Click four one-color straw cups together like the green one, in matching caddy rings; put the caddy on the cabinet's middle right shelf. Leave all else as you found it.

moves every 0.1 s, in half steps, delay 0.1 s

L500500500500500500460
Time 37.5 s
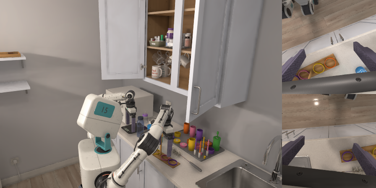C517 R538679538500600500465500594128e511628470 L482682621500600500465500594128e409633627

R492494497503498501500 L498492496499496498460
R478482491507494501500 L495478489498490492460
R459466480512488501500 L491464480496484487460
R441452468518482500500 L485454474494480483471
R436444459524478500500e493500406 L482446471493476481500
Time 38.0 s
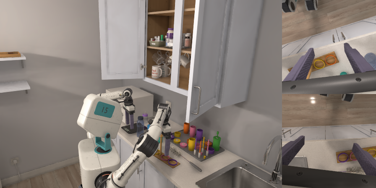C517 R532674535499600507459494591128e510627464 L481677618508600498457505590070e406633626

R441442451525478497500e496512400 L478444468491472480500
R450446446525480492500e502524402 L476444469490472478500
R457452443526482490500e502534402 L473444471487472477500
R466456439528484489500e503544403 L471448472485474478500
R475460434529486486500e497550406 L470454474486476480500
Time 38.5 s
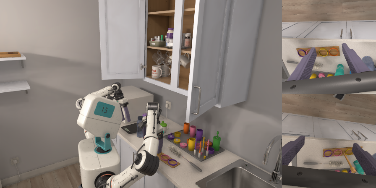C517 R518659521503595532441476577128e509631437 L474661610529595493438524575069e392636623

R484468434529488486500 L469456477486476480500
R492472433529492486500e493564415 L466456479484476481500
R502478430528496484500e493572419 L462458481482476480500
R511484426528498484500e483576422 L462462481480476481500
R517486423528502484500 L461466483480478481500
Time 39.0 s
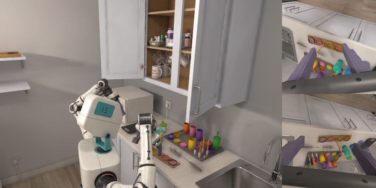C517 R515651502513581558431465564128e507648412 L465649603550586488430548553069e380643621

R524490420528506484500 L460468486478480482500
R527490416527510483500 L460472490478480482500
R526488415524514482500 L462476494478480482500
R510480420522514481500 L461480497476482483500e471546500
R494472432520512482500 L460482499474482483500
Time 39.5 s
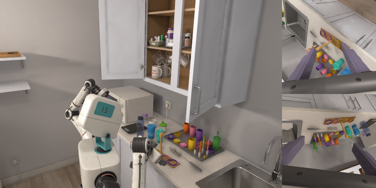C517 R522648479531559575430461560128e498672394 L454641600568572483433569527069e371655622

R472464442519510480500 L460484504473484484500
R454458449520508477500 L464490508473484486500
R438458454521506474500 L467494514472484487500
R431464458522504476500 L468498516470486488500
R430472460525504477500e471542490 L472502520468488489500e503532510
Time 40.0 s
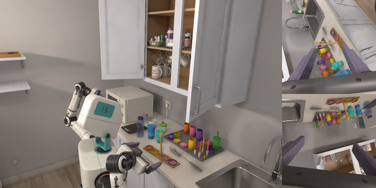C517 R510637464547534581426465558128e491685389 L443638603580555477443582496069e366670625

R430480460525502477500e464552489 L479508526469488490500e500558513
R432488459525502477500e455562490 L483512530467486491500e502562514
R434492463525502479500 L491516533466488494500e503556510
R450500470522502485500 L500522533466490498500
R467502478515500489500 L508526536468490502500
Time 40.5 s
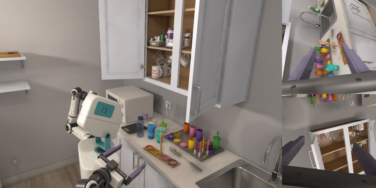C517 R492633453554504584421467552128e481700386 L439641610587540471452580464069e366687629

R483502488508498494500 L518530538467490505500
L529534537466490507500
R500500500500500500500 L539536535468490511500
L543538530469490515500
L550540525470488516500
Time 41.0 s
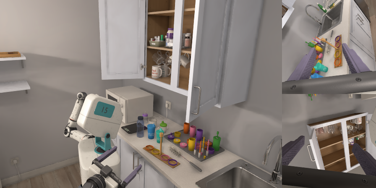C517 R488634451554497584419468550128e478706387 L446650620587535466451560437069e363695625

L556542520471488518500
L558542514471488518500
L559540507474488519500
L557538499474486519500
L555538494474486519500
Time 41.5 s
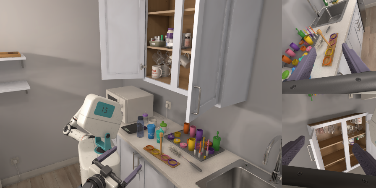C517 R488634451554497584420468550128e478706387 L462661624584541465451531419069e363692624

L552536488474486519500
L549534481473486517500
L537526480477490513500
L524516486485492510500
L514508491491496504500
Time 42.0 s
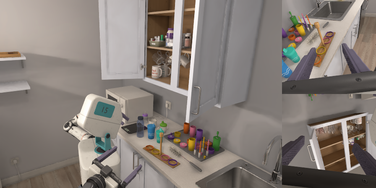C517 R489634451554497584420468550128e478706387 L474670620581546464458503409069e364686626

hold
hold
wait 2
B500500503
B500500512
B500500525
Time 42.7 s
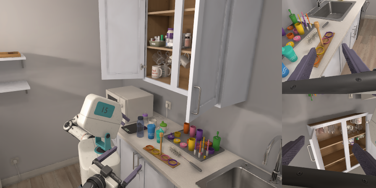C517 R489634451553497585419468550128e479706387 L475670619581546464459501409069e363685626

R501500502 L498500501 B500500537
B500500547
B500500556
B500500564
R501500502 L498500501 B500500570
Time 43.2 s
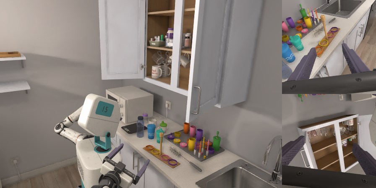C517 R497634461540497592413468537128e497706396 L459670625586546477473501404069e347685614

L498500501500498500500 B500500574
B500500576
B500500576
B500500574
B500500569
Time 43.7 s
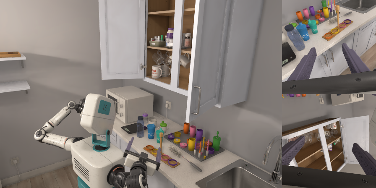C517 R510634482513497599406468511128e527706419 L426670628589546503502501400069e322685586

B500500563
B500500555
B500500545
L502500499 B500500535
R501500497 B500500523
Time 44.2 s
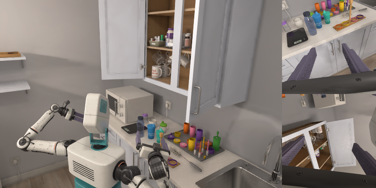C517 R515634500490497599406468489128e546706443 L400670624586546523525501403069e309685559

L503500501 B500500511
L503502501498502501500 B505500502
B516500499
B530500499
L503502505500500500500 B542500500
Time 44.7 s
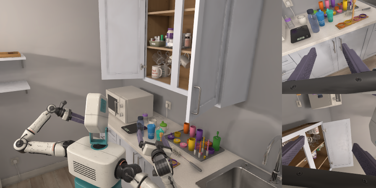C517 R516634505486497599406468485128e551706450 L397670624585546525529500404069e308685557

B552500500
L501500502 B558500500
B560500500
B559500499
R499500498 B554500499
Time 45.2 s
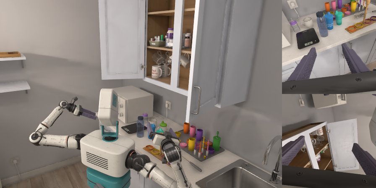C517 R531634531486497599406468486128e564706475 L411671650585546525529500404069e322685582

B546500500
B535500500
B522500500
B509500499
B501500495
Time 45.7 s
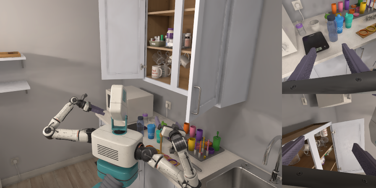C517 R542634551486497599406468486128e575706495 L423671670585546525528500404069e333685602

B498500488
B499500479
L503500501 B500500470
R500500500 B501500462
B501500454
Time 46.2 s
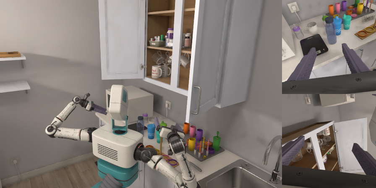C517 R541634545492497600406468491128e571706488 L429671672586546520522500403069e336685610

B500500447
B500500441
R499500498 L500500500 B500500435
B500500430
B500500426
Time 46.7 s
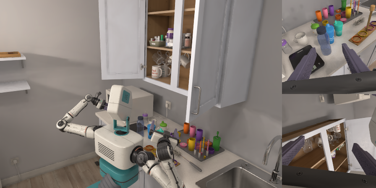C517 R536634528513497599406468511128e553706466 L453671675589546501501500400069e349685634

B500500423
L502500499 B500500421
B500500419
B500500419
B500500420
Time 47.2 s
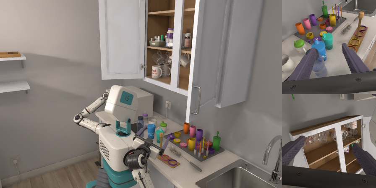C517 R523634507542497591414468539128e521706442 L487671671585546475472500404069e376685663

B500500422
B500500424
B500500427
B500500432
L498500501 B500500438
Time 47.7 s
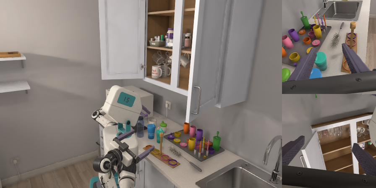C517 R504634490567497575429468562128e483706428 L519671658574546451445500417069e409685683

B500500444
B500500450
B500500458
B500500466
B500500474
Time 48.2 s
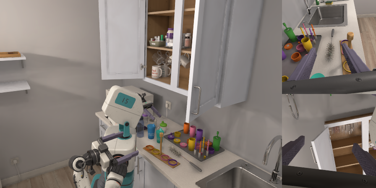C517 R488634482581497559443468576128e456706426 L537671643562546437429500430069e435685690

L499500503 B500500482
R503500501 B500500491
hold
hold
hold
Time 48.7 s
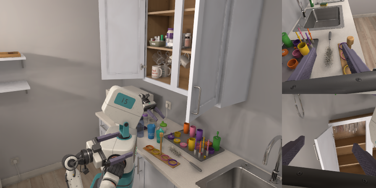C517 R484634480584497554448468579128e447706426 L542671639559546434425500434069e443685691

hold
R500498500 L500498500
R500492500e500492500 L500492500e500492500
R500478500e500478500 L500478500e500478500
R500464500e500464500 L500464500e500464500
R500454500e502452499 L500454500e503456501
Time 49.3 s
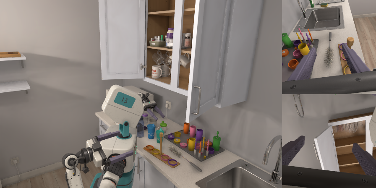C517 R484631480584497554448468579128e448704426 L542668639559546434425500434069e443683691

R500446500e505444496 L500446500e506452504
R500450500e503450496 L500452500e505456502
R500462500e500462500 L500462500e500462500
R498466501e498466501 L500464500e497464499
R498466501e498468501 L500466500e497466499
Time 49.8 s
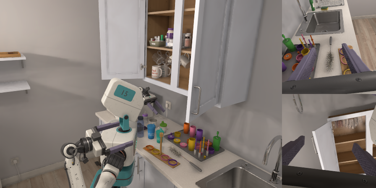C517 R484618480584497554448468579128e448690426 L542655639559546434425500434069e444671691

R500466500e498466501 L500466500e500466500
R500466500e500466500 L500466500e500466500
R500468500e500468500 L500466500e500466500
R500468500e500468500 L500468500e500466500
R500468500e500470500 L500468500e500468500
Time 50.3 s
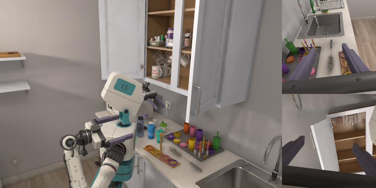C517 R484609480584497554448468579128e448681426 L542646639559546434425500434069e444661691

R500472500e499474503 L500472500e497470499
R500484500e495486504 L500484500e492474497
Re495498504 L500496500
hold
hold
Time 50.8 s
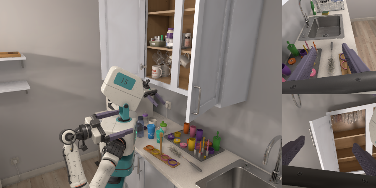C517 R484604480584497554448468579128e448676426 L542640639559546434425500434069e442654691

hold
R500498500
L503510501500504500496
L508530503501510502500
L515556508504520503500
L521580512506528504500
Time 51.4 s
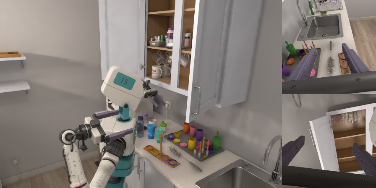C517 R484603480584497554448468579128e448676426 L542643639556547432423500437069e443655691

L527596516506532504500
L533600518509534505500
L537596522509534505500
L541590525511534504500
L547580529512534503500
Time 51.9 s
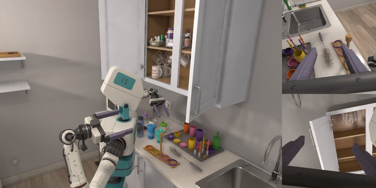C517 R484603480584497555447468579128e448676426 L550668643532552421407500463065e457655696

L553572532512536503500
L557568535512536503500
L561568535514534502500
L564566536515532499500
L566566535517534499500
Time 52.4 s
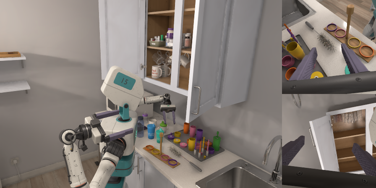C517 R484603480584497555447468579128e448676426 L565688652502561421400500497065e490658696

L563564530516534497500
L559562521516532497500
L546554513516526497500
L530536508512518497500
L516518506507510497500
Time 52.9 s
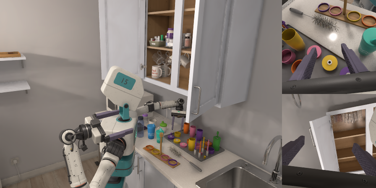C517 R484603480584497554448468579128e448676426 L580706659481571432404499527065e522662681

L506508504
L503502501502502499500
hold
hold
hold
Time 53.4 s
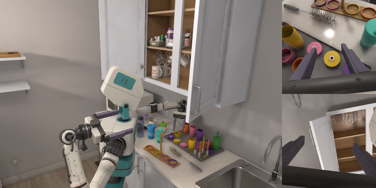C517 R484603480584497554448468579128e448676426 L582709660478573435405500532065e527662677

hold
L500520500
L499542498500498500504
L496566495
L496578495
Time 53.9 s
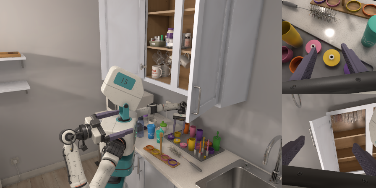C517 R484603480584497554448468579128e448676426 L582715659478573435405500531065e526664677

L497570495e499522498
L498552496
L499536498
L500524500
L500512500
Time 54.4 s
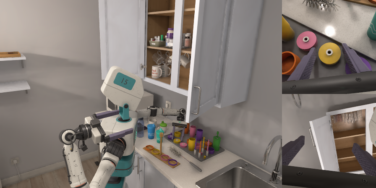C517 R484603480584497554448468579128e448676426 L581730658478573435405500531069e526670677

hold
hold
L500500500500500500460
L500500500500500500460
L500500500500500500460
L500500500500500500460
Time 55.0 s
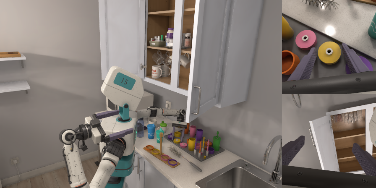C517 R484603480584497554448468579128e448676426 L581731658478573435405500531059e526671677

L500500500500500500490
L500500500500500500490
L500500500500500500490
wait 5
L502486499
L505470497500498500500
L518456487500492500500
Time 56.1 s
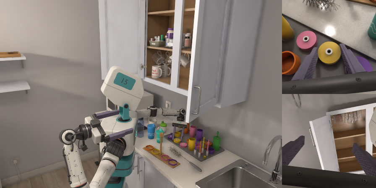C517 R484603480584497554448468579128e448676426 L582729658479573435405500531058e526670677

L534446473500484500500
L547436464499478498500
L554432459499476498500
L555432458500476500500
L552438460500478500500
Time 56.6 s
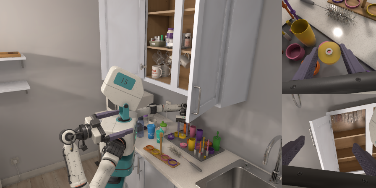C517 R484603480584497554448468579128e448676426 L593713650490573433401500514058e526665678

L539454470499482498500
L524470482497488499500
L512486492498494501500
L505496497
hold
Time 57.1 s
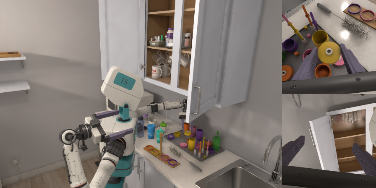C517 R484603480584497554448468579128e448676426 L600704644498573432400500502058e528661676

hold
hold
L505500487495500498500
L510500471491500495500
L517500456487500495500
L518500449484500494500
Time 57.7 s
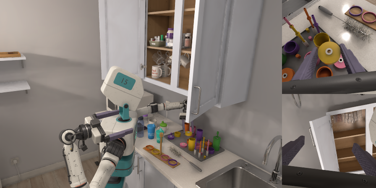C517 R484603480584497554448468579128e448676426 L602703641500571429400502502058e528662676

L516502455484500494500
L512500465488500494500
L508502476492500497500
L507504483495500498500
L505508491
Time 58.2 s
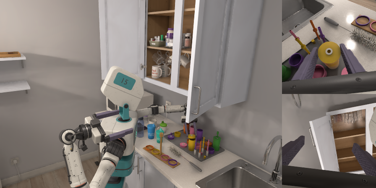C517 R484603480584497554448468579128e448676426 L605704630502562422400506502058e529666674

L501512497
L500508496
L501502493
L503500492
L503500492
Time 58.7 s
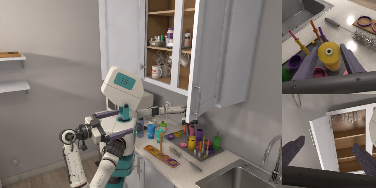C517 R484603480584497554448468579128e448676426 L606706628502561421400506502058e530667674

L504504494508500503500
L503506496519500507500
L501508497521500508500
L499508498521500508500
L499508503513500505500
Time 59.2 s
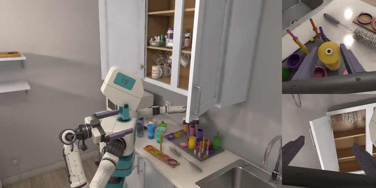C517 R484603480584497554448468579128e448676426 L607707627500569428400502502058e532665672

L499508507
L498516505e495498504
L499522503502500499500
L498528501504500500500
L501538502
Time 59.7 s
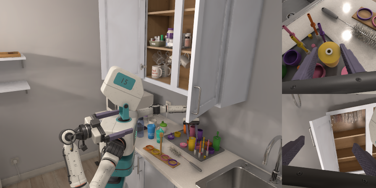C517 R483603480584497554447468579128e448676426 L606709627499573432400501502058e532663671

R505500502 L499538503
L501538502505500502500
hold
hold
L497504508504498503500
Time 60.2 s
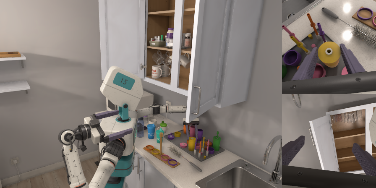C517 R483603480584497554447468579128e448676426 L606709627499573431400501502058e533664671

L494474516501494502500
L483454539500486500500
L472450562500476500500
L464464583500468500500
L463476595500466500500
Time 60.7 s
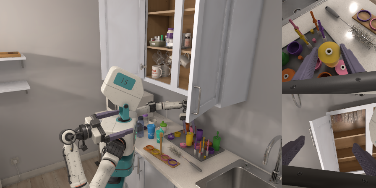C517 R484603480584497555447468579128e448675426 L602701638509574433401501488058e524661679

L461488599500464500500
L459496599499462498500
L459498599500462500500
L459498599500464500500
L461500599500464500500
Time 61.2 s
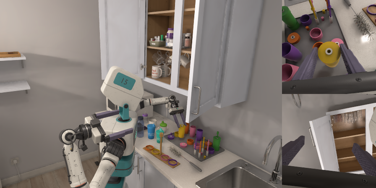C517 R484603480584497555447468579128e448676426 L591699665532573440411501454058e498660694

L463500593500466500500
L471500569500474500500
L482500542500484500500
L492502521501492502500
hold
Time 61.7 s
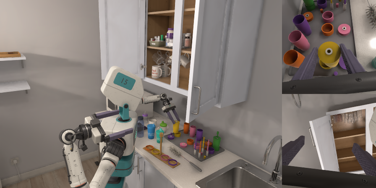C517 R484603480584497554448468579128e448676426 L583699684546573449425501434058e481658697

L499500503
hold
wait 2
L499500498499500498500
hold
hold
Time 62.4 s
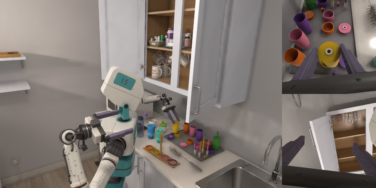C517 R484603480584497554448468579128e448676426 L583699685546573450425501434058e480657698

hold
L511502504
L520502506498500501500
L523504507
L521506508
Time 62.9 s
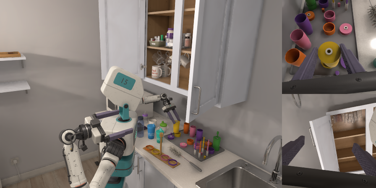C517 R484603480584497554448468579128e448676426 L585699685546573449425501434058e483658697

L516508506
L511510504
L505512502
L500512500
L500514500
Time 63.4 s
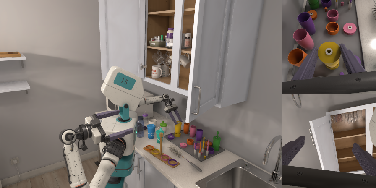C517 R484603480584497554448468579128e448676426 L589701686546573449425501434058e487659697

L500514500
L500510500
hold
hold
hold
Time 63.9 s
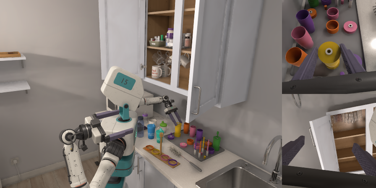C517 R484603480584497554448468579128e448676426 L589704686546573449425501434058e487659697

L500512500
L500526500
L500528500
L500526500
L498528501502500504500
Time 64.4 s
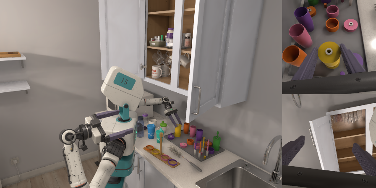C517 R484603480584497555447468579128e448676426 L589708686546572449425501434058e487659697

L498538501
L498540501503500505500
hold
hold
L497506499503502505500
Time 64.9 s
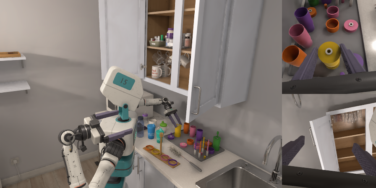C517 R483604480584497554447468579128e448676426 L589708686547571448426501433058e487659697

L494476492502502504500
L483460475500506500500
L471456454499510498500
L461468432496516497500
L457476419495520498500
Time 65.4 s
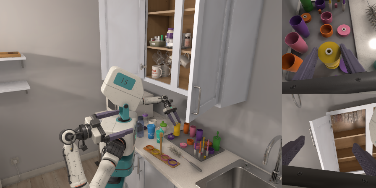C517 R484603480584497554448468579128e448675426 L584701679544572446422501437058e483658697

L451480411495524498500
L445480409496528497500
L440480411497532499500e481502502
L435480416498534501500e487506504
L428482424498536501500
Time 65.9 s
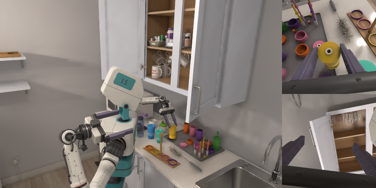C517 R484603480584497554448468579128e448676426 L570696655530570435409501459058e475656698

L423484432500536500500
L421498445500534500500
L419512456503532501500
L416526469503530501500
L420536476503526501500
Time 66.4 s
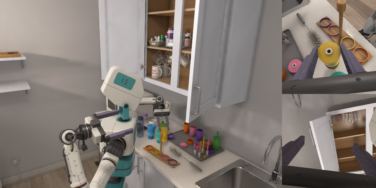C517 R484603480584497554448468579128e448676426 L548695639509571430401502489058e469656698

L438532485503518501500
L462520494503512501500
L481510498
L494504501
hold
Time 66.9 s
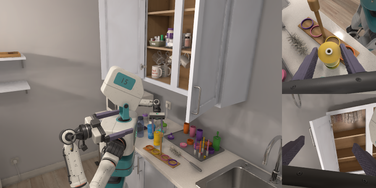C517 R484603480584497554448468579128e448676426 L536702636500572431400501502058e463655697

L500500500
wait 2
L498498481
L494496461500502500500
L491494435
L491494420498500501500
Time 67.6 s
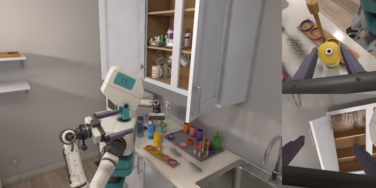C517 R484603480584497554448468579128e448676426 L535701632499572431400501502058e463655697

L491500425
L492508442
L494518465
L499524483
L500524496
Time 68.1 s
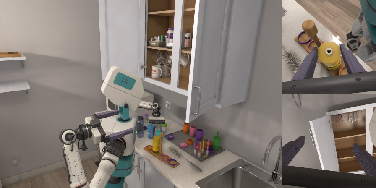C517 R484603480584497554448468579128e448676426 L533703615499572431400501502058e468655697

L500522500
hold
L500504500
hold
hold
L500500500500500500511
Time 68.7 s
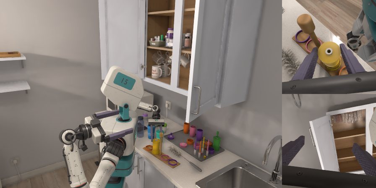C517 R484603480584497554448468579128e448676426 L533707614499572430400501502058e468655697

hold
hold
hold
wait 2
L501482502e498506501
L501466502e502508499
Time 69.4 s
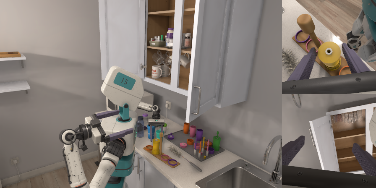C517 R484603480584497554448468579128e448676426 L533707614499572430400501502069e468655697

L507466505500502500500
L514474511500504500500
L527482520500508500500
L541492531500510500500
L557504546503514501500
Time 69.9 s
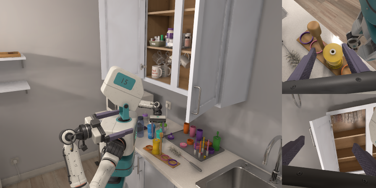C517 R484603480584497554448468579128e448676426 L537700617497572431400501505069e472656698

L570512558503520501500
L575516564502524499500
L572516568504524498500
L568518572506526499500
L566522577508530498500
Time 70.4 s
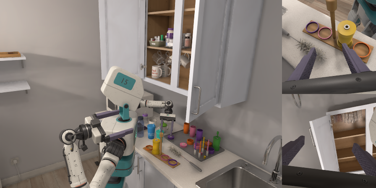C517 R484603480584497555448468579128e448676426 L555702633484573433403501524069e493660696

L558530581507530497500e586506466
L549538585509530496500e579498462
L536546589511528495500
L526550592510524493500
L513550593510518493500
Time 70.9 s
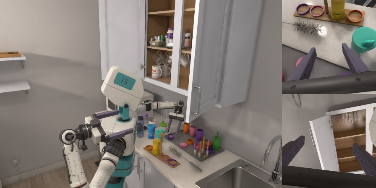C517 R484603480584497554448468579128e448676426 L569711655469577444413500550069e516662686

L502546588511512495500
L497536568511508495500
L495524545
L496512524
hold
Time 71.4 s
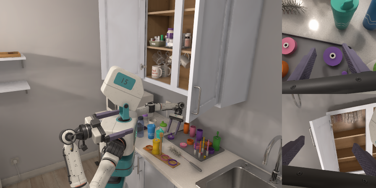C517 R484603480584497554448468579128e448676426 L570721674467582453419500559069e522663681

L501500502502500499500
hold
L500502500
L500516500
L500530500
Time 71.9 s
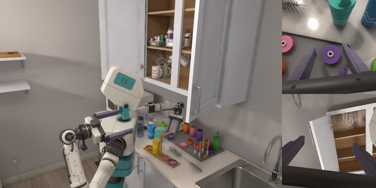C517 R484603480584497554448468579128e448676426 L570721675467582454419500559069e522663681

L500536500
L500534500502500499500
L500528500
L500520500
L503510501
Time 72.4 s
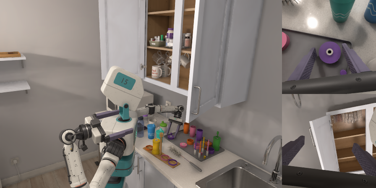C517 R484603480584497554448468579128e448676426 L570730676467583454419500559069e522667681

hold
hold
L498500501500500500460
L498500501500500500460
L500500500500500500460
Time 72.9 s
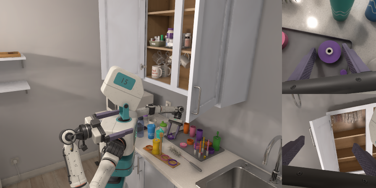C517 R484603480584497554448468579128e448676426 L570731676467583454419500559069e522667681

L500500500500500500460
L500500500500500500490
L500500500500500500490
L500500500500500500490
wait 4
L502486499500498500500
L504472498500494500500
L514470498500486500500
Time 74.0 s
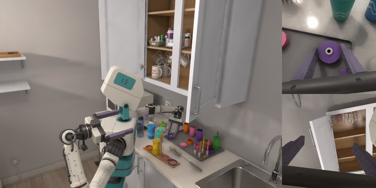C517 R484603480584497554448468579128e448676426 L570729676468583454418500558058e522667681

L523476498500476500500
L531480496498470501500
L534482497500466500500
L535482494500466500500
L534482497499464498500
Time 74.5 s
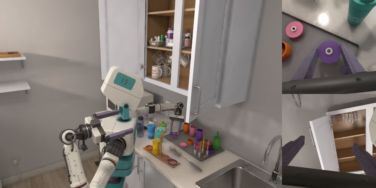C517 R484603480584497554448468579128e448676426 L578723675480583447406500535058e522665681

L536482496499464498500
L534482497500464500500
L536482496500464500500
L536482496500466500500
L534482497500466500500
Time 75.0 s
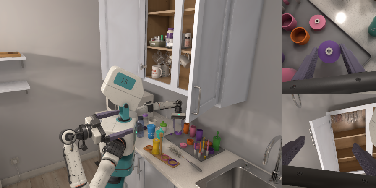C517 R484603480584497554448468579128e448676426 L587718674499583444400500501058e518663684

L534482497499464498500
L535482499499464498500
L535484499500464500500
L536482496500464500500
L536482496499466498500
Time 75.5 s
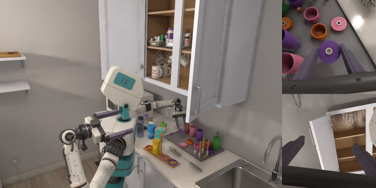C517 R484603480584497554448468579128e448676426 L597713673518583447405500468058e513662687

L535482499499466498500
L535482499500464500500
L535482499500464500500
L535482499500464500500e490486507
L535482499500464500500
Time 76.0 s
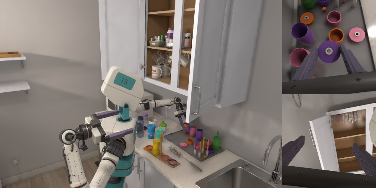C517 R484603480584497554448468579128e448676426 L607708672535583456421500438058e510661689

L532482498499466498500
L532486498499466498500
L531488501500468500500
L524490500500478500500
L513494498500486500500
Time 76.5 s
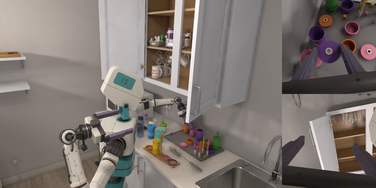C517 R484603480584497554448468579128e448676426 L616704672547582468444500417058e509659690

L506498499500492500500
L503500501
hold
hold
hold
L514500498500500496500
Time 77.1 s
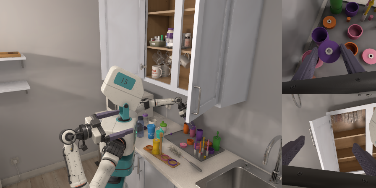C517 R484603480584497554448468579128e448676426 L617704672549582471448500415058e510658689

L531500494498500492500
L545502492498500486500
L552502493498500481500
L548500493497500484500
L537498494498498487500
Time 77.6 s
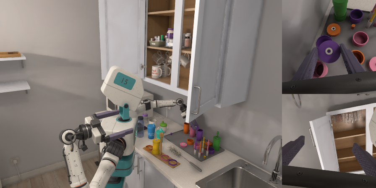C517 R484603480584497554448468579128e448676426 L626704671556577469448504415058e513660687

L526502494500498491500
L519504498499500494500
L509508500498500496500
L504512498
L504508498
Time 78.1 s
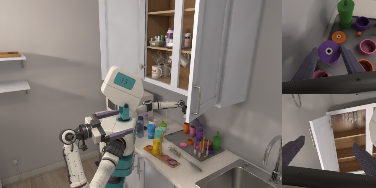C517 R484603480584497554448468579128e448676426 L633705670562572469449507414058e516662686

L506502499
L508500498
L508500498501500502500
L506502499503500510500
L504506500504500518500
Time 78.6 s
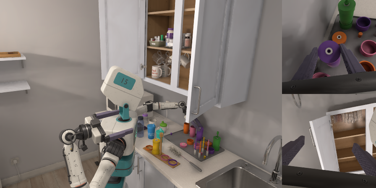C517 R484603480584497554448468579128e448676426 L634706669562572469449506414058e518662684

L504510500504500522500
L502508499504500522500
L497506499502500514500
L492506502
L493512503
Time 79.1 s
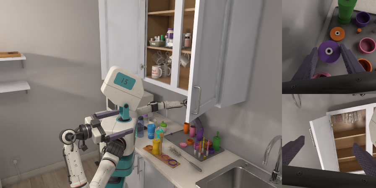C517 R484603480584497554448468579128e448676426 L635708669548583471448500415058e528659676

L496518502
L502520499501500502500
L500528500
L500538500503500505500
L498544501
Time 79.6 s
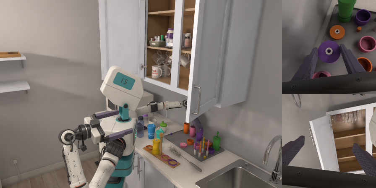C517 R483603480584497554447468579128e448676426 L634709669549582471448500414058e528660676

L498544501
hold
hold
L498510501503500505500
L499480498502498504500
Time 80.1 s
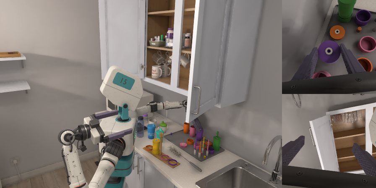C517 R483603480584496554447468579128e448676426 L634710669550582471449501414058e527660677

L498466487499490503500
L495464471499484498500
L492478460499476498500
L491484453499470498500
L490486452500468500500
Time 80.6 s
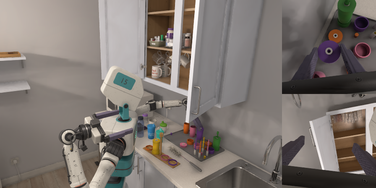C517 R484603480584497554448468579128e448676426 L633704664552583477459501409058e524658680

L491484449498468501500e496480502
L490484447498466501500
L491488449500466500500
L491490449500466500500
L489492450500466500500
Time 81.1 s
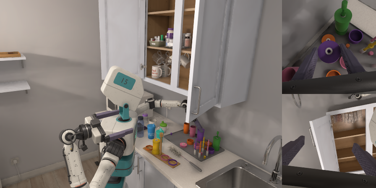C517 R484603480584497554448468579128e448676426 L630700650556582495489501401058e523653680

L489494450500468500500
L492496455498470501500
L493496468498478501500
L495498480500486500500
L497500490
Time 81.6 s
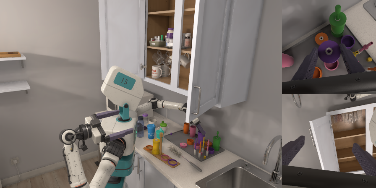C517 R484603480584497554448468579128e448676426 L628698638556582510517501402058e530651674

L500500496500498500500
hold
hold
hold
L515502486
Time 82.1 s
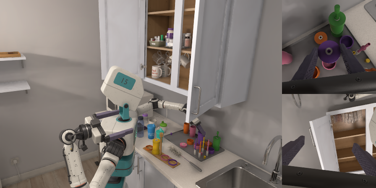C517 R484603480584497554448468579128e448676426 L628698636555582512520501402058e531650673

L535504472
L553506457
L562506448
L555506452
L541506465
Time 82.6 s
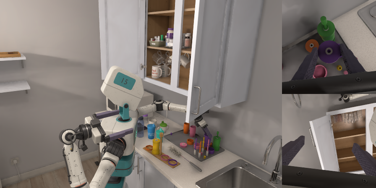C517 R484603480584497554448468579128e448676426 L640699626555583512520501402058e539651662

L525506479
L516510488
L508512494
L502514499
L498514501
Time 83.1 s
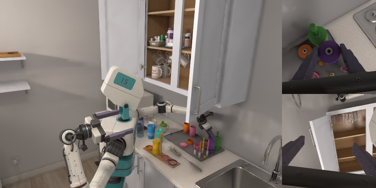C517 R484603480584497554448468579128e448676426 L645702622555582512520501402058e544652653

L498514501
L500508500
hold
L500500500
hold
L500502500
L500514500
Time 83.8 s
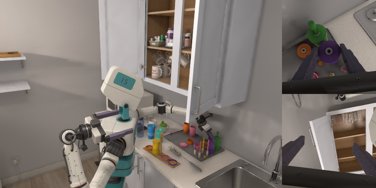C517 R484603480584497554448468579128e448676426 L645705622555582512520501402058e544653654

L500524500
L500526500
L500522500501500502500
L498522501500500504500
L498530501
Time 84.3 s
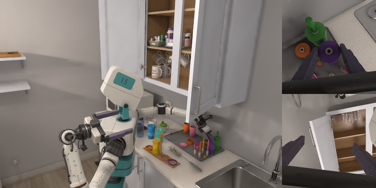C517 R483603480584497554447468579128e448676426 L645708622556582512520501402058e544655654

L498540501
L498546501499500507500
hold
hold
L496546502
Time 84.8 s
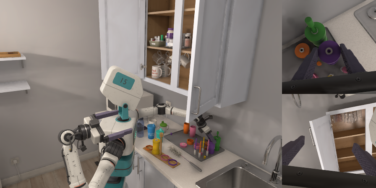C517 R483603480584497554447468579128e448676426 L645708622556582512520501402058e544655653

hold
hold
L497552504
L497556504
L496554502498500510500
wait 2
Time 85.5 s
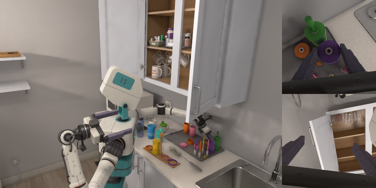C517 R483603480584496554447468579128e448676426 L645709622556582512520500402058e544656654

hold
L498512501501500506500
L500478496502500504500e500480496
L508462480500500500500e508474480
L511456457500500496500
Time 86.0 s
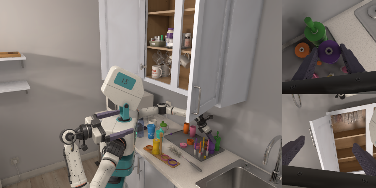C517 R484603481584497554448468579128e448676426 L646707621555583512520501402058e544654653

L506468439502502495500
L504474429502502495500
L489478430500500496500
L471478434
L447480439500498500500
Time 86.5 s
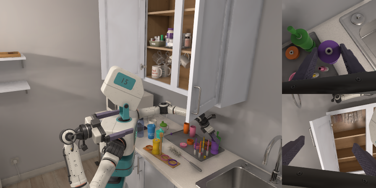C517 R484603480584497554448468579128e448675426 L645699604558580513520501402058e548650644

L429486443
L416492454499496503500
L405494463498494505500
L399496470499492507500
L398496478499492507500e493484512
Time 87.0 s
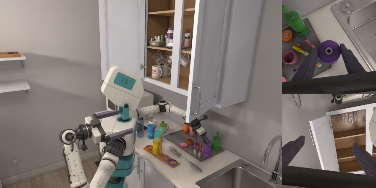C517 R484603480584497555447468579128e448676426 L623695590557581514523500403058e547646645

L397496483498492505500e494484510
L396496487498490505500e494486510
L396496492498488505500e495488504
L396498492500488504500e498488496
L396504492500488504500e497476490
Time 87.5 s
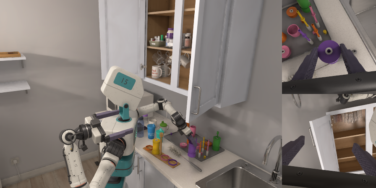C517 R484603480584497555447468579128e448676426 L595694586552583517532500405058e545643648

L396510492500486504500e492452484
L399520493501484502500e491438476
L406532494500484500500e494448463
L424532494502484499500e499460456
L446526495502486499500e500472453
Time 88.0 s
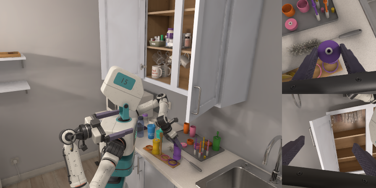C517 R484603480584497554448468579128e448676426 L569699584550583524544500410058e543631642

L471522496502492499500e501486471
L491518500e503500488
L500510500e502504499
Le500502500
hold
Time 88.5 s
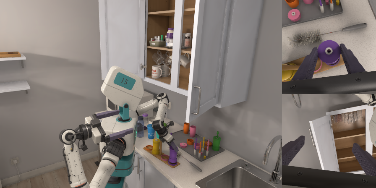C517 R484603481584497554448468579128e448676426 L563704583549583528549500413058e544628636

hold
L500500500
L500502500
L499506498
L501508497
L501512497
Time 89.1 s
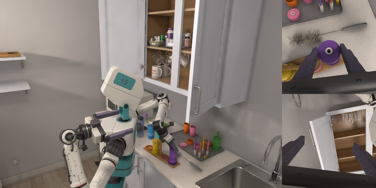C517 R484603480584497554448468579128e448676426 L563705583549583528548500413058e544628635

L500514500
L500516500
L500514500
L500508500
hold
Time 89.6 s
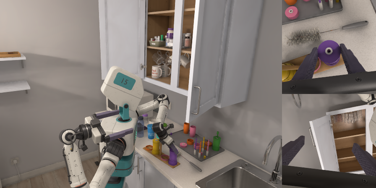C517 R484603480584497554448468579128e448676426 L564708583549582528548500413058e545630634

hold
L500502500500500500511
hold
hold
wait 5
L500480500
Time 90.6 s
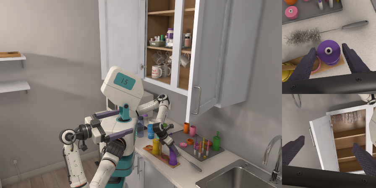C517 R484603480584497554448468579128e448676426 L563708583549582528548500413069e545630634

L500460500
L500452504501498502500
L501456511501496502460
L503464525500490500460
L505474542500484500460e478470528
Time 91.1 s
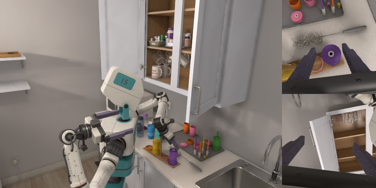C517 R484603480584497555448468579128e448676426 L564698585548583529550501414069e543626637

L506490564500476500500e472468538
L507500581500470500474e476488547
L507506590500464500500e482506555
L509510593500464500500e481514558
L507514594502464499500
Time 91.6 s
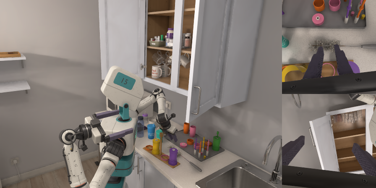C517 R484603480584497555447468579128e448676426 L566697605539583540572500430025e537622649

L507516594502464499500
L509520593500464500500
L509522593500464500500
L507524594502464499500
L507524594502464499500e475522541
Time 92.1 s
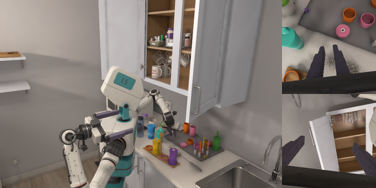C517 R484603480584497555447468579128e448676426 L568702631523583551591500458022e530629665

L508526591502464499500e474520539
L508524591500464500500e475524536
L506526592500464500500e476526534
L509526593502464499500e478524528
L508526591502464499500e480530527
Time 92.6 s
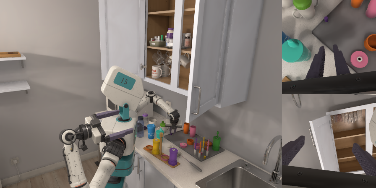C517 R484603480584497555447468579128e448676426 L570709656504583556600501492022e523636676

L508524591502464499500
L508526591502464499500
L508526591502466499500
L509524589500468500500
L508522582500468500500
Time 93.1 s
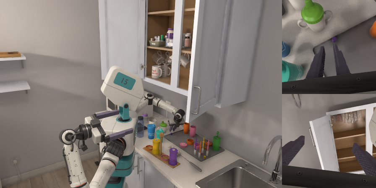C517 R484603480584497555448468579128e448676426 L572716682484583554596501527022e519643681

L504518560502476499500
L504510536501486497500
L504504518501494497500
hold
hold
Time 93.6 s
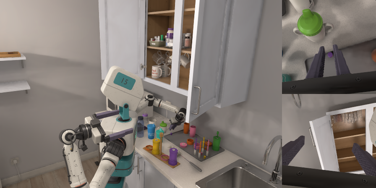C517 R484603480584497554448468579128e448676426 L573720694476583551591500542022e520646682

hold
L500500500
L500502500
L500516500
L499530498
L499536498
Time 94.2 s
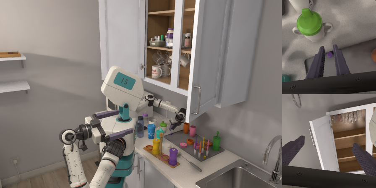C517 R484603480584497554448468579128e448676426 L573721694476583551591500542022e520647682

L499534498
L499528498
L501520497
hold
L500502500
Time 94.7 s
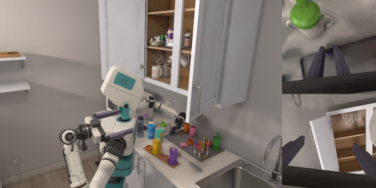C517 R484603480584497554448468579128e448676426 L573729694476582551591500542022e521650681

L500500500500500500478
hold
hold
hold
hold
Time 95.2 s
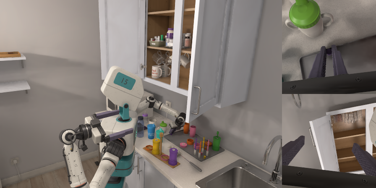C517 R484603480584497554448468579128e448676426 L573730694476582551591500542015e522650681

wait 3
L500484500e499486498
L501468497
L506462484500506500500
L512466470500514500500
L521466450500522500500
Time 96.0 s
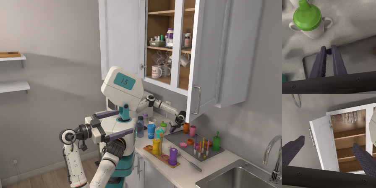C517 R484603480584497554448468579128e448676426 L573724692477583552592500540015e521647681

L526466434501528502500
L530464424501532502500
L532464418500536500500
L532462418498536501500
L534462417498536501500
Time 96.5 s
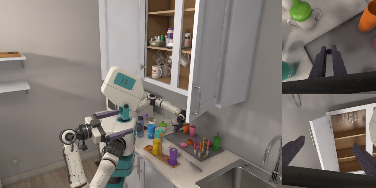C517 R484603480584497554448468579128e448676426 L581715674492582556599500514015e525642676

L533464416500536500500e522472467
L533464416500536500500e521470466
L532464418498534501500
L532464418498534501500
L534462417499536498500
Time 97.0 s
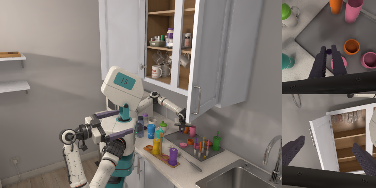C517 R484603480584497554448468579128e448676426 L590704651511582556598501480015e531635667

L533462416499536498500
L532464418500536500500
L531468425500532500500
L522476445498524501500
L512486465498516501500
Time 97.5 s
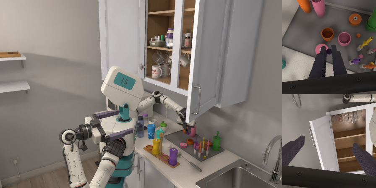C517 R484603480584497554448468579128e448676426 L599694629529582549586501449015e536630657

L507494483
L504498494499502498500e498492496
hold
hold
hold
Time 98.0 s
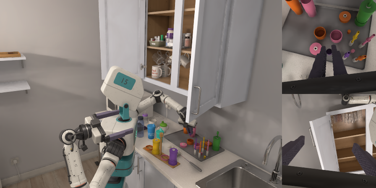C517 R484603480584497554448468579128e448676426 L600692624532583546582500442015e537628655

L511500490
L522502481
L531502472
L535502468
L531504472
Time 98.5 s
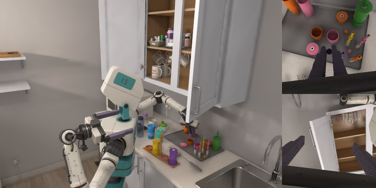C517 R484603480584497554448468579128e448676426 L605692620532583546582500443015e539629650

L524504480
L516506488
L511508490
L506510495
L502512499
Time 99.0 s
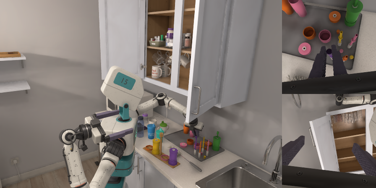C517 R484603480584497554448468579128e448676426 L611694615532583546582500443015e543630643

L500516500
L500520500
L500522500
L500520500
L498526501499500503500
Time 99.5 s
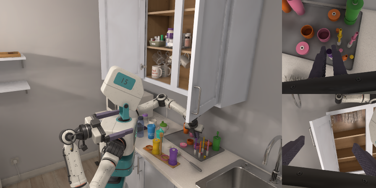C517 R484603480584497554448468579128e448676426 L611698615533582546582500443015e544632643

L498532501497502504500
L499532503
L499532503496500506500
hold
hold
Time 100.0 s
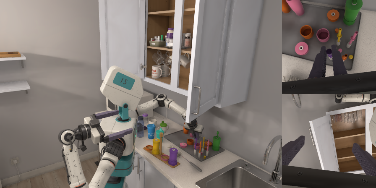C517 R483603480584497554447468579128e448676426 L611698614534582546582499442015e544633643

L497498504500500504500
L497464504
L502434504
L497426499500500500500
L489446492502504499500
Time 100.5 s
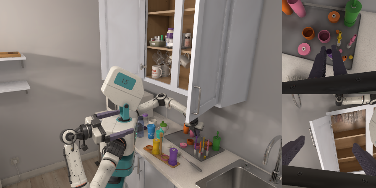C517 R484603481584497555448468579128e448676426 L611691615532583546582500442015e543630643

L478468486502506499500
L467476478500508500500
L455472471500512500500e485474505
L443470463500514500500e481470507
L432472455501518502500
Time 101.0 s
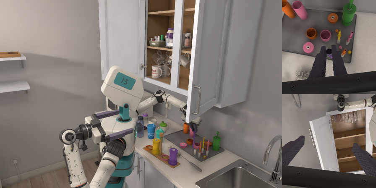C517 R484603480584497555448468579128e448676426 L604681610536582544577500436015e539623644

L425472449501520502500
L421470447500520500500e471454496
L419470446498522501500e467448491
L417468447499522503500e473460491
L420472448499522503500e481472487
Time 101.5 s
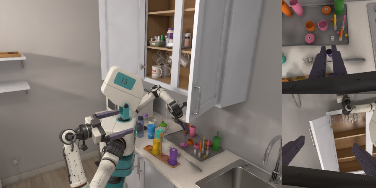C517 R484603480584497555447468579128e448676426 L583672596544582536564500423015e532613644

L422474448501520502500e474464482
L435480456501516502500e468460480
L451490466499512503500e477470484
L474504482499508503500
L494512496
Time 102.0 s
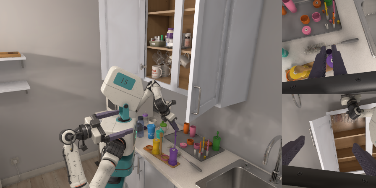C517 R484603480584497554448468579128e448676426 L564666584549582528549500413015e525603639

L502512499
hold
hold
hold
L502502499
L501504497
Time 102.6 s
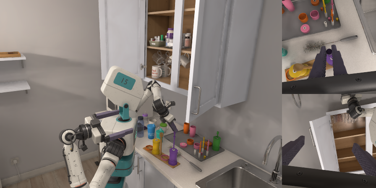C517 R484603480584497554448468579128e448676426 L563668583549583527548500412015e526604639

L501508497
L502510499
L500512500
L500512500
hold
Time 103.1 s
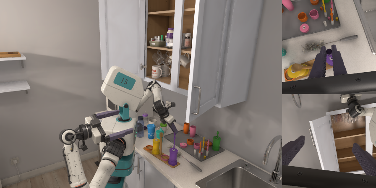C517 R484603480584497554448468579128e448676426 L563670583549583527548500412015e527604639

L500502500
hold
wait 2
L501520502
L499542503497500499500
L498550501
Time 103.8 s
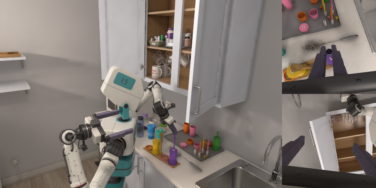C517 R484603480584497554448468579128e448676426 L564673583549583527548500412015e528605639

L500548500
L500550500
L500548500
L500548500
L500546500
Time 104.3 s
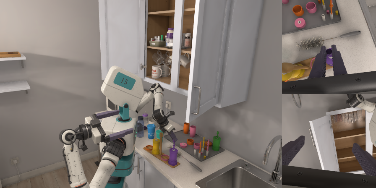C517 R484603480584497554448468579128e448676426 L564686583549583527548499412015e532610637

L500534500
L500522500499500503500
L497518499
L500524500e503504496
L500524500
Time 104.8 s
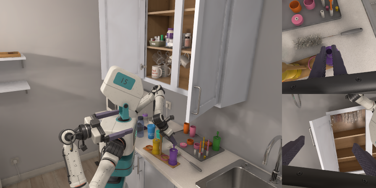C517 R483603480584497554447468579128e448676426 L563693583550583527549499413015e535612635

L499524503498500505500
L499524503
hold
L499522503
L499512503500500504500
L499502503500500504511
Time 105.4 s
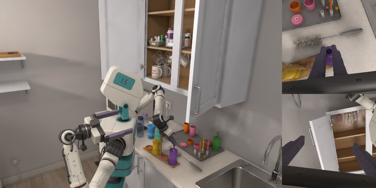C517 R483603480584497554447468579128e448676426 L563693583550582527549499413015e534612635

L501500502
L500500500
hold
L500500500500500500500
hold
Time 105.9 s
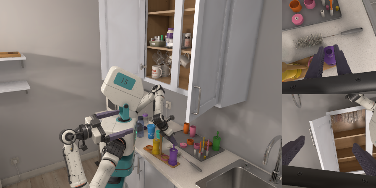C517 R484603480584497554448468579128e448676426 L563693583549583527549499413026e534612636

hold
hold
L502484504
L504472509500500500540
L510478522500498500540
L516492534500498500540
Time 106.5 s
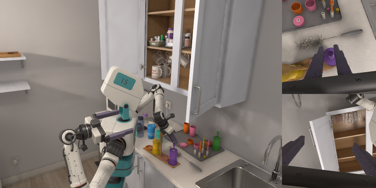C517 R484603480584497554448468579128e448676426 L564690584549583527549499413026e533611637

L525510548500496500540
L531526561502496499520
L537540573502496499500
L541546580500494500500e491534564
L540550585500494500500e486534564
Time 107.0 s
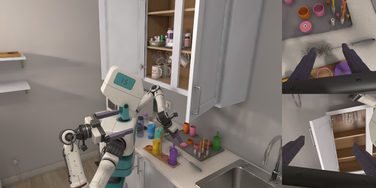C517 R484603480584497555447468579128e448676426 L572696601548583529552500415069e532616650

L540548585500494500500
L542550584502494499500
L544550583502494499500
L542550584499494498500e482558555
L542548584499494498500e479560554
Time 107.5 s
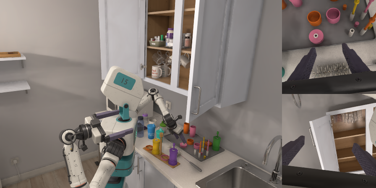C517 R484603480584497555447468579128e448676426 L584709624546583532557500418069e528627667

L541546582502494499500e480562547
L539544577502494499500
L528534560
L518520538499498498500
L509508518
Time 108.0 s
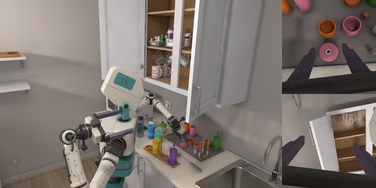C517 R484603480584497555448468579128e448676426 L594721644545583534561500421069e522641678

L504502503
hold
hold
L499516498e504512500
L499532498e507526501
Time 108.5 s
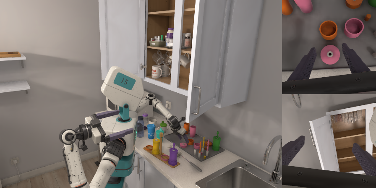C517 R484603480584497554448468579128e448676426 L595722645545583534561499421069e522642679

L500538500e510526497
L500534500e509518496
L499526498500500500500
L499520498
L499510498
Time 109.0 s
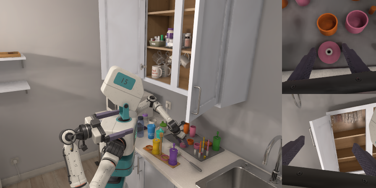C517 R484603480584497554448468579128e448676426 L594730645545583534561500421069e524647679

L500504500
L500500500
L500500500500500500460
L500500500500500500460
L500500500500500500460
L500500500500500500460
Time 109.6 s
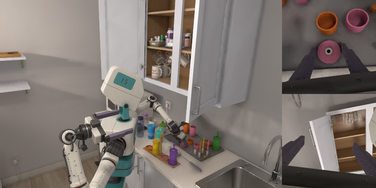C517 R484603480584497554448468579128e448676426 L594731644545583534561500421059e524648679

L500500500500500500490
L500500500500500500490
L500500500500500500490
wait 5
L501484502
L503468507
L511458519
L521452534
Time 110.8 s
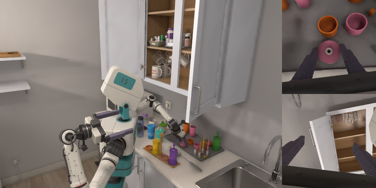C517 R484603480584497554448468579128e448676426 L595727645545583534561500421058e523647679

L530448550
L539448563
L544450570502500499500
L546450573e486488507
L545452572e490484503
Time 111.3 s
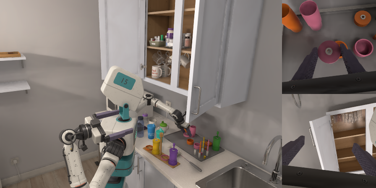C517 R484603480584497554448468579128e448676426 L605713661545583534561500421058e517645684

L540458565e496490500
L530470548e500498500
L518480529
L510490515
hold
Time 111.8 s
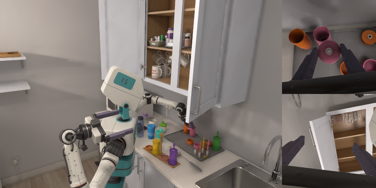C517 R484603480584497554448468579128e448676426 L613704675545583534561500421058e515643684

L501498502
hold
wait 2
L510500511504500498500
L517500523508500494500
L524502533511500490500
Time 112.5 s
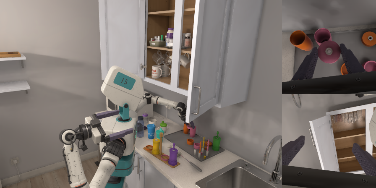C517 R484603480584497554448468579128e448676426 L614704676545582535561501421058e516643684

L527502538513500489500
L525500534514500491500
L519500526510500493500
L515502517508500494500
L509506514
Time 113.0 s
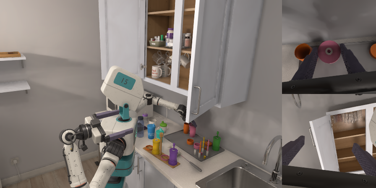C517 R484603480584497554448468579128e448676426 L621704685551574544561504421058e517644683

L505508506503500496500
L504510503
L502508504
L503504505
L505500506
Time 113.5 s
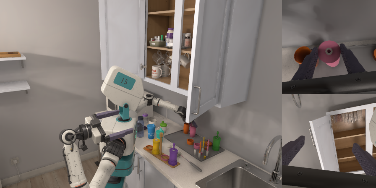C517 R484603480584497554448468579128e448676426 L622706687553571546561505421058e517645683

L505500506499500503500
L504504505492500506500
L502506504485500511500
L502508504482500513500
L500508500482500513500
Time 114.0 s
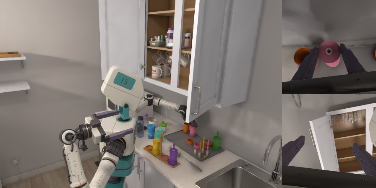C517 R484603480584497554448468579128e448676426 L623707688550576542561503421058e519645683

L498506496488500508500
L497506493
L496512495
L497518499
L500520500499500503500
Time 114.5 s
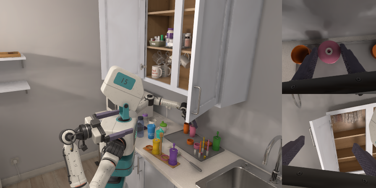C517 R484603480584497554448468579128e448676426 L623709688545582534561500421058e520646682

L500528500e506500495
L498536501498500505500
L498542501496500506500
L498544501
hold
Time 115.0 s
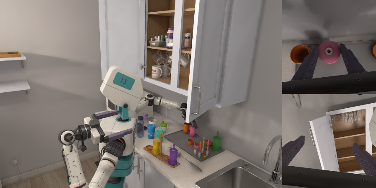C517 R483603480584496555447468579128e448676426 L623710687545582535561500421058e521645681

hold
L496512502497500504500
L494482496499500503500
L487470477
L477462456
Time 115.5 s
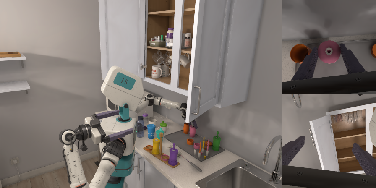C517 R484603481584497554448468579128e448676426 L622709687544583535561500421058e520645682

L466468439
L464472429
L461478423e495480498
L458482420e499478494
L459488424
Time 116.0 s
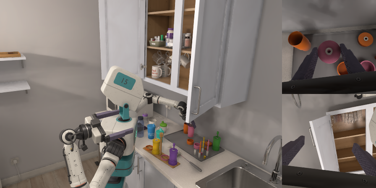C517 R484603481584497554448468579128e448676426 L614701670545582535561500421058e517641682

L463496431
L474500450
L485500469
L492500484
L497502493
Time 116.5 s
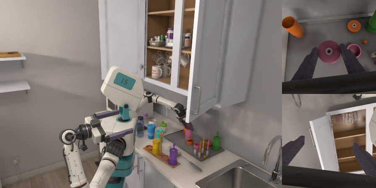C517 R484603480584497554448468579128e448676426 L605699655544583535561500421058e519638680

hold
L500500500
hold
hold
L515500486
L535502470
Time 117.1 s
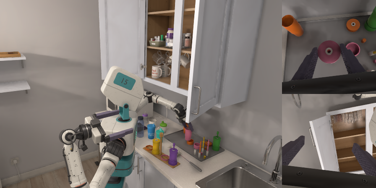C517 R484603480584497554448468579128e448676426 L605699653544583535561500421058e519638680

L554504454
L564504447e553488444
L555502454499502498500e544490448
L539502466
L525506479
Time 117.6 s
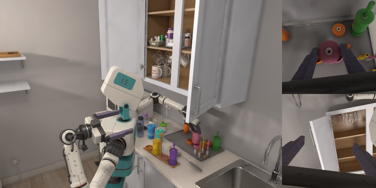C517 R484603480584497554448468579128e448676426 L619700641544583534561500421058e531636667

L515510486
L508512494
L502512499
L500514500
L500514500
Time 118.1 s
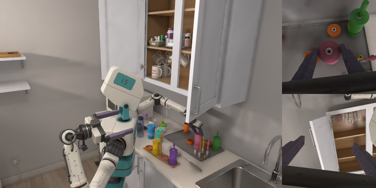C517 R484603480584497554448468579128e448676426 L622703639545583534561500421058e535637664

L500510500
L500510500498500501500
hold
hold
L498492501
L496478497
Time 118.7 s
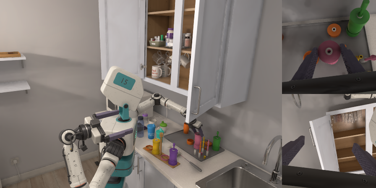C517 R484603480584497554447468579128e448676426 L622703639545582535561500421058e535637663

L486474485
L471482467
L462492452
L459498446
L465500459
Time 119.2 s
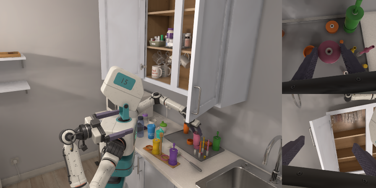C517 R484603480584497554448468579128e448676426 L616699632545583534561499421058e534635663

L477500475
L489500485
L495500494
hold
L500500500
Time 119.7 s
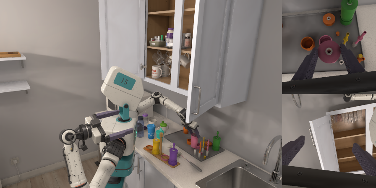C517 R484603480584497554448468579128e448676426 L611699626545583534561499421058e535634662

hold
hold
L511502515e498496501
L523502529
L535502541
L538504548
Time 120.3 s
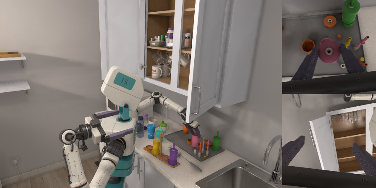C517 R484603480584497554448468579128e448676426 L614699630544583534561500421058e535633662

L533504542
L526502532
L518506520
L511510513502500499500
L504512505
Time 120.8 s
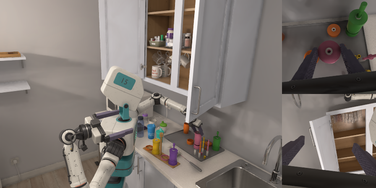C517 R484603480584497554448468579128e448676426 L622701639544583534561500421058e534636664

L501512502
L500514500
L500514500
L499510498
hold
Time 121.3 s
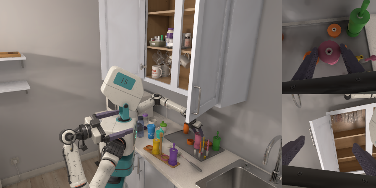C517 R484603480584497555447468579128e448676426 L622703639545582535561500421058e535637664

hold
hold
hold
L500492500
L496478497
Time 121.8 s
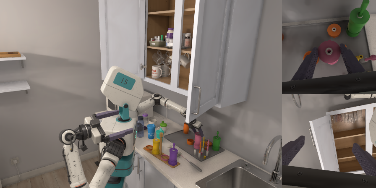C517 R484603480584497554448468579128e448676426 L622703639545582535561500421058e535637664

L485474483
L470482465
L462492452
L458498449e501482488
L467500458
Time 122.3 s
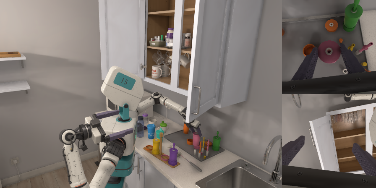C517 R484603480584497554448468579128e448676426 L615699631545582534561500421058e534635663

L476500474
L489500485
L496500495
L499500498
L500500500
hold
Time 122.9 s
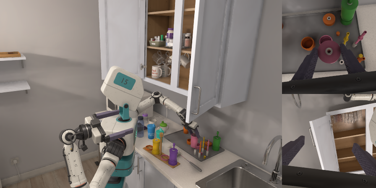C517 R484603480584497554448468579128e448676426 L611699625545583534561500421058e535633661

hold
L511500515
L523502529
L533504542498500501500
L540504547
L535504541497500499500
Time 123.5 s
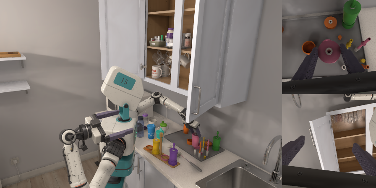C517 R484603480584497554448468579128e448676426 L615700631544583534561500421058e534634663

L525502530
L516504519
L511510513
L505514506
L503512501
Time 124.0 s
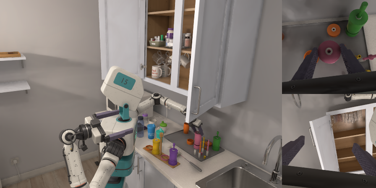C517 R484603480584497554448468579128e448676426 L622701639544583533561499421058e534637664

L500512500
L500514500
L500510500
hold
hold
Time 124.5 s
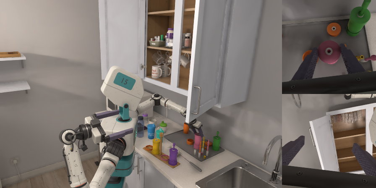C517 R484603480584497554448468579128e448676426 L622705639545583533561499421058e535638664

L499512498
L500526500
L500528500
L500522500498500501500
L497524499499500503500
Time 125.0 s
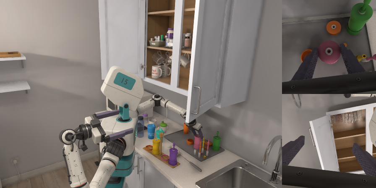C517 R484603480584497554448468579128e448676426 L622708639545583533561499421058e535640664

L498532501497500504500
L498542501496500506500e504508498
L498546501
L498548501
hold
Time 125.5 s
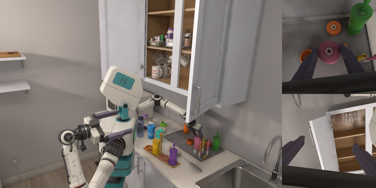C517 R483603480584496554447468579128e447676426 L622709639545583534561498421058e536640664

hold
hold
L496510500498504505500
L489482496500506504500
L477470489499516503500
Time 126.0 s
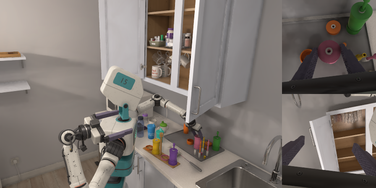C517 R484604480584497554448468579128e447676426 L622709639545583533560499420058e535640664

L466466479500524500500
L453476471500532500500
L450482469500536500500
L449482467498536501500
L447480468498536501500e457496536
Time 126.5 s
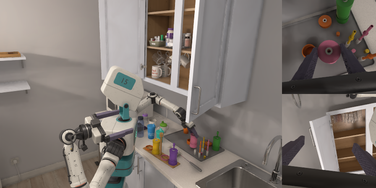C517 R484603480584497555447468579128e448676426 L611702632552583519536499407058e527638673

L447482468500538500500
L446484466500538500500
L446484466501538502500
L447482468500536500500
L447482468498536501500
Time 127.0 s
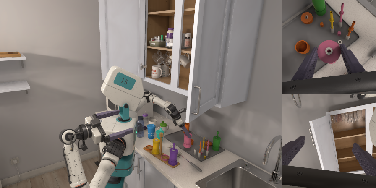C517 R484603480584497555447468579128e448676426 L596697623556583500501499400058e515639683

L447484468498538501500
L446486466501538502500
L446490466501536502500
L447492468498536501500
L447492468498538501500
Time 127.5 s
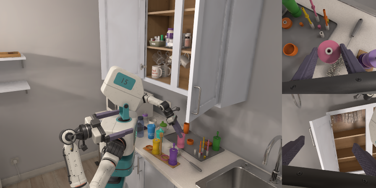C517 R484603480584497555447468579128e448676426 L581693614552583480467499406058e506643689

L447492468500538500500
L446492466500538500500
L444492467500538500500e479504508
L445494469498536501500
L445494469498536501500
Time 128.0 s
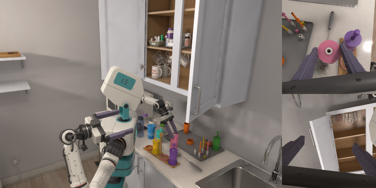C517 R484603480584497555448468579128e448676426 L566691605542583463435499424058e499646693

L447494468501538502500
L450498470501534502500
L457506474500530500500
L467522482500522500500
L479540488498514501500
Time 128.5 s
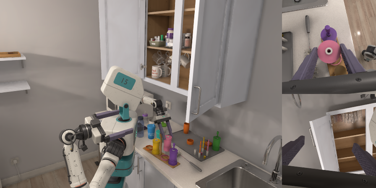C517 R484603480584497554448468579128e448676426 L553691597528583452415499448058e497647694

L490548494
L497546499500502500500
L498536501
L500526500
L500514500
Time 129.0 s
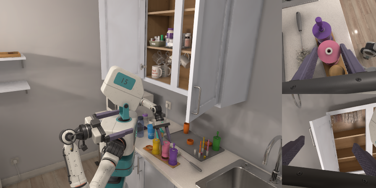C517 R484603480584497554448468579128e448676426 L550703596526583450413498451058e496651694

hold
hold
L500504500
L500508500
L498512501
L498514501
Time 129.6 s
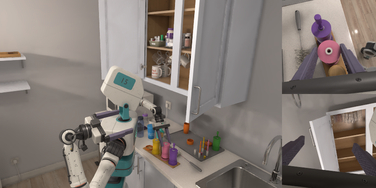C517 R484603480584497554448468579128e448676426 L551705595526583450413498451058e496652694

L500514500
L502514499
hold
hold
hold
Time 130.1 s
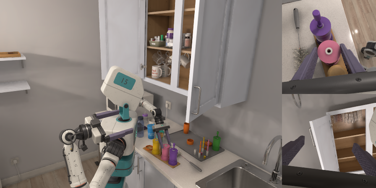C517 R484603480584497554448468579128e448676426 L551708595526583450413498451058e496652694

L500500500500500500511
hold
hold
hold
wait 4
L498480501
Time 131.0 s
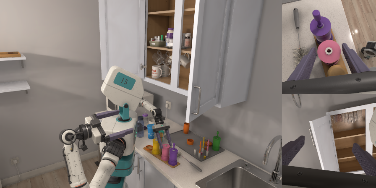C517 R484603480584497554448468579128e448676426 L550708595526583450413498451069e496652694

L500454500
L502426499e501472497
L503412501e505468493
L508420503500498500500
L520440504500494500460
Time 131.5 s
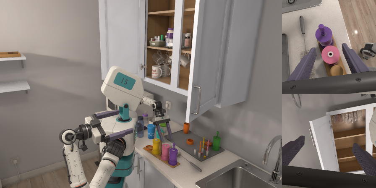C517 R484603480584497554448468579128e448676426 L551691596526583451413498451069e496648694

L541466507497488499460
L561488511496480497460
L584504518496472497500
L602512522496468495460
L611518524497466493478e529488486
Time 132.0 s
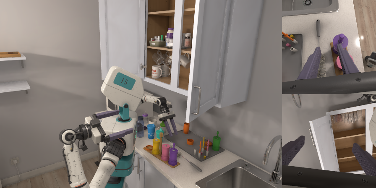C517 R484603480584497554448468579128e448676426 L567686599536581454423498436033e501644692

L612518526497464493500e532484483
L612516526497464493500e537486480
L611516524497464493500e543488475
L611516524498462492500e546486471
L611516524497462490500e548488466
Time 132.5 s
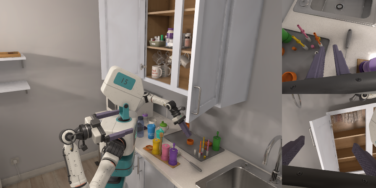C517 R484603480584497554448468579128e448676426 L597690606553578466448499415022e511641686

L610516525498464492500e551490462
L601514525498468492500e550494461
L575510517499476494500e536496469
L547508511500484496500
L525502506500492496500
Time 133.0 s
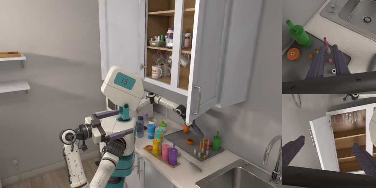C517 R484603480584497554448468579128e448676426 L622694611565574482473500404022e524638676

L511502504
L503500501500498500500
L500500500
hold
hold
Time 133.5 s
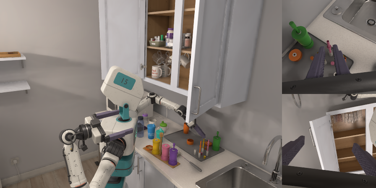C517 R484603480584497554448468579128e448676426 L625694612566574484476500403022e526638674

L498522501
L498548501
L500576500
L502596499e511534499
L499604498e513536496
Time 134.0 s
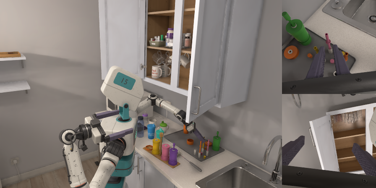C517 R484603480584497555448468579128e448676426 L625707612566574484476500403022e527642675

L500600500e516538492
L498580501499500498500e513536494
L498558501e507526497
L500538500
L500526500
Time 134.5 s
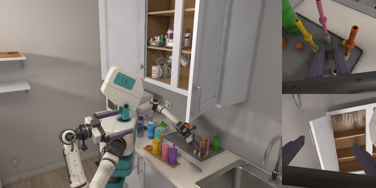C517 R484603480584497554448468579128e448676426 L624729612566573483476500403022e530651673

L500512500
hold
hold
L500500500500500500478
hold
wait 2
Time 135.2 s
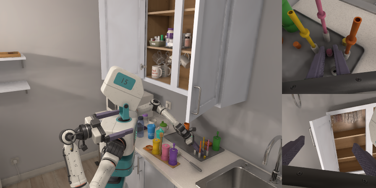C517 R484603480584497554448468579128e448676426 L625731612566573483476500403022e531653673

hold
hold
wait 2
L500478500
L500452500
L500424500
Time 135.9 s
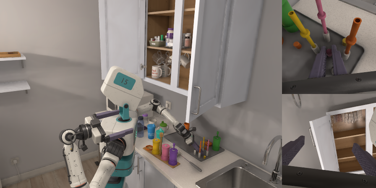C517 R484603480584497554448468579128e448676426 L625729612566573483476500403014e531652673

L499404498500498500500e487452504
L499394498501496502500
L498394496501494502500
L499404494500488500500
L497424490502480499500
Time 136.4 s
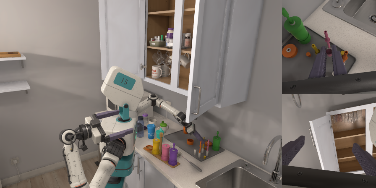C517 R484603480584497554448468579128e448676426 L624704612566573485479500402014e527641674

L496458487502470499500
L496486482500464500500e528470456
L496500482500464500500
L495500485500466500500
L495500489500474500500
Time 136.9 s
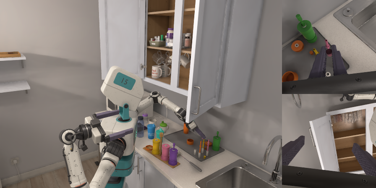C517 R484603480584497554448468579128e448676426 L623693608568573504506500400014e533633665

L498500492500484500500
L498502496500492500500
hold
hold
L500500500500500500500
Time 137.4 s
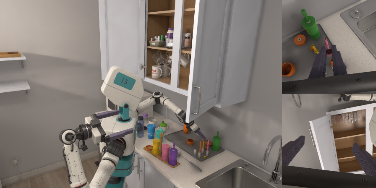C517 R484603480584497554448468579128e448676426 L622693606567573514520500402014e536632659

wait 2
L513500505
L529502510
L540504514
L544504517
L538502515
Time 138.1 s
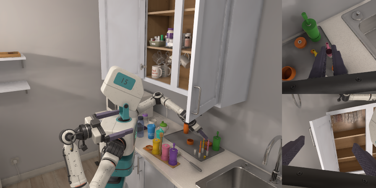C517 R484603480584497554448468579128e448676426 L628694608566573514520500402014e537633657

L529502510
L521506508
L513508505
L507512501
L502514499
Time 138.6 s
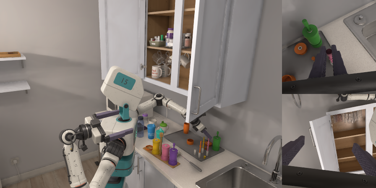C517 R484603480584497554448468579128e448676426 L635695611567573514520500402014e539636656

L500516500
L498518501
L500520500e503502496
L500522500
L498526501500500504500
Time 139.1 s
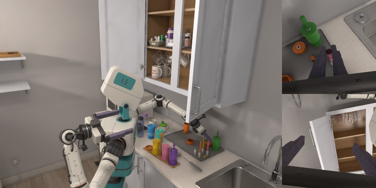C517 R484603480584497554448468579128e448676426 L636699611567573514520500402014e540637656

L496534502
L498536501499500507500
L497534504
hold
L497534504
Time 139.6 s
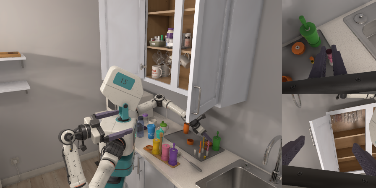C517 R483603480584497554447468579128e448676426 L636700610568572513520499402014e540637655

L497528504
L497498504500498504500
L499460503501498502500
L501424502
L496414500
L486436502500496500500e487466500
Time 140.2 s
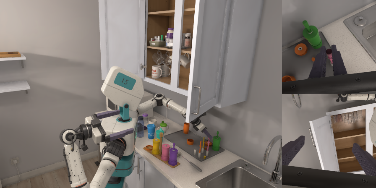C517 R484603481584497554448468579128e448676426 L635692611567573514521500402014e539634656

L473460504501492502500
L451480504501486502500
L431490504500480500500
L419492501500476500500
L412490497499474503500
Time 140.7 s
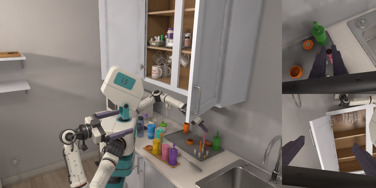C517 R484603480584497555447468579128e448676426 L625681612565573521530500405014e535627657

L405486492501474502500e487468491
L401482487501474502500e488464484
L397480483501474502500e491466477
L397480478500474500500e494466469
L398480476500474500500e494462461
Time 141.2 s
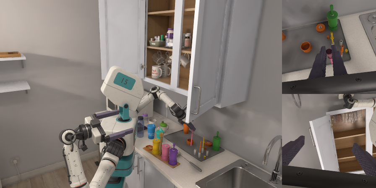C517 R484603480584497554448468579128e448676426 L599677609558573535552500414014e532619655

L397480474501474502500e480442450
L397480474501474502500e462422438
L397478474501474502500e448418434
L396480477501474502500e455438442
L400482481499474503500e455452448
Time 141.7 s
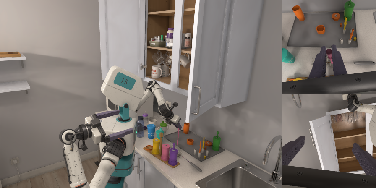C517 R484603480584497554448468579128e448676426 L571671602549573548570500429014e524602641

L416486487499478503500e455456457
L436490491499482503500e467470469
L464502495
L489512496500496500500
L500512500
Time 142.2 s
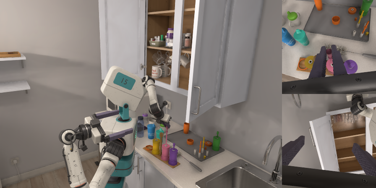C517 R484603480584497554448468579128e448676426 L551668599540573556581500442014e515593632

hold
L500500500498500501500
hold
hold
L500504496
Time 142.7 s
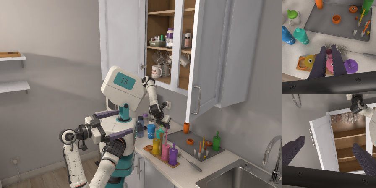C517 R484603480584497554448468579128e448676426 L551669599539573556582500443014e515593631

L502506495
L503508496
L501510497
L500512500
L500512500
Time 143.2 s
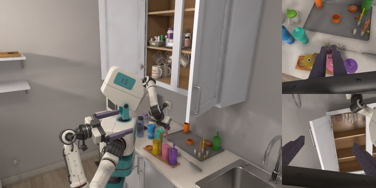C517 R484603480584497554448468579128e448676426 L551671598539573556582500443014e516594630

hold
hold
hold
L500520500
L497542499
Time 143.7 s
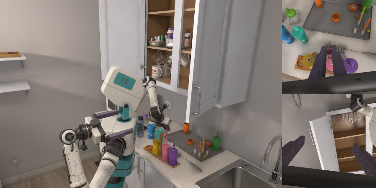C517 R484603480584497554448468579128e448676426 L551673598539573556582500442014e517594629

L499550498502502499500
L500548500
L500548500
L498548501
L500550500
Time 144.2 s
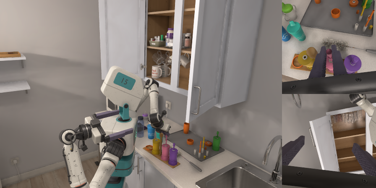C517 R484603480584497554448468579128e448676426 L551685598540572556581500442014e522597625

L500546500
L500534500498500501500
L499520498
L499516498
L500522500496500502500
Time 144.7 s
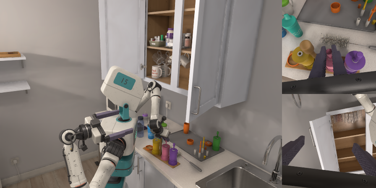C517 R484603480584497554448468579128e448676426 L551694598540572556581500442014e526600620

L500524500
hold
hold
L500522500496500506500
hold
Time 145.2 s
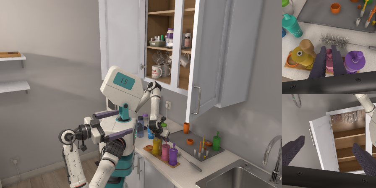C517 R483603480584497554447468579128e447676426 L551695598541572556582499442014e526601620

hold
L500510500
L501502502497500504511
L501500502
hold
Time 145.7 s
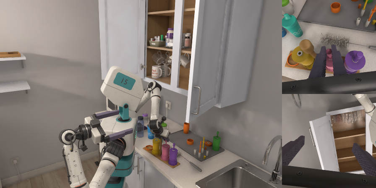C517 R484603480584497554448468579128e448676426 L551695598540572556582500442014e526601620

hold
hold
hold
L500480500
L502464499
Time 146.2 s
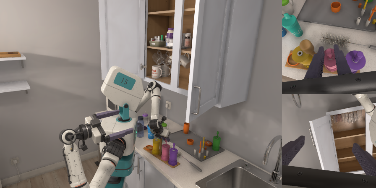C517 R484603480584497554448468579128e448676426 L551695598540573556582500442025e526601621

L509462500
L516470501500502500496
L534480502500504500500
L552490502500506500500
L575502504500508500500e514512511
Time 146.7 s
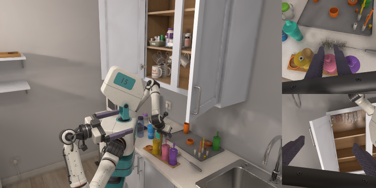C517 R484603480584497555448468579128e448676426 L555686598541573555581500441025e523599626

L595510504500512500500e520518508
L604514504500514500500
L606514503499514498500
L604514504501512497500
L606514503501512497500
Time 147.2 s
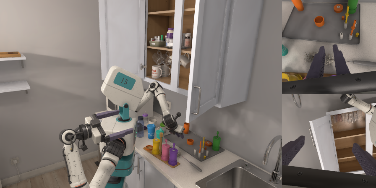C517 R484603480584497554448468579128e448676426 L580688599545574551575500433021e530605629

L607514502499514498500
L607514502499514498500e532542507
L606514503500514500500e535552508
L604516504500514500500
L592518503499512498500
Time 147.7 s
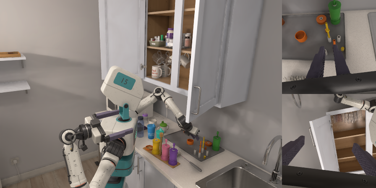C517 R484603480584497554448468579128e448676426 L609692601550573546567501426021e538616630

L577518499499510498500e523540493
L553520499499508498500e522542500
L530522499e515532504
L513514498
L505506497
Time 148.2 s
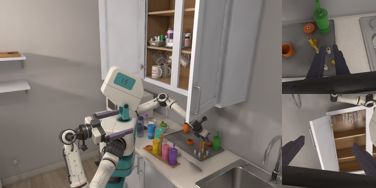C517 R484603480584497554448468579128e448676426 L627697602553574542561501421021e545627629

hold
hold
hold
L504492509500504500500
L512486521500508500540
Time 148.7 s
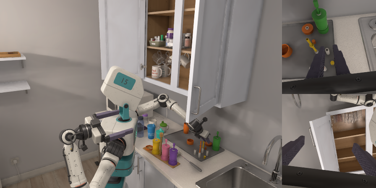C517 R484603480584497554448468579128e448676426 L628698601554573542561500421021e545628628

L522484541498514501540
L528488558498522501540
L529500570498528501539
L530514577498530501500e479528594
L529528579500532500500e478540593
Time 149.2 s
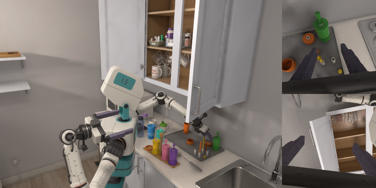C517 R484603480584497555447468579128e448676426 L633696614559574532547500412069e541627643

L525542581500532500500
L524548577500532500500
L525552575500532500500
L526554572500534500500
L527556567500532500500e480556543
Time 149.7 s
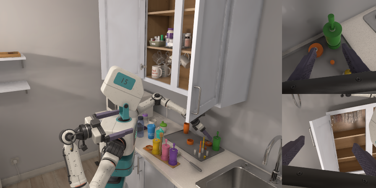C517 R484603480584497555447468579128e448676426 L641707635566574512518500402069e534638665

L529552555499528498500
L530546543501526497500
L527532529501520497500
L523522516501512497500
L514512507501506497500
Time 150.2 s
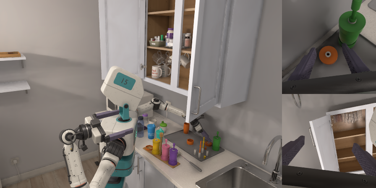C517 R484603480584497554448468579128e448676426 L648720649567574495493500400069e532651671

hold
hold
hold
L499516498
L497532499
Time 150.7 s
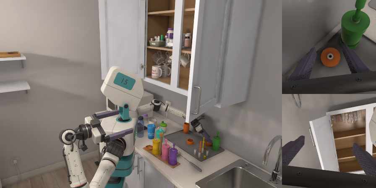C517 R484603480584497554448468579128e448676426 L650721650568573494491500400069e533653670

L498538501
L500534500
L499528498
L500520500
L500510500
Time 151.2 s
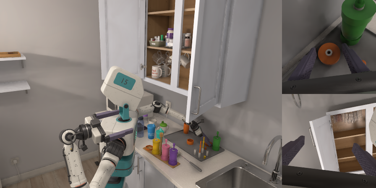C517 R484603480584497554448468579128e448676426 L650730650568573494491500400069e534657669

hold
hold
L500500500501500502460
L500500500498500501460
L500500500498500501460
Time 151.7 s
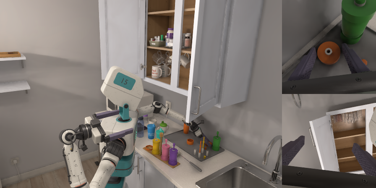C517 R484603480584497554448468579128e448676426 L650731650568573494491500400069e535657669

hold
L500500500500500500460
L500500500502500499490
L500500500502500499490
L500500500500500500490
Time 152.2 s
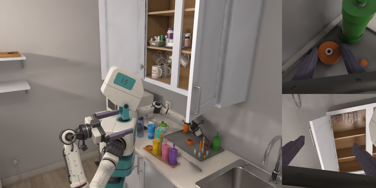C517 R484603480584497554448468579128e448676426 L650731650568573494491500400058e534657669

hold
hold
hold
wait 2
L498486501
L494472505
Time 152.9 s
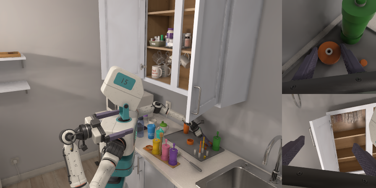C517 R484603480584497554448468579128e448676426 L650731650568573494491500400058e534657669

L477468517
L462468532
L443468547
L431466555
L426466559
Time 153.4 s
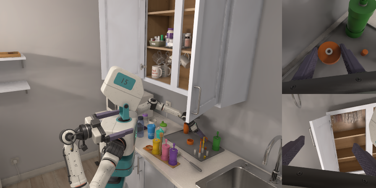C517 R484603480584497555447468579128e448676426 L640722658568573494491500400058e526653678

L427464561
L426464562
L425464560
L425464560
L427464561
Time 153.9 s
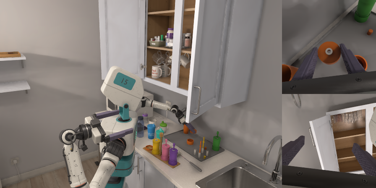C517 R484603480584497555447468579128e448676426 L619712675568573494491500400058e502654692

L428466559
L435470553
L451476541
L470486525
L486494513
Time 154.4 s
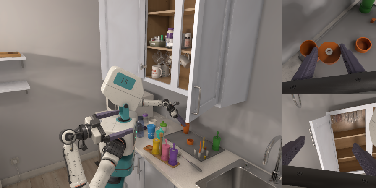C517 R484603480584497555447468579128e448676426 L602704689568573493491500400058e482659697

L496496506
L499498503
hold
hold
hold
L510502511503500496500
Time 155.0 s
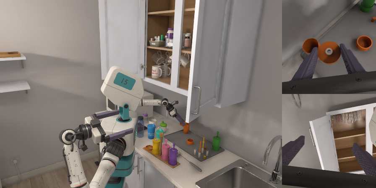C517 R484603480584497554448468579128e448676426 L601704690568573494491500400058e481660698

L520502524508500494500
L531500536511500490500
L536500543514500487500
L533500537513500489500
L525500528510500493500
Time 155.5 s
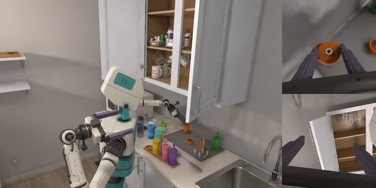C517 R484603480584497555448468579128e448676426 L608704698573568500491509401058e483659697

L517504521506500495500
L511506515505500496500
L505508506503500496500
L503510501
L502508504
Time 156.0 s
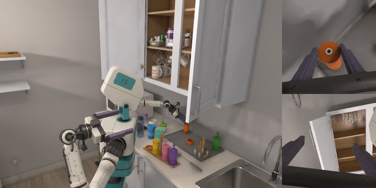C517 R484603480584497554448468579128e448676426 L612705702576565503491515401058e485659697

L505502506
L505500506
L505500506498500501500
L504504505493500508500
L504508503486498513500
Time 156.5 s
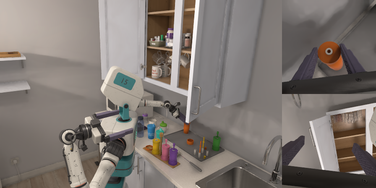C517 R484603480584497554448468579128e448676426 L613706703575566502491513401058e487658697

L504508503483498515500
L501506502485500514500e530482492
L496506497491500509500
L495506494
L496514495
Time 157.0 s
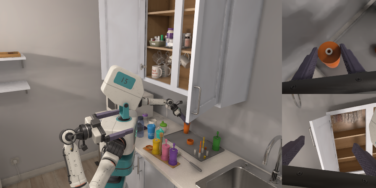C517 R484603480584497554448468579128e447676427 L613708703568573494491500400058e493655695

L497516499
L498520501499500503500
L498528501
L498536501501500506500
L496542502
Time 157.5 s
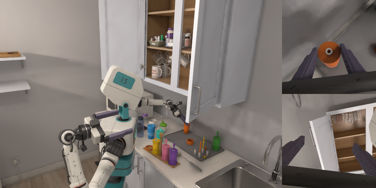C517 R483603480584497554447468579128e447676427 L613709703569573494491500400058e493655695

L497542504
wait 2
L496542502
L496536502500502509500
L496508500501504506500
L495476494500506504500
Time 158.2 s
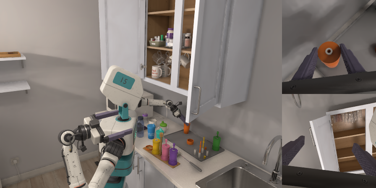C517 R483604480584496554447468579128e447676427 L613709703569572494491500400058e493656695

L492464479499514503500
L488466461499522498500
L484480448499530498500
L482486440500536500500
L481486436500540500500
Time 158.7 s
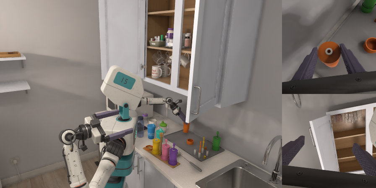C517 R484603480584497554448468579128e447676427 L610703695566573483475500403058e491656696

L479486437500538500500
L480486439500538500500
L481488442500536500500
L488490457500526500500
L492494473498516501500
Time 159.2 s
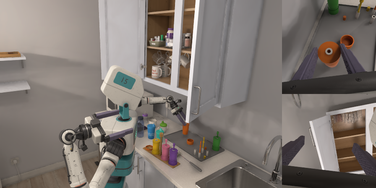C517 R484603480584497554448468579128e447676427 L605700678556573461442501418058e493655696

L496498487498508501500
L497500495
hold
hold
hold
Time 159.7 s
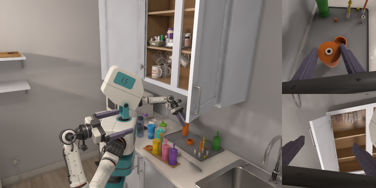C517 R484603480584497554448468579128e447676427 L603699674552573456436500423058e494655695

L508502480
L517502456
L524502435
L528502424
L524504433499502498500
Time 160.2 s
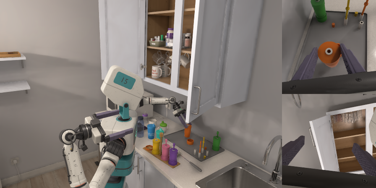C517 R484603480584497554448468579128e447676427 L608699664552573457436500423058e496654694

L517504452
L512506470
L508508480
L502512490
L499514498
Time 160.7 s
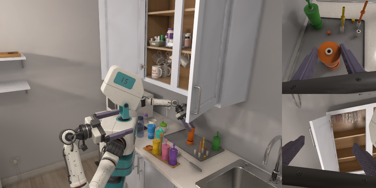C517 R484603480584497554448468579128e447676427 L611701653552573456435500424058e501654693

L498516501
L500514500
L500508500
hold
hold
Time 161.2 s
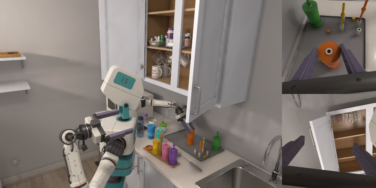C517 R484603480584497554448468579128e447676427 L611704653552573456436500424058e501654693

L500514500
L500526500
L500526500
L501520502501500502500
L498524501
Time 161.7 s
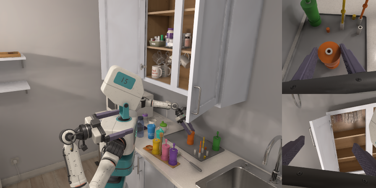C517 R484603480584497554448468579128e447676427 L611708653553572456436500424058e501655693

L498532501504500503500
L497540504504500505500
L497548504
hold
L497546504504500509500
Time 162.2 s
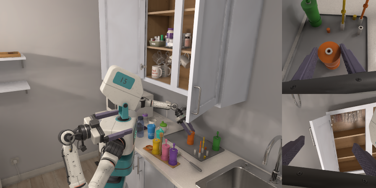C517 R483603480584496554447468579128e447676427 L612709653554571456436501423058e502655693

L497546504
hold
L497540504
L495510503503502507500
L489476501502504504500
L470462492499512503500
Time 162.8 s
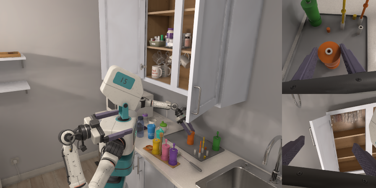C517 R483603480584497554448468579128e447676427 L611709653553573456436501423058e501655693

L447458486499520498500
L424470481499528498500
L410474479500534500500
L405476477500536500500
L402476476498538501500
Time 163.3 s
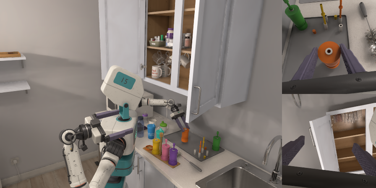C517 R484603480584497555448468579128e447676427 L595700650543573447422501438058e492656696

L402476476498538501500
L402476476500538500500
L402478476500538500500
L402484476498538501500
Re498500501 L403498478498536501500e468516502
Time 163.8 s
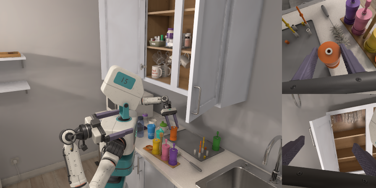C517 R484603480584497555448468579128e447676427 L569694643523573435405502468058e480658698

L408510480501534502500e469518499
L423524482500530500500e473514500
L435538484498526501500
L453536489498518501500
L471528494501510502500
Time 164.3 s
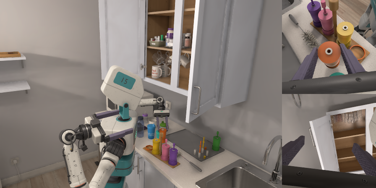C517 R484603480584497554448468579128e447676427 L546698638503572431400502497058e471661698

L486516498501506502500
L495506498
hold
hold
hold
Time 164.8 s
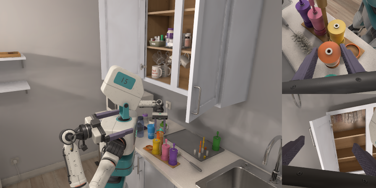C517 R484603480584497554448468579128e447676427 L542702637499572431400501503058e469662698

L481498493
L460498486
L438496476
L424494470502500499500e436522486
L429500472e437524484
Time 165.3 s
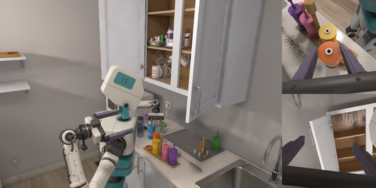C517 R484603480584497554448468579128e447676427 L532701633499573432400501502058e462664697

L443508478e450520484
L465518488499502503500
L485526496
L495526498
L498520501
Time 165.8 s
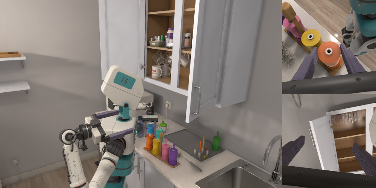C517 R484603480584497554448468579128e447676427 L521706629499573432400501503058e450668693

L500512500
hold
hold
L500500500500500500511
hold
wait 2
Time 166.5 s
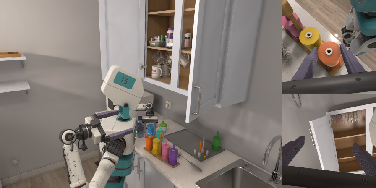C517 R484603480584497554448468579128e447676427 L521708629499573432400501503058e449668693

hold
hold
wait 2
L501480502
L503460501
L506458499500498500500
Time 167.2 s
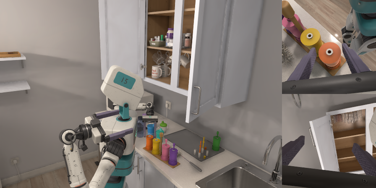C517 R484603480584497554448468579128e447676427 L521705629499573432400501503069e450667693

L515466499500498500460
L533476500500496500460
L552486502500492500460
L575502504500486500469e553488513
L595516508500484500500e561488513
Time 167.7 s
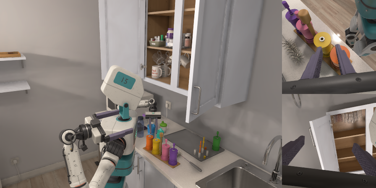C517 R484603480584497554448468579128e447676427 L530698629502574432400501498029e457665695

L607522511498482501500
L611524514499480498500
L610526516499478498500
L610524516499478498500
L610524516500478500500
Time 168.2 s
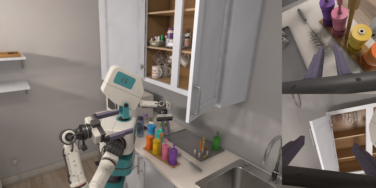C517 R484603480584497554448468579128e447676427 L559704633513573433402500480025e476660698

L611524518500476500500
L611524518501476497500
L610526516501476497500
L612526515499474498500
L612524513499474498500e569492474
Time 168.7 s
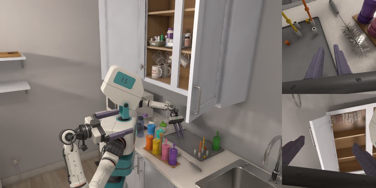C517 R484603480584497554448468579128e447676427 L589710637527572437408500460025e496656695

L612524511501474497500e570492471
L613522508502472499500e568496465
L611524500500470500500e570498460
L611524491502468499500
L601524480502468499500
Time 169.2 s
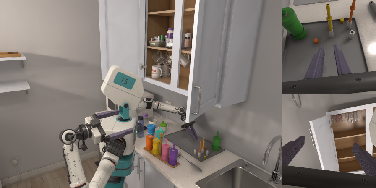C517 R484603480584497554448468579128e447676427 L620716638542572445421499439025e516655686

L590522470502470499500
L563516470502478499500
L536510474502484499500
L516506488
L506502495
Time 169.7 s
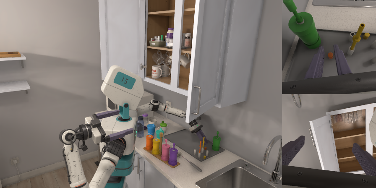C517 R484603480584497554448468579128e447676427 L638721631552573456435500424025e530655674

L502502499500498500500
hold
hold
hold
L500516500
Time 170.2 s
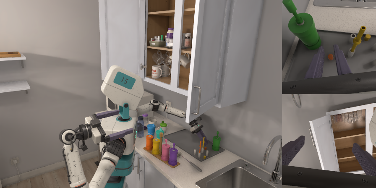C517 R484603480584497554448468579128e447676427 L638721631553573456436500423025e531655674

L500532500
L500538500
L498534501
L498528501
L500520500
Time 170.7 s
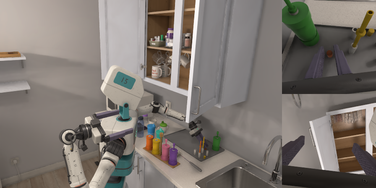C517 R484603480584497554448468579128e447676427 L638729631553573456436500423025e531658673

hold
L500502500
L500500500500500500474
hold
hold
hold
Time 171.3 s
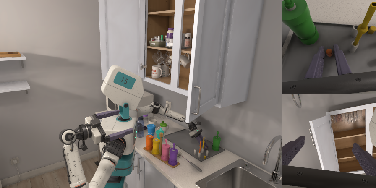C517 R484603480584497554448468579128e447676427 L638731631553573456436500423016e531660673

hold
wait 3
L499478498
L498454496501498502500
L497428490501492502500
L495410485501488502500e487432506
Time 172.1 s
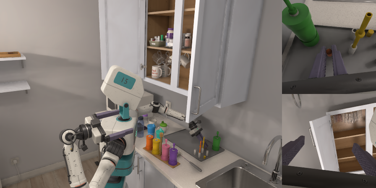C517 R484603480584497554448468579128e447676427 L638726630553573457437500423015e531657673

L491400482500486500500e485426505
L490400478500484500500e482434504
L487412477500484500500e485444501
L484428476500486500500e487458500
L480450472500484500500e487472502
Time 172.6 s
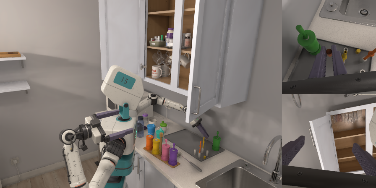C517 R484603480584497554448468579128e447676427 L635700625558573465448500415015e526639675

L479468470498484501500e491478500
L481486469498486501500e496488500
L482498471500488500500e499492498
L487502482500492500500
hold
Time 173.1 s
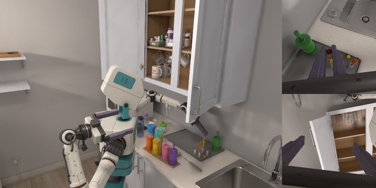C517 R484603480584497554448468579128e447676427 L630693617563573473460500408015e524634675

hold
hold
L489502487
L477502471e498500501
L467504458500498500500e499506503
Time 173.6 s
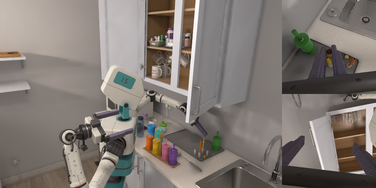C517 R484603480584497554448468579128e447676427 L628693615563573473461500408015e524633675

L461506455
L466506461
L475502470
L483506479
L489510485
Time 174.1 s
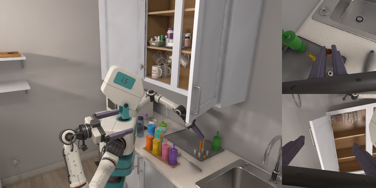C517 R484603480584497555448468579128e447676427 L620694605563573474462500408015e524633674

L494514492
L498514496
L500516500
L500518500
L500520500
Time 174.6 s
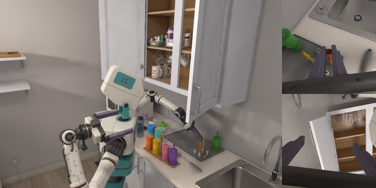C517 R484603480584497554448468579128e447676427 L618697603563573474462500408015e525634674

L498522501501500502500
L499524503502500504500e505500496
L499532503e506502495
L497534504e506504495
hold
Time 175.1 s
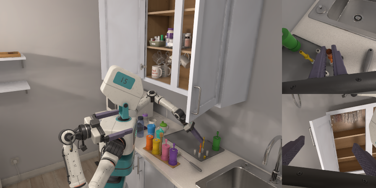C517 R483603480584497554447468579128e447676427 L619699602564572473461500408015e525634674

hold
hold
L498540505503500510500
L496546506
L496546506
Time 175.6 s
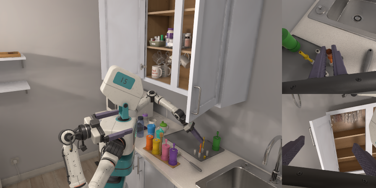C517 R483603480584497554447468579128e447676427 L619699602564572473461500408015e525634674

hold
hold
L497502508503498507500
L497460508503498505500
L503424501
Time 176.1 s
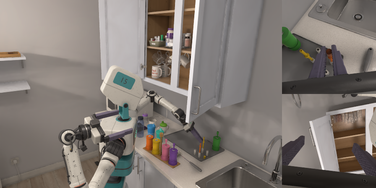C517 R484603480584497554448468579128e447676427 L618699603563573474461500408015e525634674

L496410500e483468501
L483430501500504500500e479476508
L472454507500510500500e472492520
L453472513500518500500e460510537
L432480519500526500500e446524550
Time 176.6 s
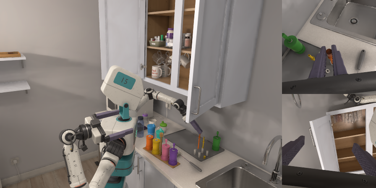C517 R484603480584497554448468579128e447676427 L614681604561573471457500410015e520629676

L414486523500532500500e435538558
L403488524498534501500e427548557
L398488524499536503500e425552551
L397486525501538502500e429552541
L398486527501538502500
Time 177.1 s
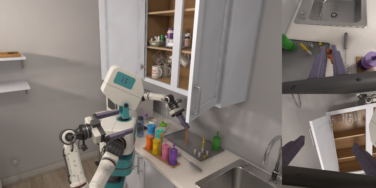C517 R484603480584497555447468579128e447676427 L589676611550573453432500427014e502640690

L396488528501538502500
L396486528501538502500
L396486528501538502500
L396488528501538502500
L396488528501538502500
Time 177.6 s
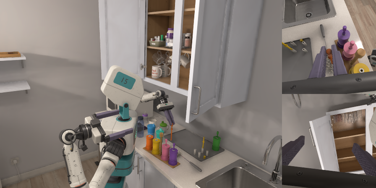C517 R484603480584497555447468579128e447676427 L560672618531573439411501455014e485655697

L396486528501538502500
L396486528501538502500e475540499
L396486528499538503500
L400488528499536503500
L418490524502530504500
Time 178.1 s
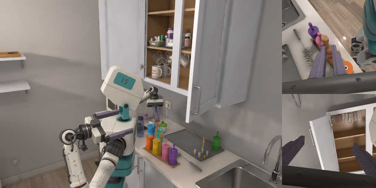C517 R484603480584497555447468579128e447676427 L532668626509572432401501488014e475667697

L440492518502524504500
L467502509501514502500
L488512503
L498512501
hold
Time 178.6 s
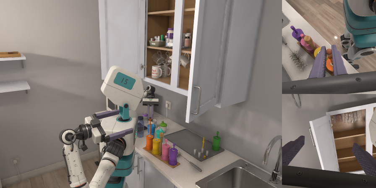C517 R484603480584497555448468579128e447676427 L521669629498573432400500503014e472671697

hold
hold
L500502500
L500506500
L500508500
L500510500
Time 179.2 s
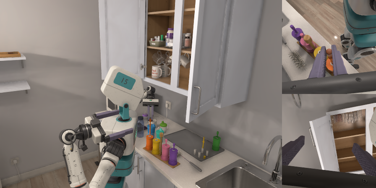C517 R484603480584497554448468579128e447676427 L521670629498573432400500503014e471671697

L500512500
L500512500
hold
hold
hold
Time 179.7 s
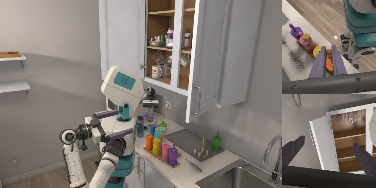C517 R484603480584497554448468579128e447676427 L521672629498573432400500503014e470672696

L500520500e496516495
L500542500e485528492
L500550500500498500500e480528490
L501550502
L500548500
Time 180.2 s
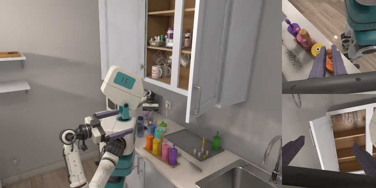C517 R484603480584497554448468579128e447676427 L521681629499573432400500502014e467677695

L500548500
L500548500
L500548500e481520489
L501538502e489518490
L501526502503500501500
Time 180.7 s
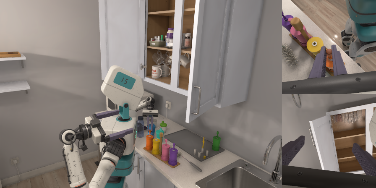C517 R484603480584497554448468579128e447676427 L521694629498573432400500502014e460683692

L501518502
hold
hold
hold
L498520501
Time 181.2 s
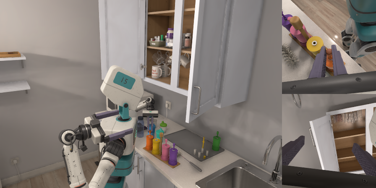C517 R484603480584497554448468579128e447676427 L521694629499572431400500502015e460684692

L500522500
L501522502
hold
hold
L500510500
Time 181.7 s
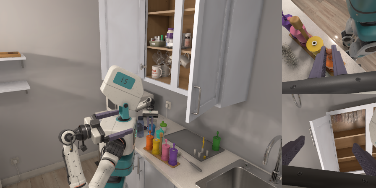C517 R483603480584497554447468579128e447676427 L521695629499572431400500502014e459684692

L500500500503500501511
L500498500
hold
hold
hold
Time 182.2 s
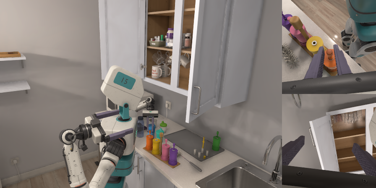C517 R484603480584497554448468579128e447676427 L521694629498573431400500502025e460683692

hold
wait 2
L500482500
L500466500
L508464498500498500500
L518472496500496500496
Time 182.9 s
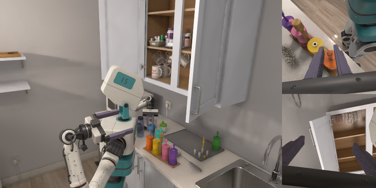C517 R484603480584497554448468579128e447676427 L521691629498573432400500502025e461681693

L531482492500492500500e524482508
L545494487500490500500e524484508
L568512481500484500500
L585524475499478498500
L594530473499476498500
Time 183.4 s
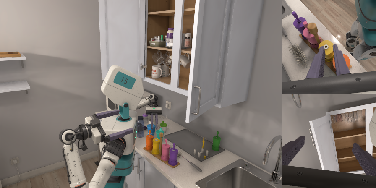C517 R484603480584497554448468579128e447676427 L532687626504573432400499493021e468675696

L598532473499476498500
L600534472500474500500
L600534472500474500500
L600534472499474498500
L600534472501474497500
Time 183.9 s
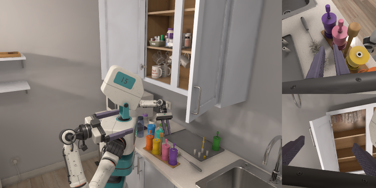C517 R484603480584497554448468579128e447676427 L558696618518574435404498472021e481660697

L600534472501474497500
L600532472499474498500
L598532473499474498500
L598534473499476498500
L598534473501476497500
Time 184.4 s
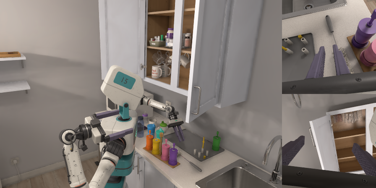C517 R484603480584497554448468579128e447676427 L585705611533574441413499450021e501647692

L599532475501474497500
L599532475499474498500e573498454
L598532473499476498500
L594532475499476498500
L588528476501476497500
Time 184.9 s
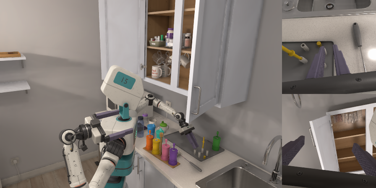C517 R484603480584497554448468579128e447676427 L612714603545573450426499433021e523644679

L565522482502482499500
L542514491500488500500
L523506498
L508504498
L502500499
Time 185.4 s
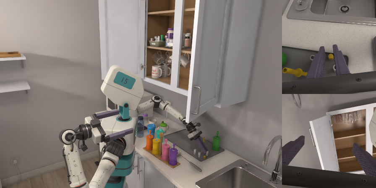C517 R484603480584497554448468579128e447676427 L627719599552574456436500423021e534644668

hold
hold
hold
L500516500
L498532501
L498538501
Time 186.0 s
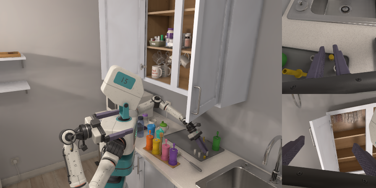C517 R484603480584497554448468579128e447676427 L628720599552573457436500423021e534645668

L498536501
L500528500
L500522500
L500510500
hold
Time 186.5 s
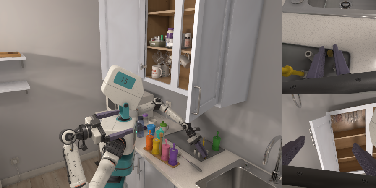C517 R484603480584497554448468579128e447676427 L627729599552573456436500423021e535649667

hold
L500500500500500500478
hold
hold
hold
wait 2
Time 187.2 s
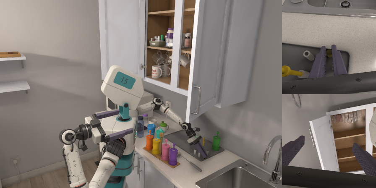C517 R484603480584497554448468579128e447676427 L627729599552573456436500423015e536649667

hold
hold
hold
L501484502
L500468504500498500500
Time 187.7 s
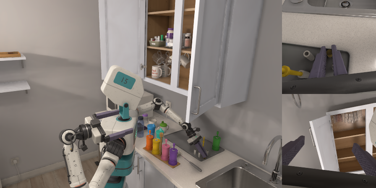C517 R484603480584497554448468579128e447676427 L627729599552573457436500423015e536649667

L503454516500490500500e485474511
L505448529501480502500e483476515
L508442531501474502500e483480515
L511442528503470501500
L510444522503468501500e496470495
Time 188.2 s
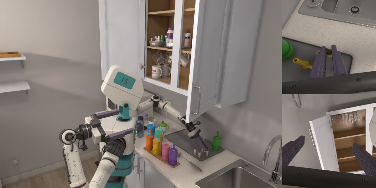C517 R484603481584497555448468579128e447676427 L629715605558574466449500414015e532643670

L509448514501466502500e499480494
L507456505500466500500
L506464499500466500500
L500468491500466500500
L495468485499466498500
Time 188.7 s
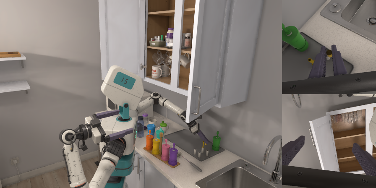C517 R484603480584497554448468579128e447676427 L630703607565574486479500402015e532636667

L492468479499464498500
L489468477499464498500
L483468473500466500500
L480470472500470500500
L483480479502478499500
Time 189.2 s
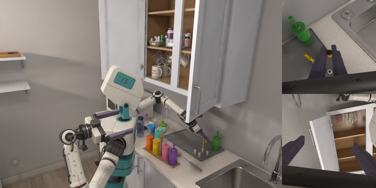C517 R484603480584497554448468579128e447676427 L627694601567574507511500401015e537629656

L489488487502486499500
L497494493500492500500
L498498496e500492491
hold
hold
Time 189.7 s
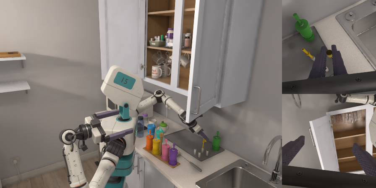C517 R484603480584497554448468579128e447676427 L625691598567573515521500402015e539626649

hold
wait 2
L503502521
L508502545
L513504569
L515504582
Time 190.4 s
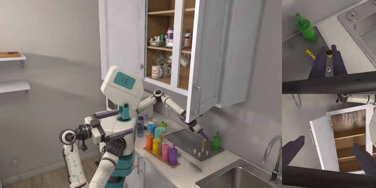C517 R484603480584497554448468579128e447676427 L626692603567573514521500402015e538626652

L512502572e475506545
L510502553
L506504535
L504510522
L503512510
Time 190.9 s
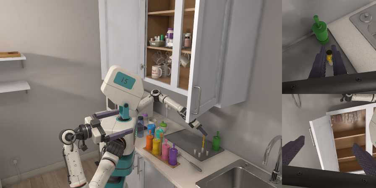C517 R484603480584497554448468579128e447676427 L629693619567573514521500402015e532629663

L500514504
L500516500
L500520500
L500520500
L500520500498500501500
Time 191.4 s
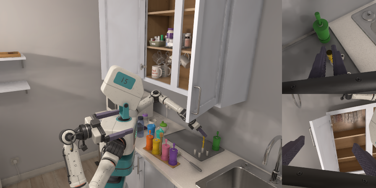C517 R484603480584497554448468579128e447676427 L629697621567573514521501402015e533631663

L498524501
L499532503498500505500
L499542503499500507500
L497548504
L494548505
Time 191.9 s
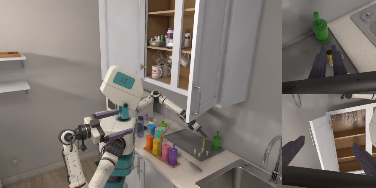C517 R483603480584497554447468579128e447676427 L630698620568572513520499402015e533632664

hold
L496548506
hold
L496540506
L496504506
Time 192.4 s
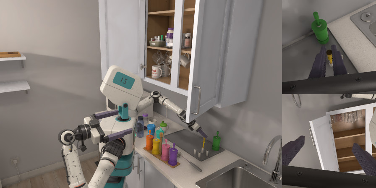C517 R483603480584496554447468579128e447676427 L630698620569571513520499402015e533632664

L497462508501498506500e490474498
L502426504500500500500e484464499
L496412500
L486440498502506499500
L477470498502512499500
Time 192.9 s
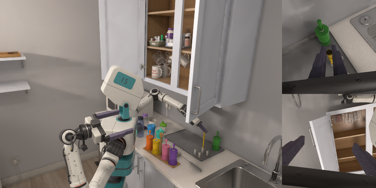C517 R484603480584497555447468579128e447676427 L629686621567573513520499402015e530627664

L463488498500520500500
L452496496500524500500
L447500496500526500500
L449500495500526500500
L449496495498526501500
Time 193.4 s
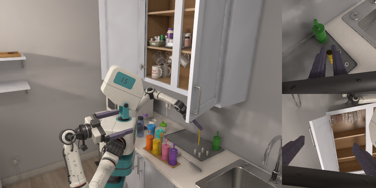C517 R484603480584497555447468579128e447676427 L618681620569573501502500400015e521628674

L446494495499526503500
L447492496501526502500e455516535
L447490496500528500500e452518534
L442490494500530500500
L436488495500534500500
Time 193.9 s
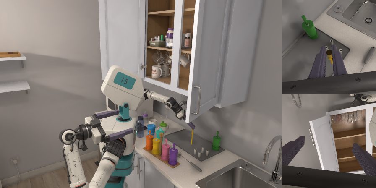C517 R484603480584497555447468579128e447676427 L604679619567573484476500403015e508634686

L429488496501536502500
L429486494501536502500
L426486493501536502500
L426486493501536502500
L427486495499538503500
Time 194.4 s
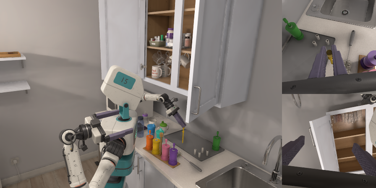C517 R484603480584497555447468579128e447676427 L584675617558573463446501416015e494645694

L427486495499538503500
L427486495501536502500
L427486495501536502500
L425486496500538500500
L425486496500538500500
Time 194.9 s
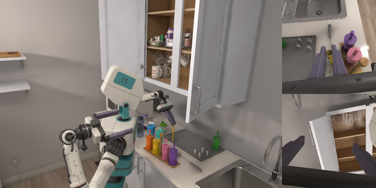C517 R484603480584497555447468579128e447676427 L564671616542573446421500439015e485654697

L425486496501538502500
L425486496501538502500
L428488497501536502500
L430488498501536502500
L441490497501530502500
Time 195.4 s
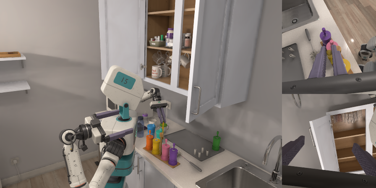C517 R484603480584497555448468579128e447676427 L543667615521573435404501470015e480659698

L457494498501522502500
Re502500499 L477504498501512502500e502510499
L493512499
L500510500
hold
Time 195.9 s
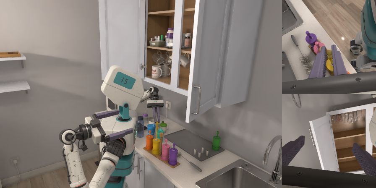C517 R484603480584497555447468579128e447676427 L533667614509573432401500487015e479661698

hold
hold
L499504498
L497506499
L497508499
L500508500
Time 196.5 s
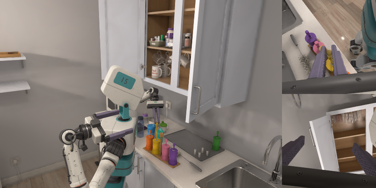C517 R484603480584497554448468579128e447676427 L533668614509573433401500487015e479662698

L500510500
L500512500
L500508500
hold
hold
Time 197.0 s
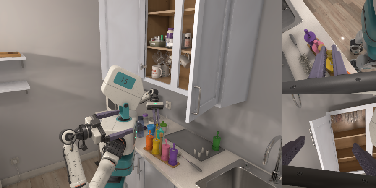C517 R484603480584497554448468579128e447676427 L533671614509573432401500487015e478663697

L502522499499500503500
L504542500500500504500
L504548500
L502548499
L499548498
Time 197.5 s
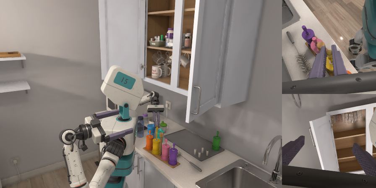C517 R484603480584497554448468579128e447676427 L534678614507573432401498487015e476666697

L500548500
L500548500e485524496
L500546500
L500534500
L498522501
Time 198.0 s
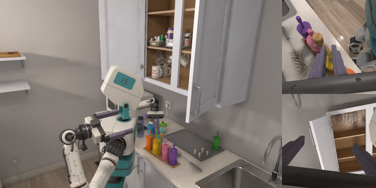C517 R484603480584497555448468579128e447676427 L534691614507573432401498487015e471672697

L499520503503500501500
L500526500
L500526500505500502500
hold
hold
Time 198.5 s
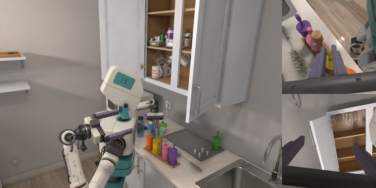C517 R483603480584497554447468579128e447676427 L534693614509572431401499487015e469673696

L498512501504502503500
L498502501504502503511
L500500500
hold
hold
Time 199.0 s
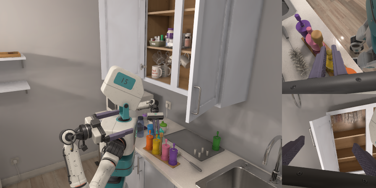C517 R484603480584497554448468579128e447676426 L534693614508573432401499487023e470672696

hold
hold
R511492508504496503460 L495482504
R524484517506490508460 L492460511
R541474529511486515460 L489436514
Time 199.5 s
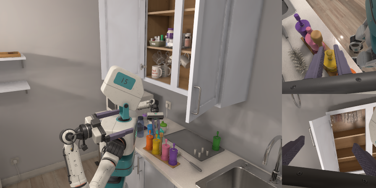C517 R485603481583497555447467578128e447675426 L533691614507574433401498488026e470672697

R552468539518482518500 L486418518499500498500
R560466547521480521500 L484410521
R564468549521480521460 L483416519
R566470550521480521460 L486436513
R569474551521480521460 L493460508500500500500
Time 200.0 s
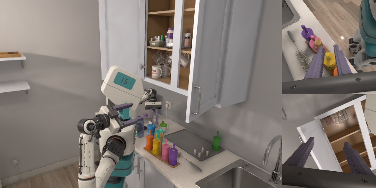C517 R499594492573502569443446562071e451665424 L529670619509573433401500487026e474667697

R571478555521482521478 L495480504
R572482559522484523500
R571486561524484522500
R572492563524484522500
R571496566523484520500
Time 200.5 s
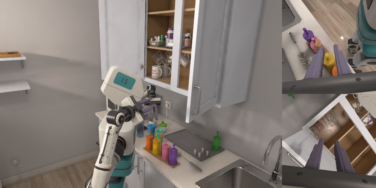C517 R519589508559501581448423539029e460654422 L528664620509573433401500487026e476665697

R571500570525486519500
R568504574526486521500e542470504
R565508575525486519500 Le506508499
R559514578525488519500
R558522581526488521500
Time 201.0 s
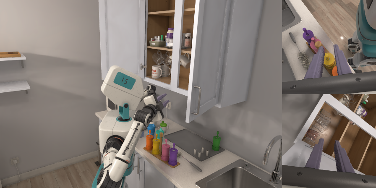C517 R538589528547492588461409512029e474645424 L528665620508574433401500487026e476665697

R554524581526488518500
R549528579526488518500
R542532575527490520500
R537536569527490520500
R531540561527492520500
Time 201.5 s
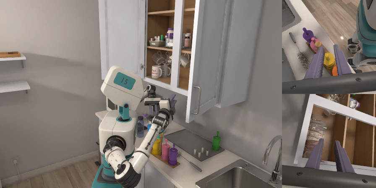C517 R553596550540478589480403485029e492640429 L528665620509574433401500487026e477665697

R532544553528492522500
R530546545528494522500
R531550536526494523500
R527552529525494524500
R527554525524496526500
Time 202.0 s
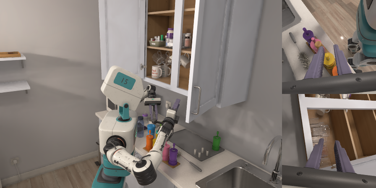C517 R561609564539464585502409460029e509643437 L528665620509573433401500487026e477665697

R527558520524496526500
R526562517524496526500
R526564512524498526500
R524566508522498527500
R523572507522498527500
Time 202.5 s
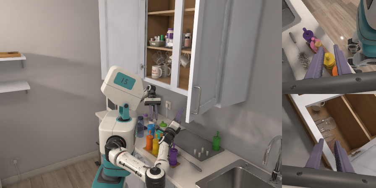C517 R568625569546455577525424440029e520658444 L528665620509573433401500487026e477665697

R520576506522498527500
R518576505520500528500
R514570502519500526500
R509554500514500520500
R504538500509500514500
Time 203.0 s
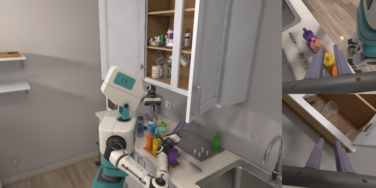C517 R574645571557454568543446427029e523676451 L528665620509573433401500487026e477665697

R503520501
hold
hold
hold
B497500505
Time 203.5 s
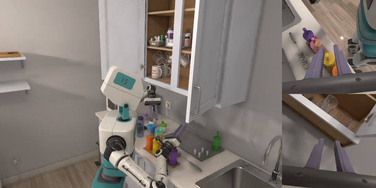C517 R574650571560455566546452425029e522681452 L528665620509573433401500487026e477666697

B490500518
B480499535
R495498503 B470499550
R495498503 B464498559
L496500502 B463498562
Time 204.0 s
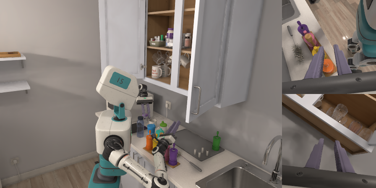C517 R562650585552455573555452432029e525681459 L511665629516573434403499475026e455665699

R500500500 B466498559
B471499549
B480499534
L504500498 B491499516
R505502497
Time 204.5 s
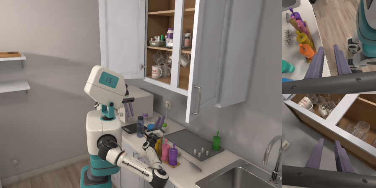C517 R540650603538455581566452442029e527681474 L481665637529573438409500458026e411666695

hold
hold
R497498499
hold
L502500499
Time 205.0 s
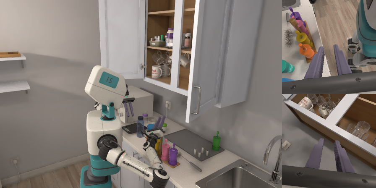C517 R541650603538455581566452442029e527681474 L482665637528573438409500458026e410666695

hold
hold
R495504507503500505500 L498500501505500502500
R490512511505498511500 L499502503513500505500
R492532497510500515500 L498504505520500510500
R497554475514504520500 L496504506526500512500
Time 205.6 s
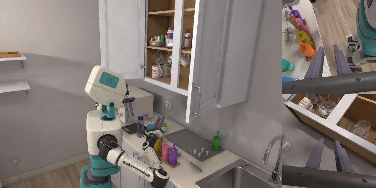C517 R540651604539455580568456442029e527682476 L482665637527577442409500458026e411663695

R491576467519506522500e467568496 L496504506528500513500
R485590469520506524500e461574506 L496504506528500511500
R480598485520508524500e458580522 L499504507522500509500
R479600501518510524500e457582540 L498502505514500507500
R484600512513514527500e456576552
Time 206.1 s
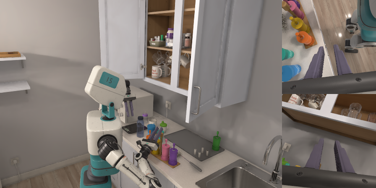C517 R537673597553452570572481433029e518701477 L481666638518591462409500458026e419650697

R493596517506516526500e456566552 L500500500
R498574514501514521500e465546539
R502548508501510515500e478526524
R502524504e490510511
R501508502e498504501
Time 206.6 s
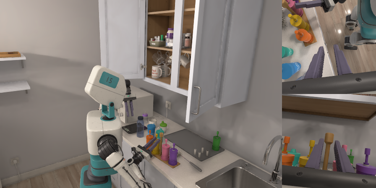C517 R534694601570460559565500424029e508716488 L481666639516592464409500458026e420649697

hold
hold
hold
hold
R518500514
R533500528498500501500
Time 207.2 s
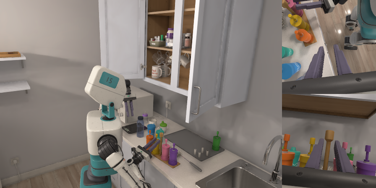C517 R534695601570461559565500424029e508717489 L481666639516592464409500458026e420649697

R538498533
R534500530
R526500521
R516500515e511492513
hold
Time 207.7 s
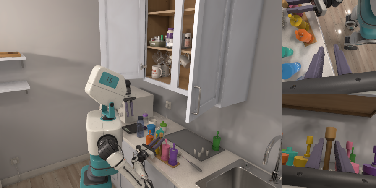C517 R543695608570461560564500424029e510716495 L481666639516592464409500458026e420649697

R503500501
hold
R500500500500500500472
hold
hold
hold
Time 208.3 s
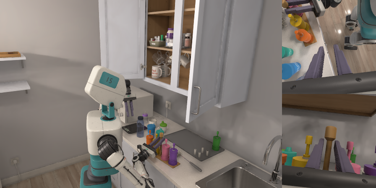C517 R544695609570461560565500424018e511715495 L481666639516592464409500458026e420649697

hold
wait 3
R500478500
R499458498
R500440487502506499500
R502434472502514499500e507492501
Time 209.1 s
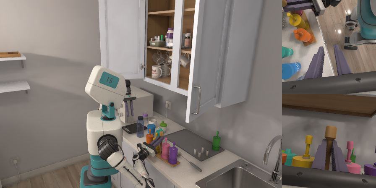C517 R544691609571462560564500424013e512714495 L481666639516592464409500458026e420649697

R507426455501522497500e506494504
R509422440501528497500e502500508
R513420434504532498500e499502516
R515416433504534498500e502500528
R517412434502536499500e508496536
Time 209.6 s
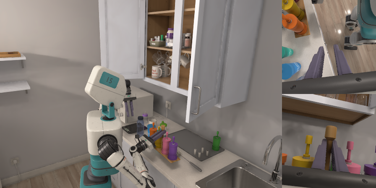C517 R546672596582462543546499411013e512714497 L481666639516592464409500458026e420649697

R517412434502536499500e512490543
R517408434503536496500e516482548
R516408435503536496500e520476550
R512408437502536499500e512482558
R509408436502536499500e500490564
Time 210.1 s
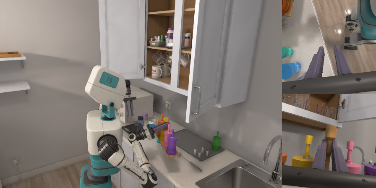C517 R551649578592462513513499401013e516710509 L481666639516592464409500458026e420649697

R507408435501536497500e490494567
R504410434501534497500e488490568
R497412433501534497500e495478564
R491414431501534497500e512458554
R484416430502534499500e526446541
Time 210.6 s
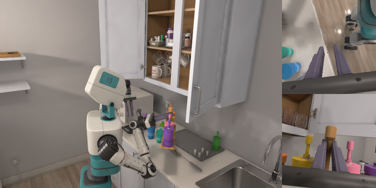C517 R553624559590462481479499402013e514706527 L481666639516592464409500458026e420649697

R476416427501532497500e527436534
R467420427501530497500e525436526
R461426428499530498500e525438519
R455434428499528498500e522440514
R453442434501524497500e519446511
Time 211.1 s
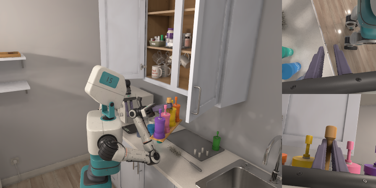C517 R546603539580462454450499413013e521689536 L481666639516592464409500458026e420649697

R461456450501518497500e512458507
R474472468501512497500e508474503
R486486485e505488497
hold
hold
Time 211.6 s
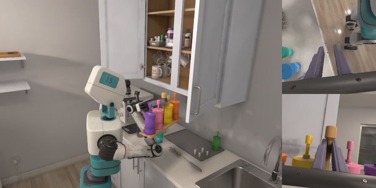C517 R537593527572461443438500422013e524679538 L481666639516592464409500458026e420649697

hold
B505500503
B517500510
B532501519
B543501526
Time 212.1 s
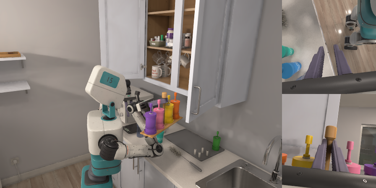C517 R539593529573461444439500421013e527679540 L482666640517592465410500457026e421649697

R507500505 L504502503 B545501527
R501498502 B537501523
B522500514
B507500506
B499500506
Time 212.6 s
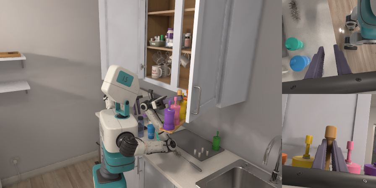C517 R563593544577461450446500416013e548679554 L496666650520592466414500450026e429649701

R494496496 B498500514
B499500524
R502498504 B500500533
B500500541
L498500501 B500500549
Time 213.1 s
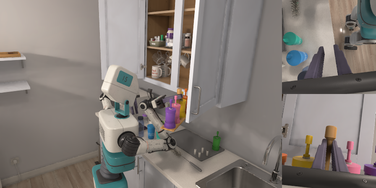C517 R563593551581461456452500412013e548679560 L489666652522592467417500444026e419649699

B500500555
L498500501 B501500561
B501500566
R501498502 L498500501 B500500571
B499500575
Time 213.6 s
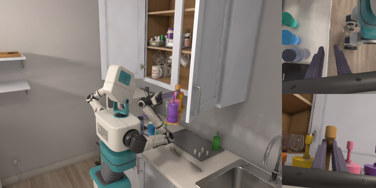C517 R563593575588461474472500404013e547679581 L469666658529592473432500427026e391649688

B500500578
B500500580
R500498500 B500500581
B500500580
B500500579
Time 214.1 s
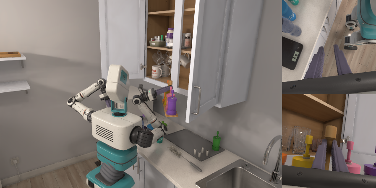C517 R555593607592461501502500400013e538679607 L441666658536592483456500410026e357649664

B500500578
B500500575
B500500571
B500500567
B500500562
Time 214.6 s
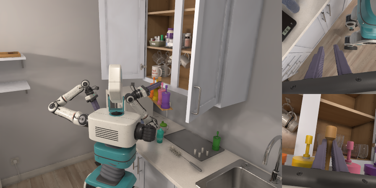C517 R538593635588461528531500405013e522679630 L415666650539592494484500401026e333649631

B500500555
B500500548
B500500541
R502498499499500498500 B500500533
L502500499 B500500525
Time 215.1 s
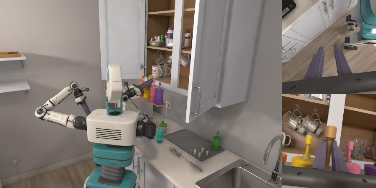C517 R522593650580461545549500413013e507679642 L398666640540592502505500400026e322649605

R502498499 B500500517
R504498498 L503500501 B500500508
hold
L500500500
hold
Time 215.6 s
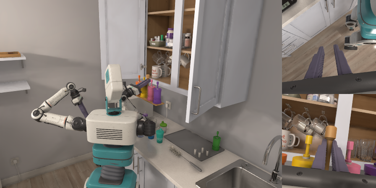C517 R518593654577461550554500416013e503680645 L395666637539592504510500401026e320649598

hold
R511482495500504500500
R526462490500508500500
R539442484502510499500
R548428479502512499500e513440514
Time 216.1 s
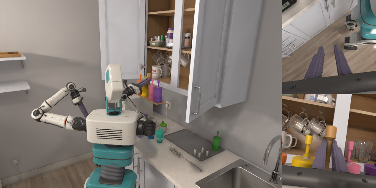C517 R521590653579461547551499414013e504677646 L394666637539592504510500401026e320649598

R552416475500512500500e513428514
R552412471500508500500e513422509 Le500500500
R549412468502506499500e513420505 Le499500498
R546412467e511420499
R546412467e511420495
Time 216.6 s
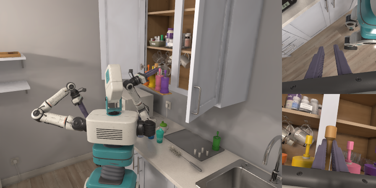C517 R535568646583462540543500410013e507657649 L394666637539592504510500401026e320649598

R545414465e513418489
R543414464501498497500e510418484
R542414462501496497500e509416478
R541414460502496499500e511416472
R541416460502496499500e513418467
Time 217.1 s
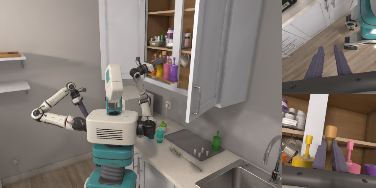C517 R548544636583461541544500410013e509634645 L395666637539592504510500401026e320649598

R541418460501494497500e515420462
R542418458501492497500e517422456
R544420457502492499500e519424451
R543420455500494500500e521426446
R545422454500494500500
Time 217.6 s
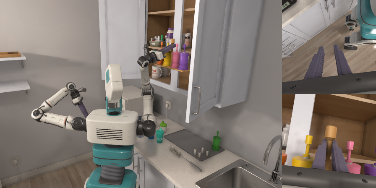C517 R560522625580461546550500413013e513612634 L395666637539592504510500401026e320649598

R546424453502494499500
R549426450501494497500
R551428449501494497500
R553434448
R551440454
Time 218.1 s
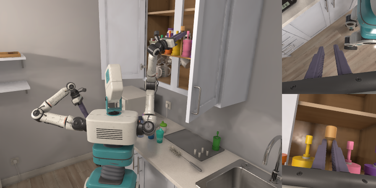C517 R574502612577462551555500416013e519593614 L395666637539592504510500401026e320649598

R539456466
R523472478
R509486491
hold
hold
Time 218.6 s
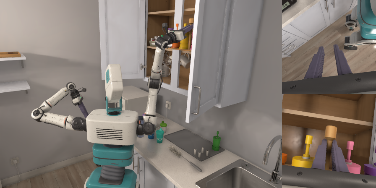C517 R583492604577461551555500417013e524586600 L395666637539592504510500401026e320649598

hold
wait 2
R497496499
R496496500
hold
hold
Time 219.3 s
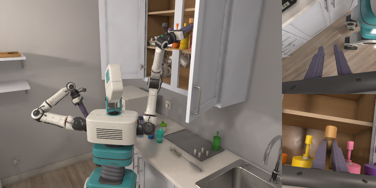C517 R583492604577461551555500417013e524586600 L395666637539592504510500401026e320649598

hold
R512500512
R525500526
R536502538
R543502544
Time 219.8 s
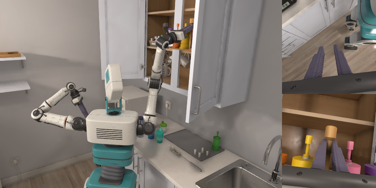C517 R585492606577461551555500416013e525587601 L394666637539592504510500401026e320649598

R550500540e531510510
R554498539e534510502
R557498537
R557498537
R556498538
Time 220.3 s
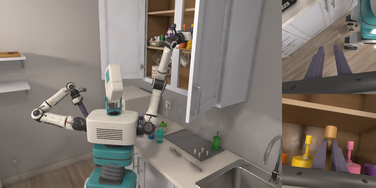C517 R600492618577461551555500416013e532589603 L395666637539592504510500401026e320649598

R556498538
R551502533
R544504528
R534504524
R524502517
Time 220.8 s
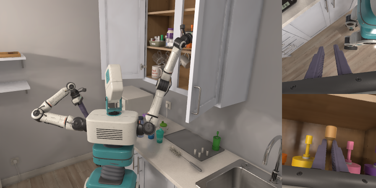C517 R615493628577461551555500416013e539590601 L395666637539592504510500401026e320649598

R511500508
hold
hold
R497498499
hold
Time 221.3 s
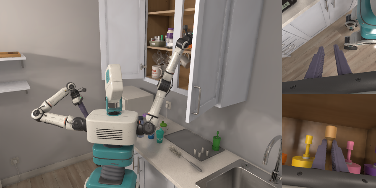C517 R618494630577461551555500417013e541591600 L395666637539592504510500401026e320649598

R500500500
R497504499
R497508499
R497508499
R498508501
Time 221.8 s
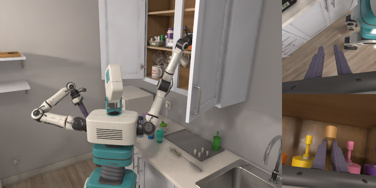C517 R618495630577461551555500417013e541592603 L395666637539592504510500401026e320649598

R499508498
R500510500
R500498500500500500500
hold
hold
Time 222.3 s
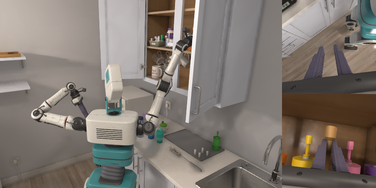C517 R618497630577461551555500417013e541593606 L394666637539592504510500401026e320649598

hold
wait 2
R500498500500500500515
R501500502500498500500
R500500500500498500500
R490500494
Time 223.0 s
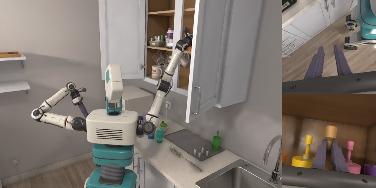C517 R618497630577461551555500417022e541593605 L394666637539592504510500401026e320649598

R477502484
R456500472
R439500460
R426504451
R420510448
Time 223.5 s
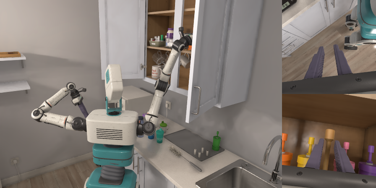C517 R609497624576461551556500417028e536593608 L394666637539592504510500401026e320649598

R420516448
R425520449
R438522459e475500508
R454520469e483500506
R476514483
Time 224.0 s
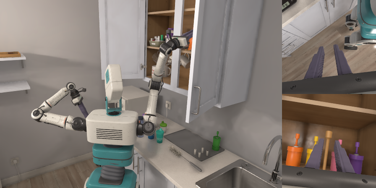C517 R588501610576461551556500417028e526593612 L394666637539592504510500401026e320649598

hold
R500500500
hold
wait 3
R503500501
hold
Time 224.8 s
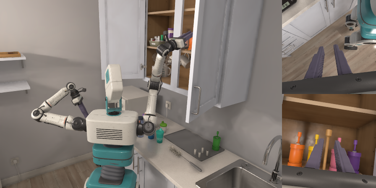C517 R585503608576461551556500417028e525593612 L394666637539592504510500401026e320649598

hold
hold
hold
hold
hold
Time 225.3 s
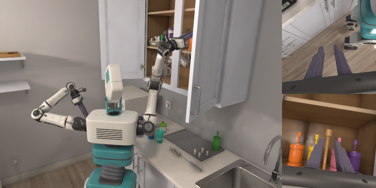C517 R585503608576461551556500417028e525593612 L394666637539592504510500401026e320649598

hold
hold
hold
hold
hold
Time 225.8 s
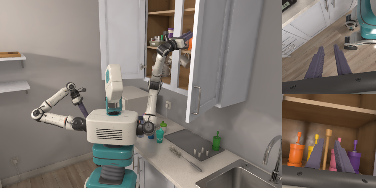C517 R585503608576461551556500417028e525593612 L394666637539592504510500401026e320649598

done
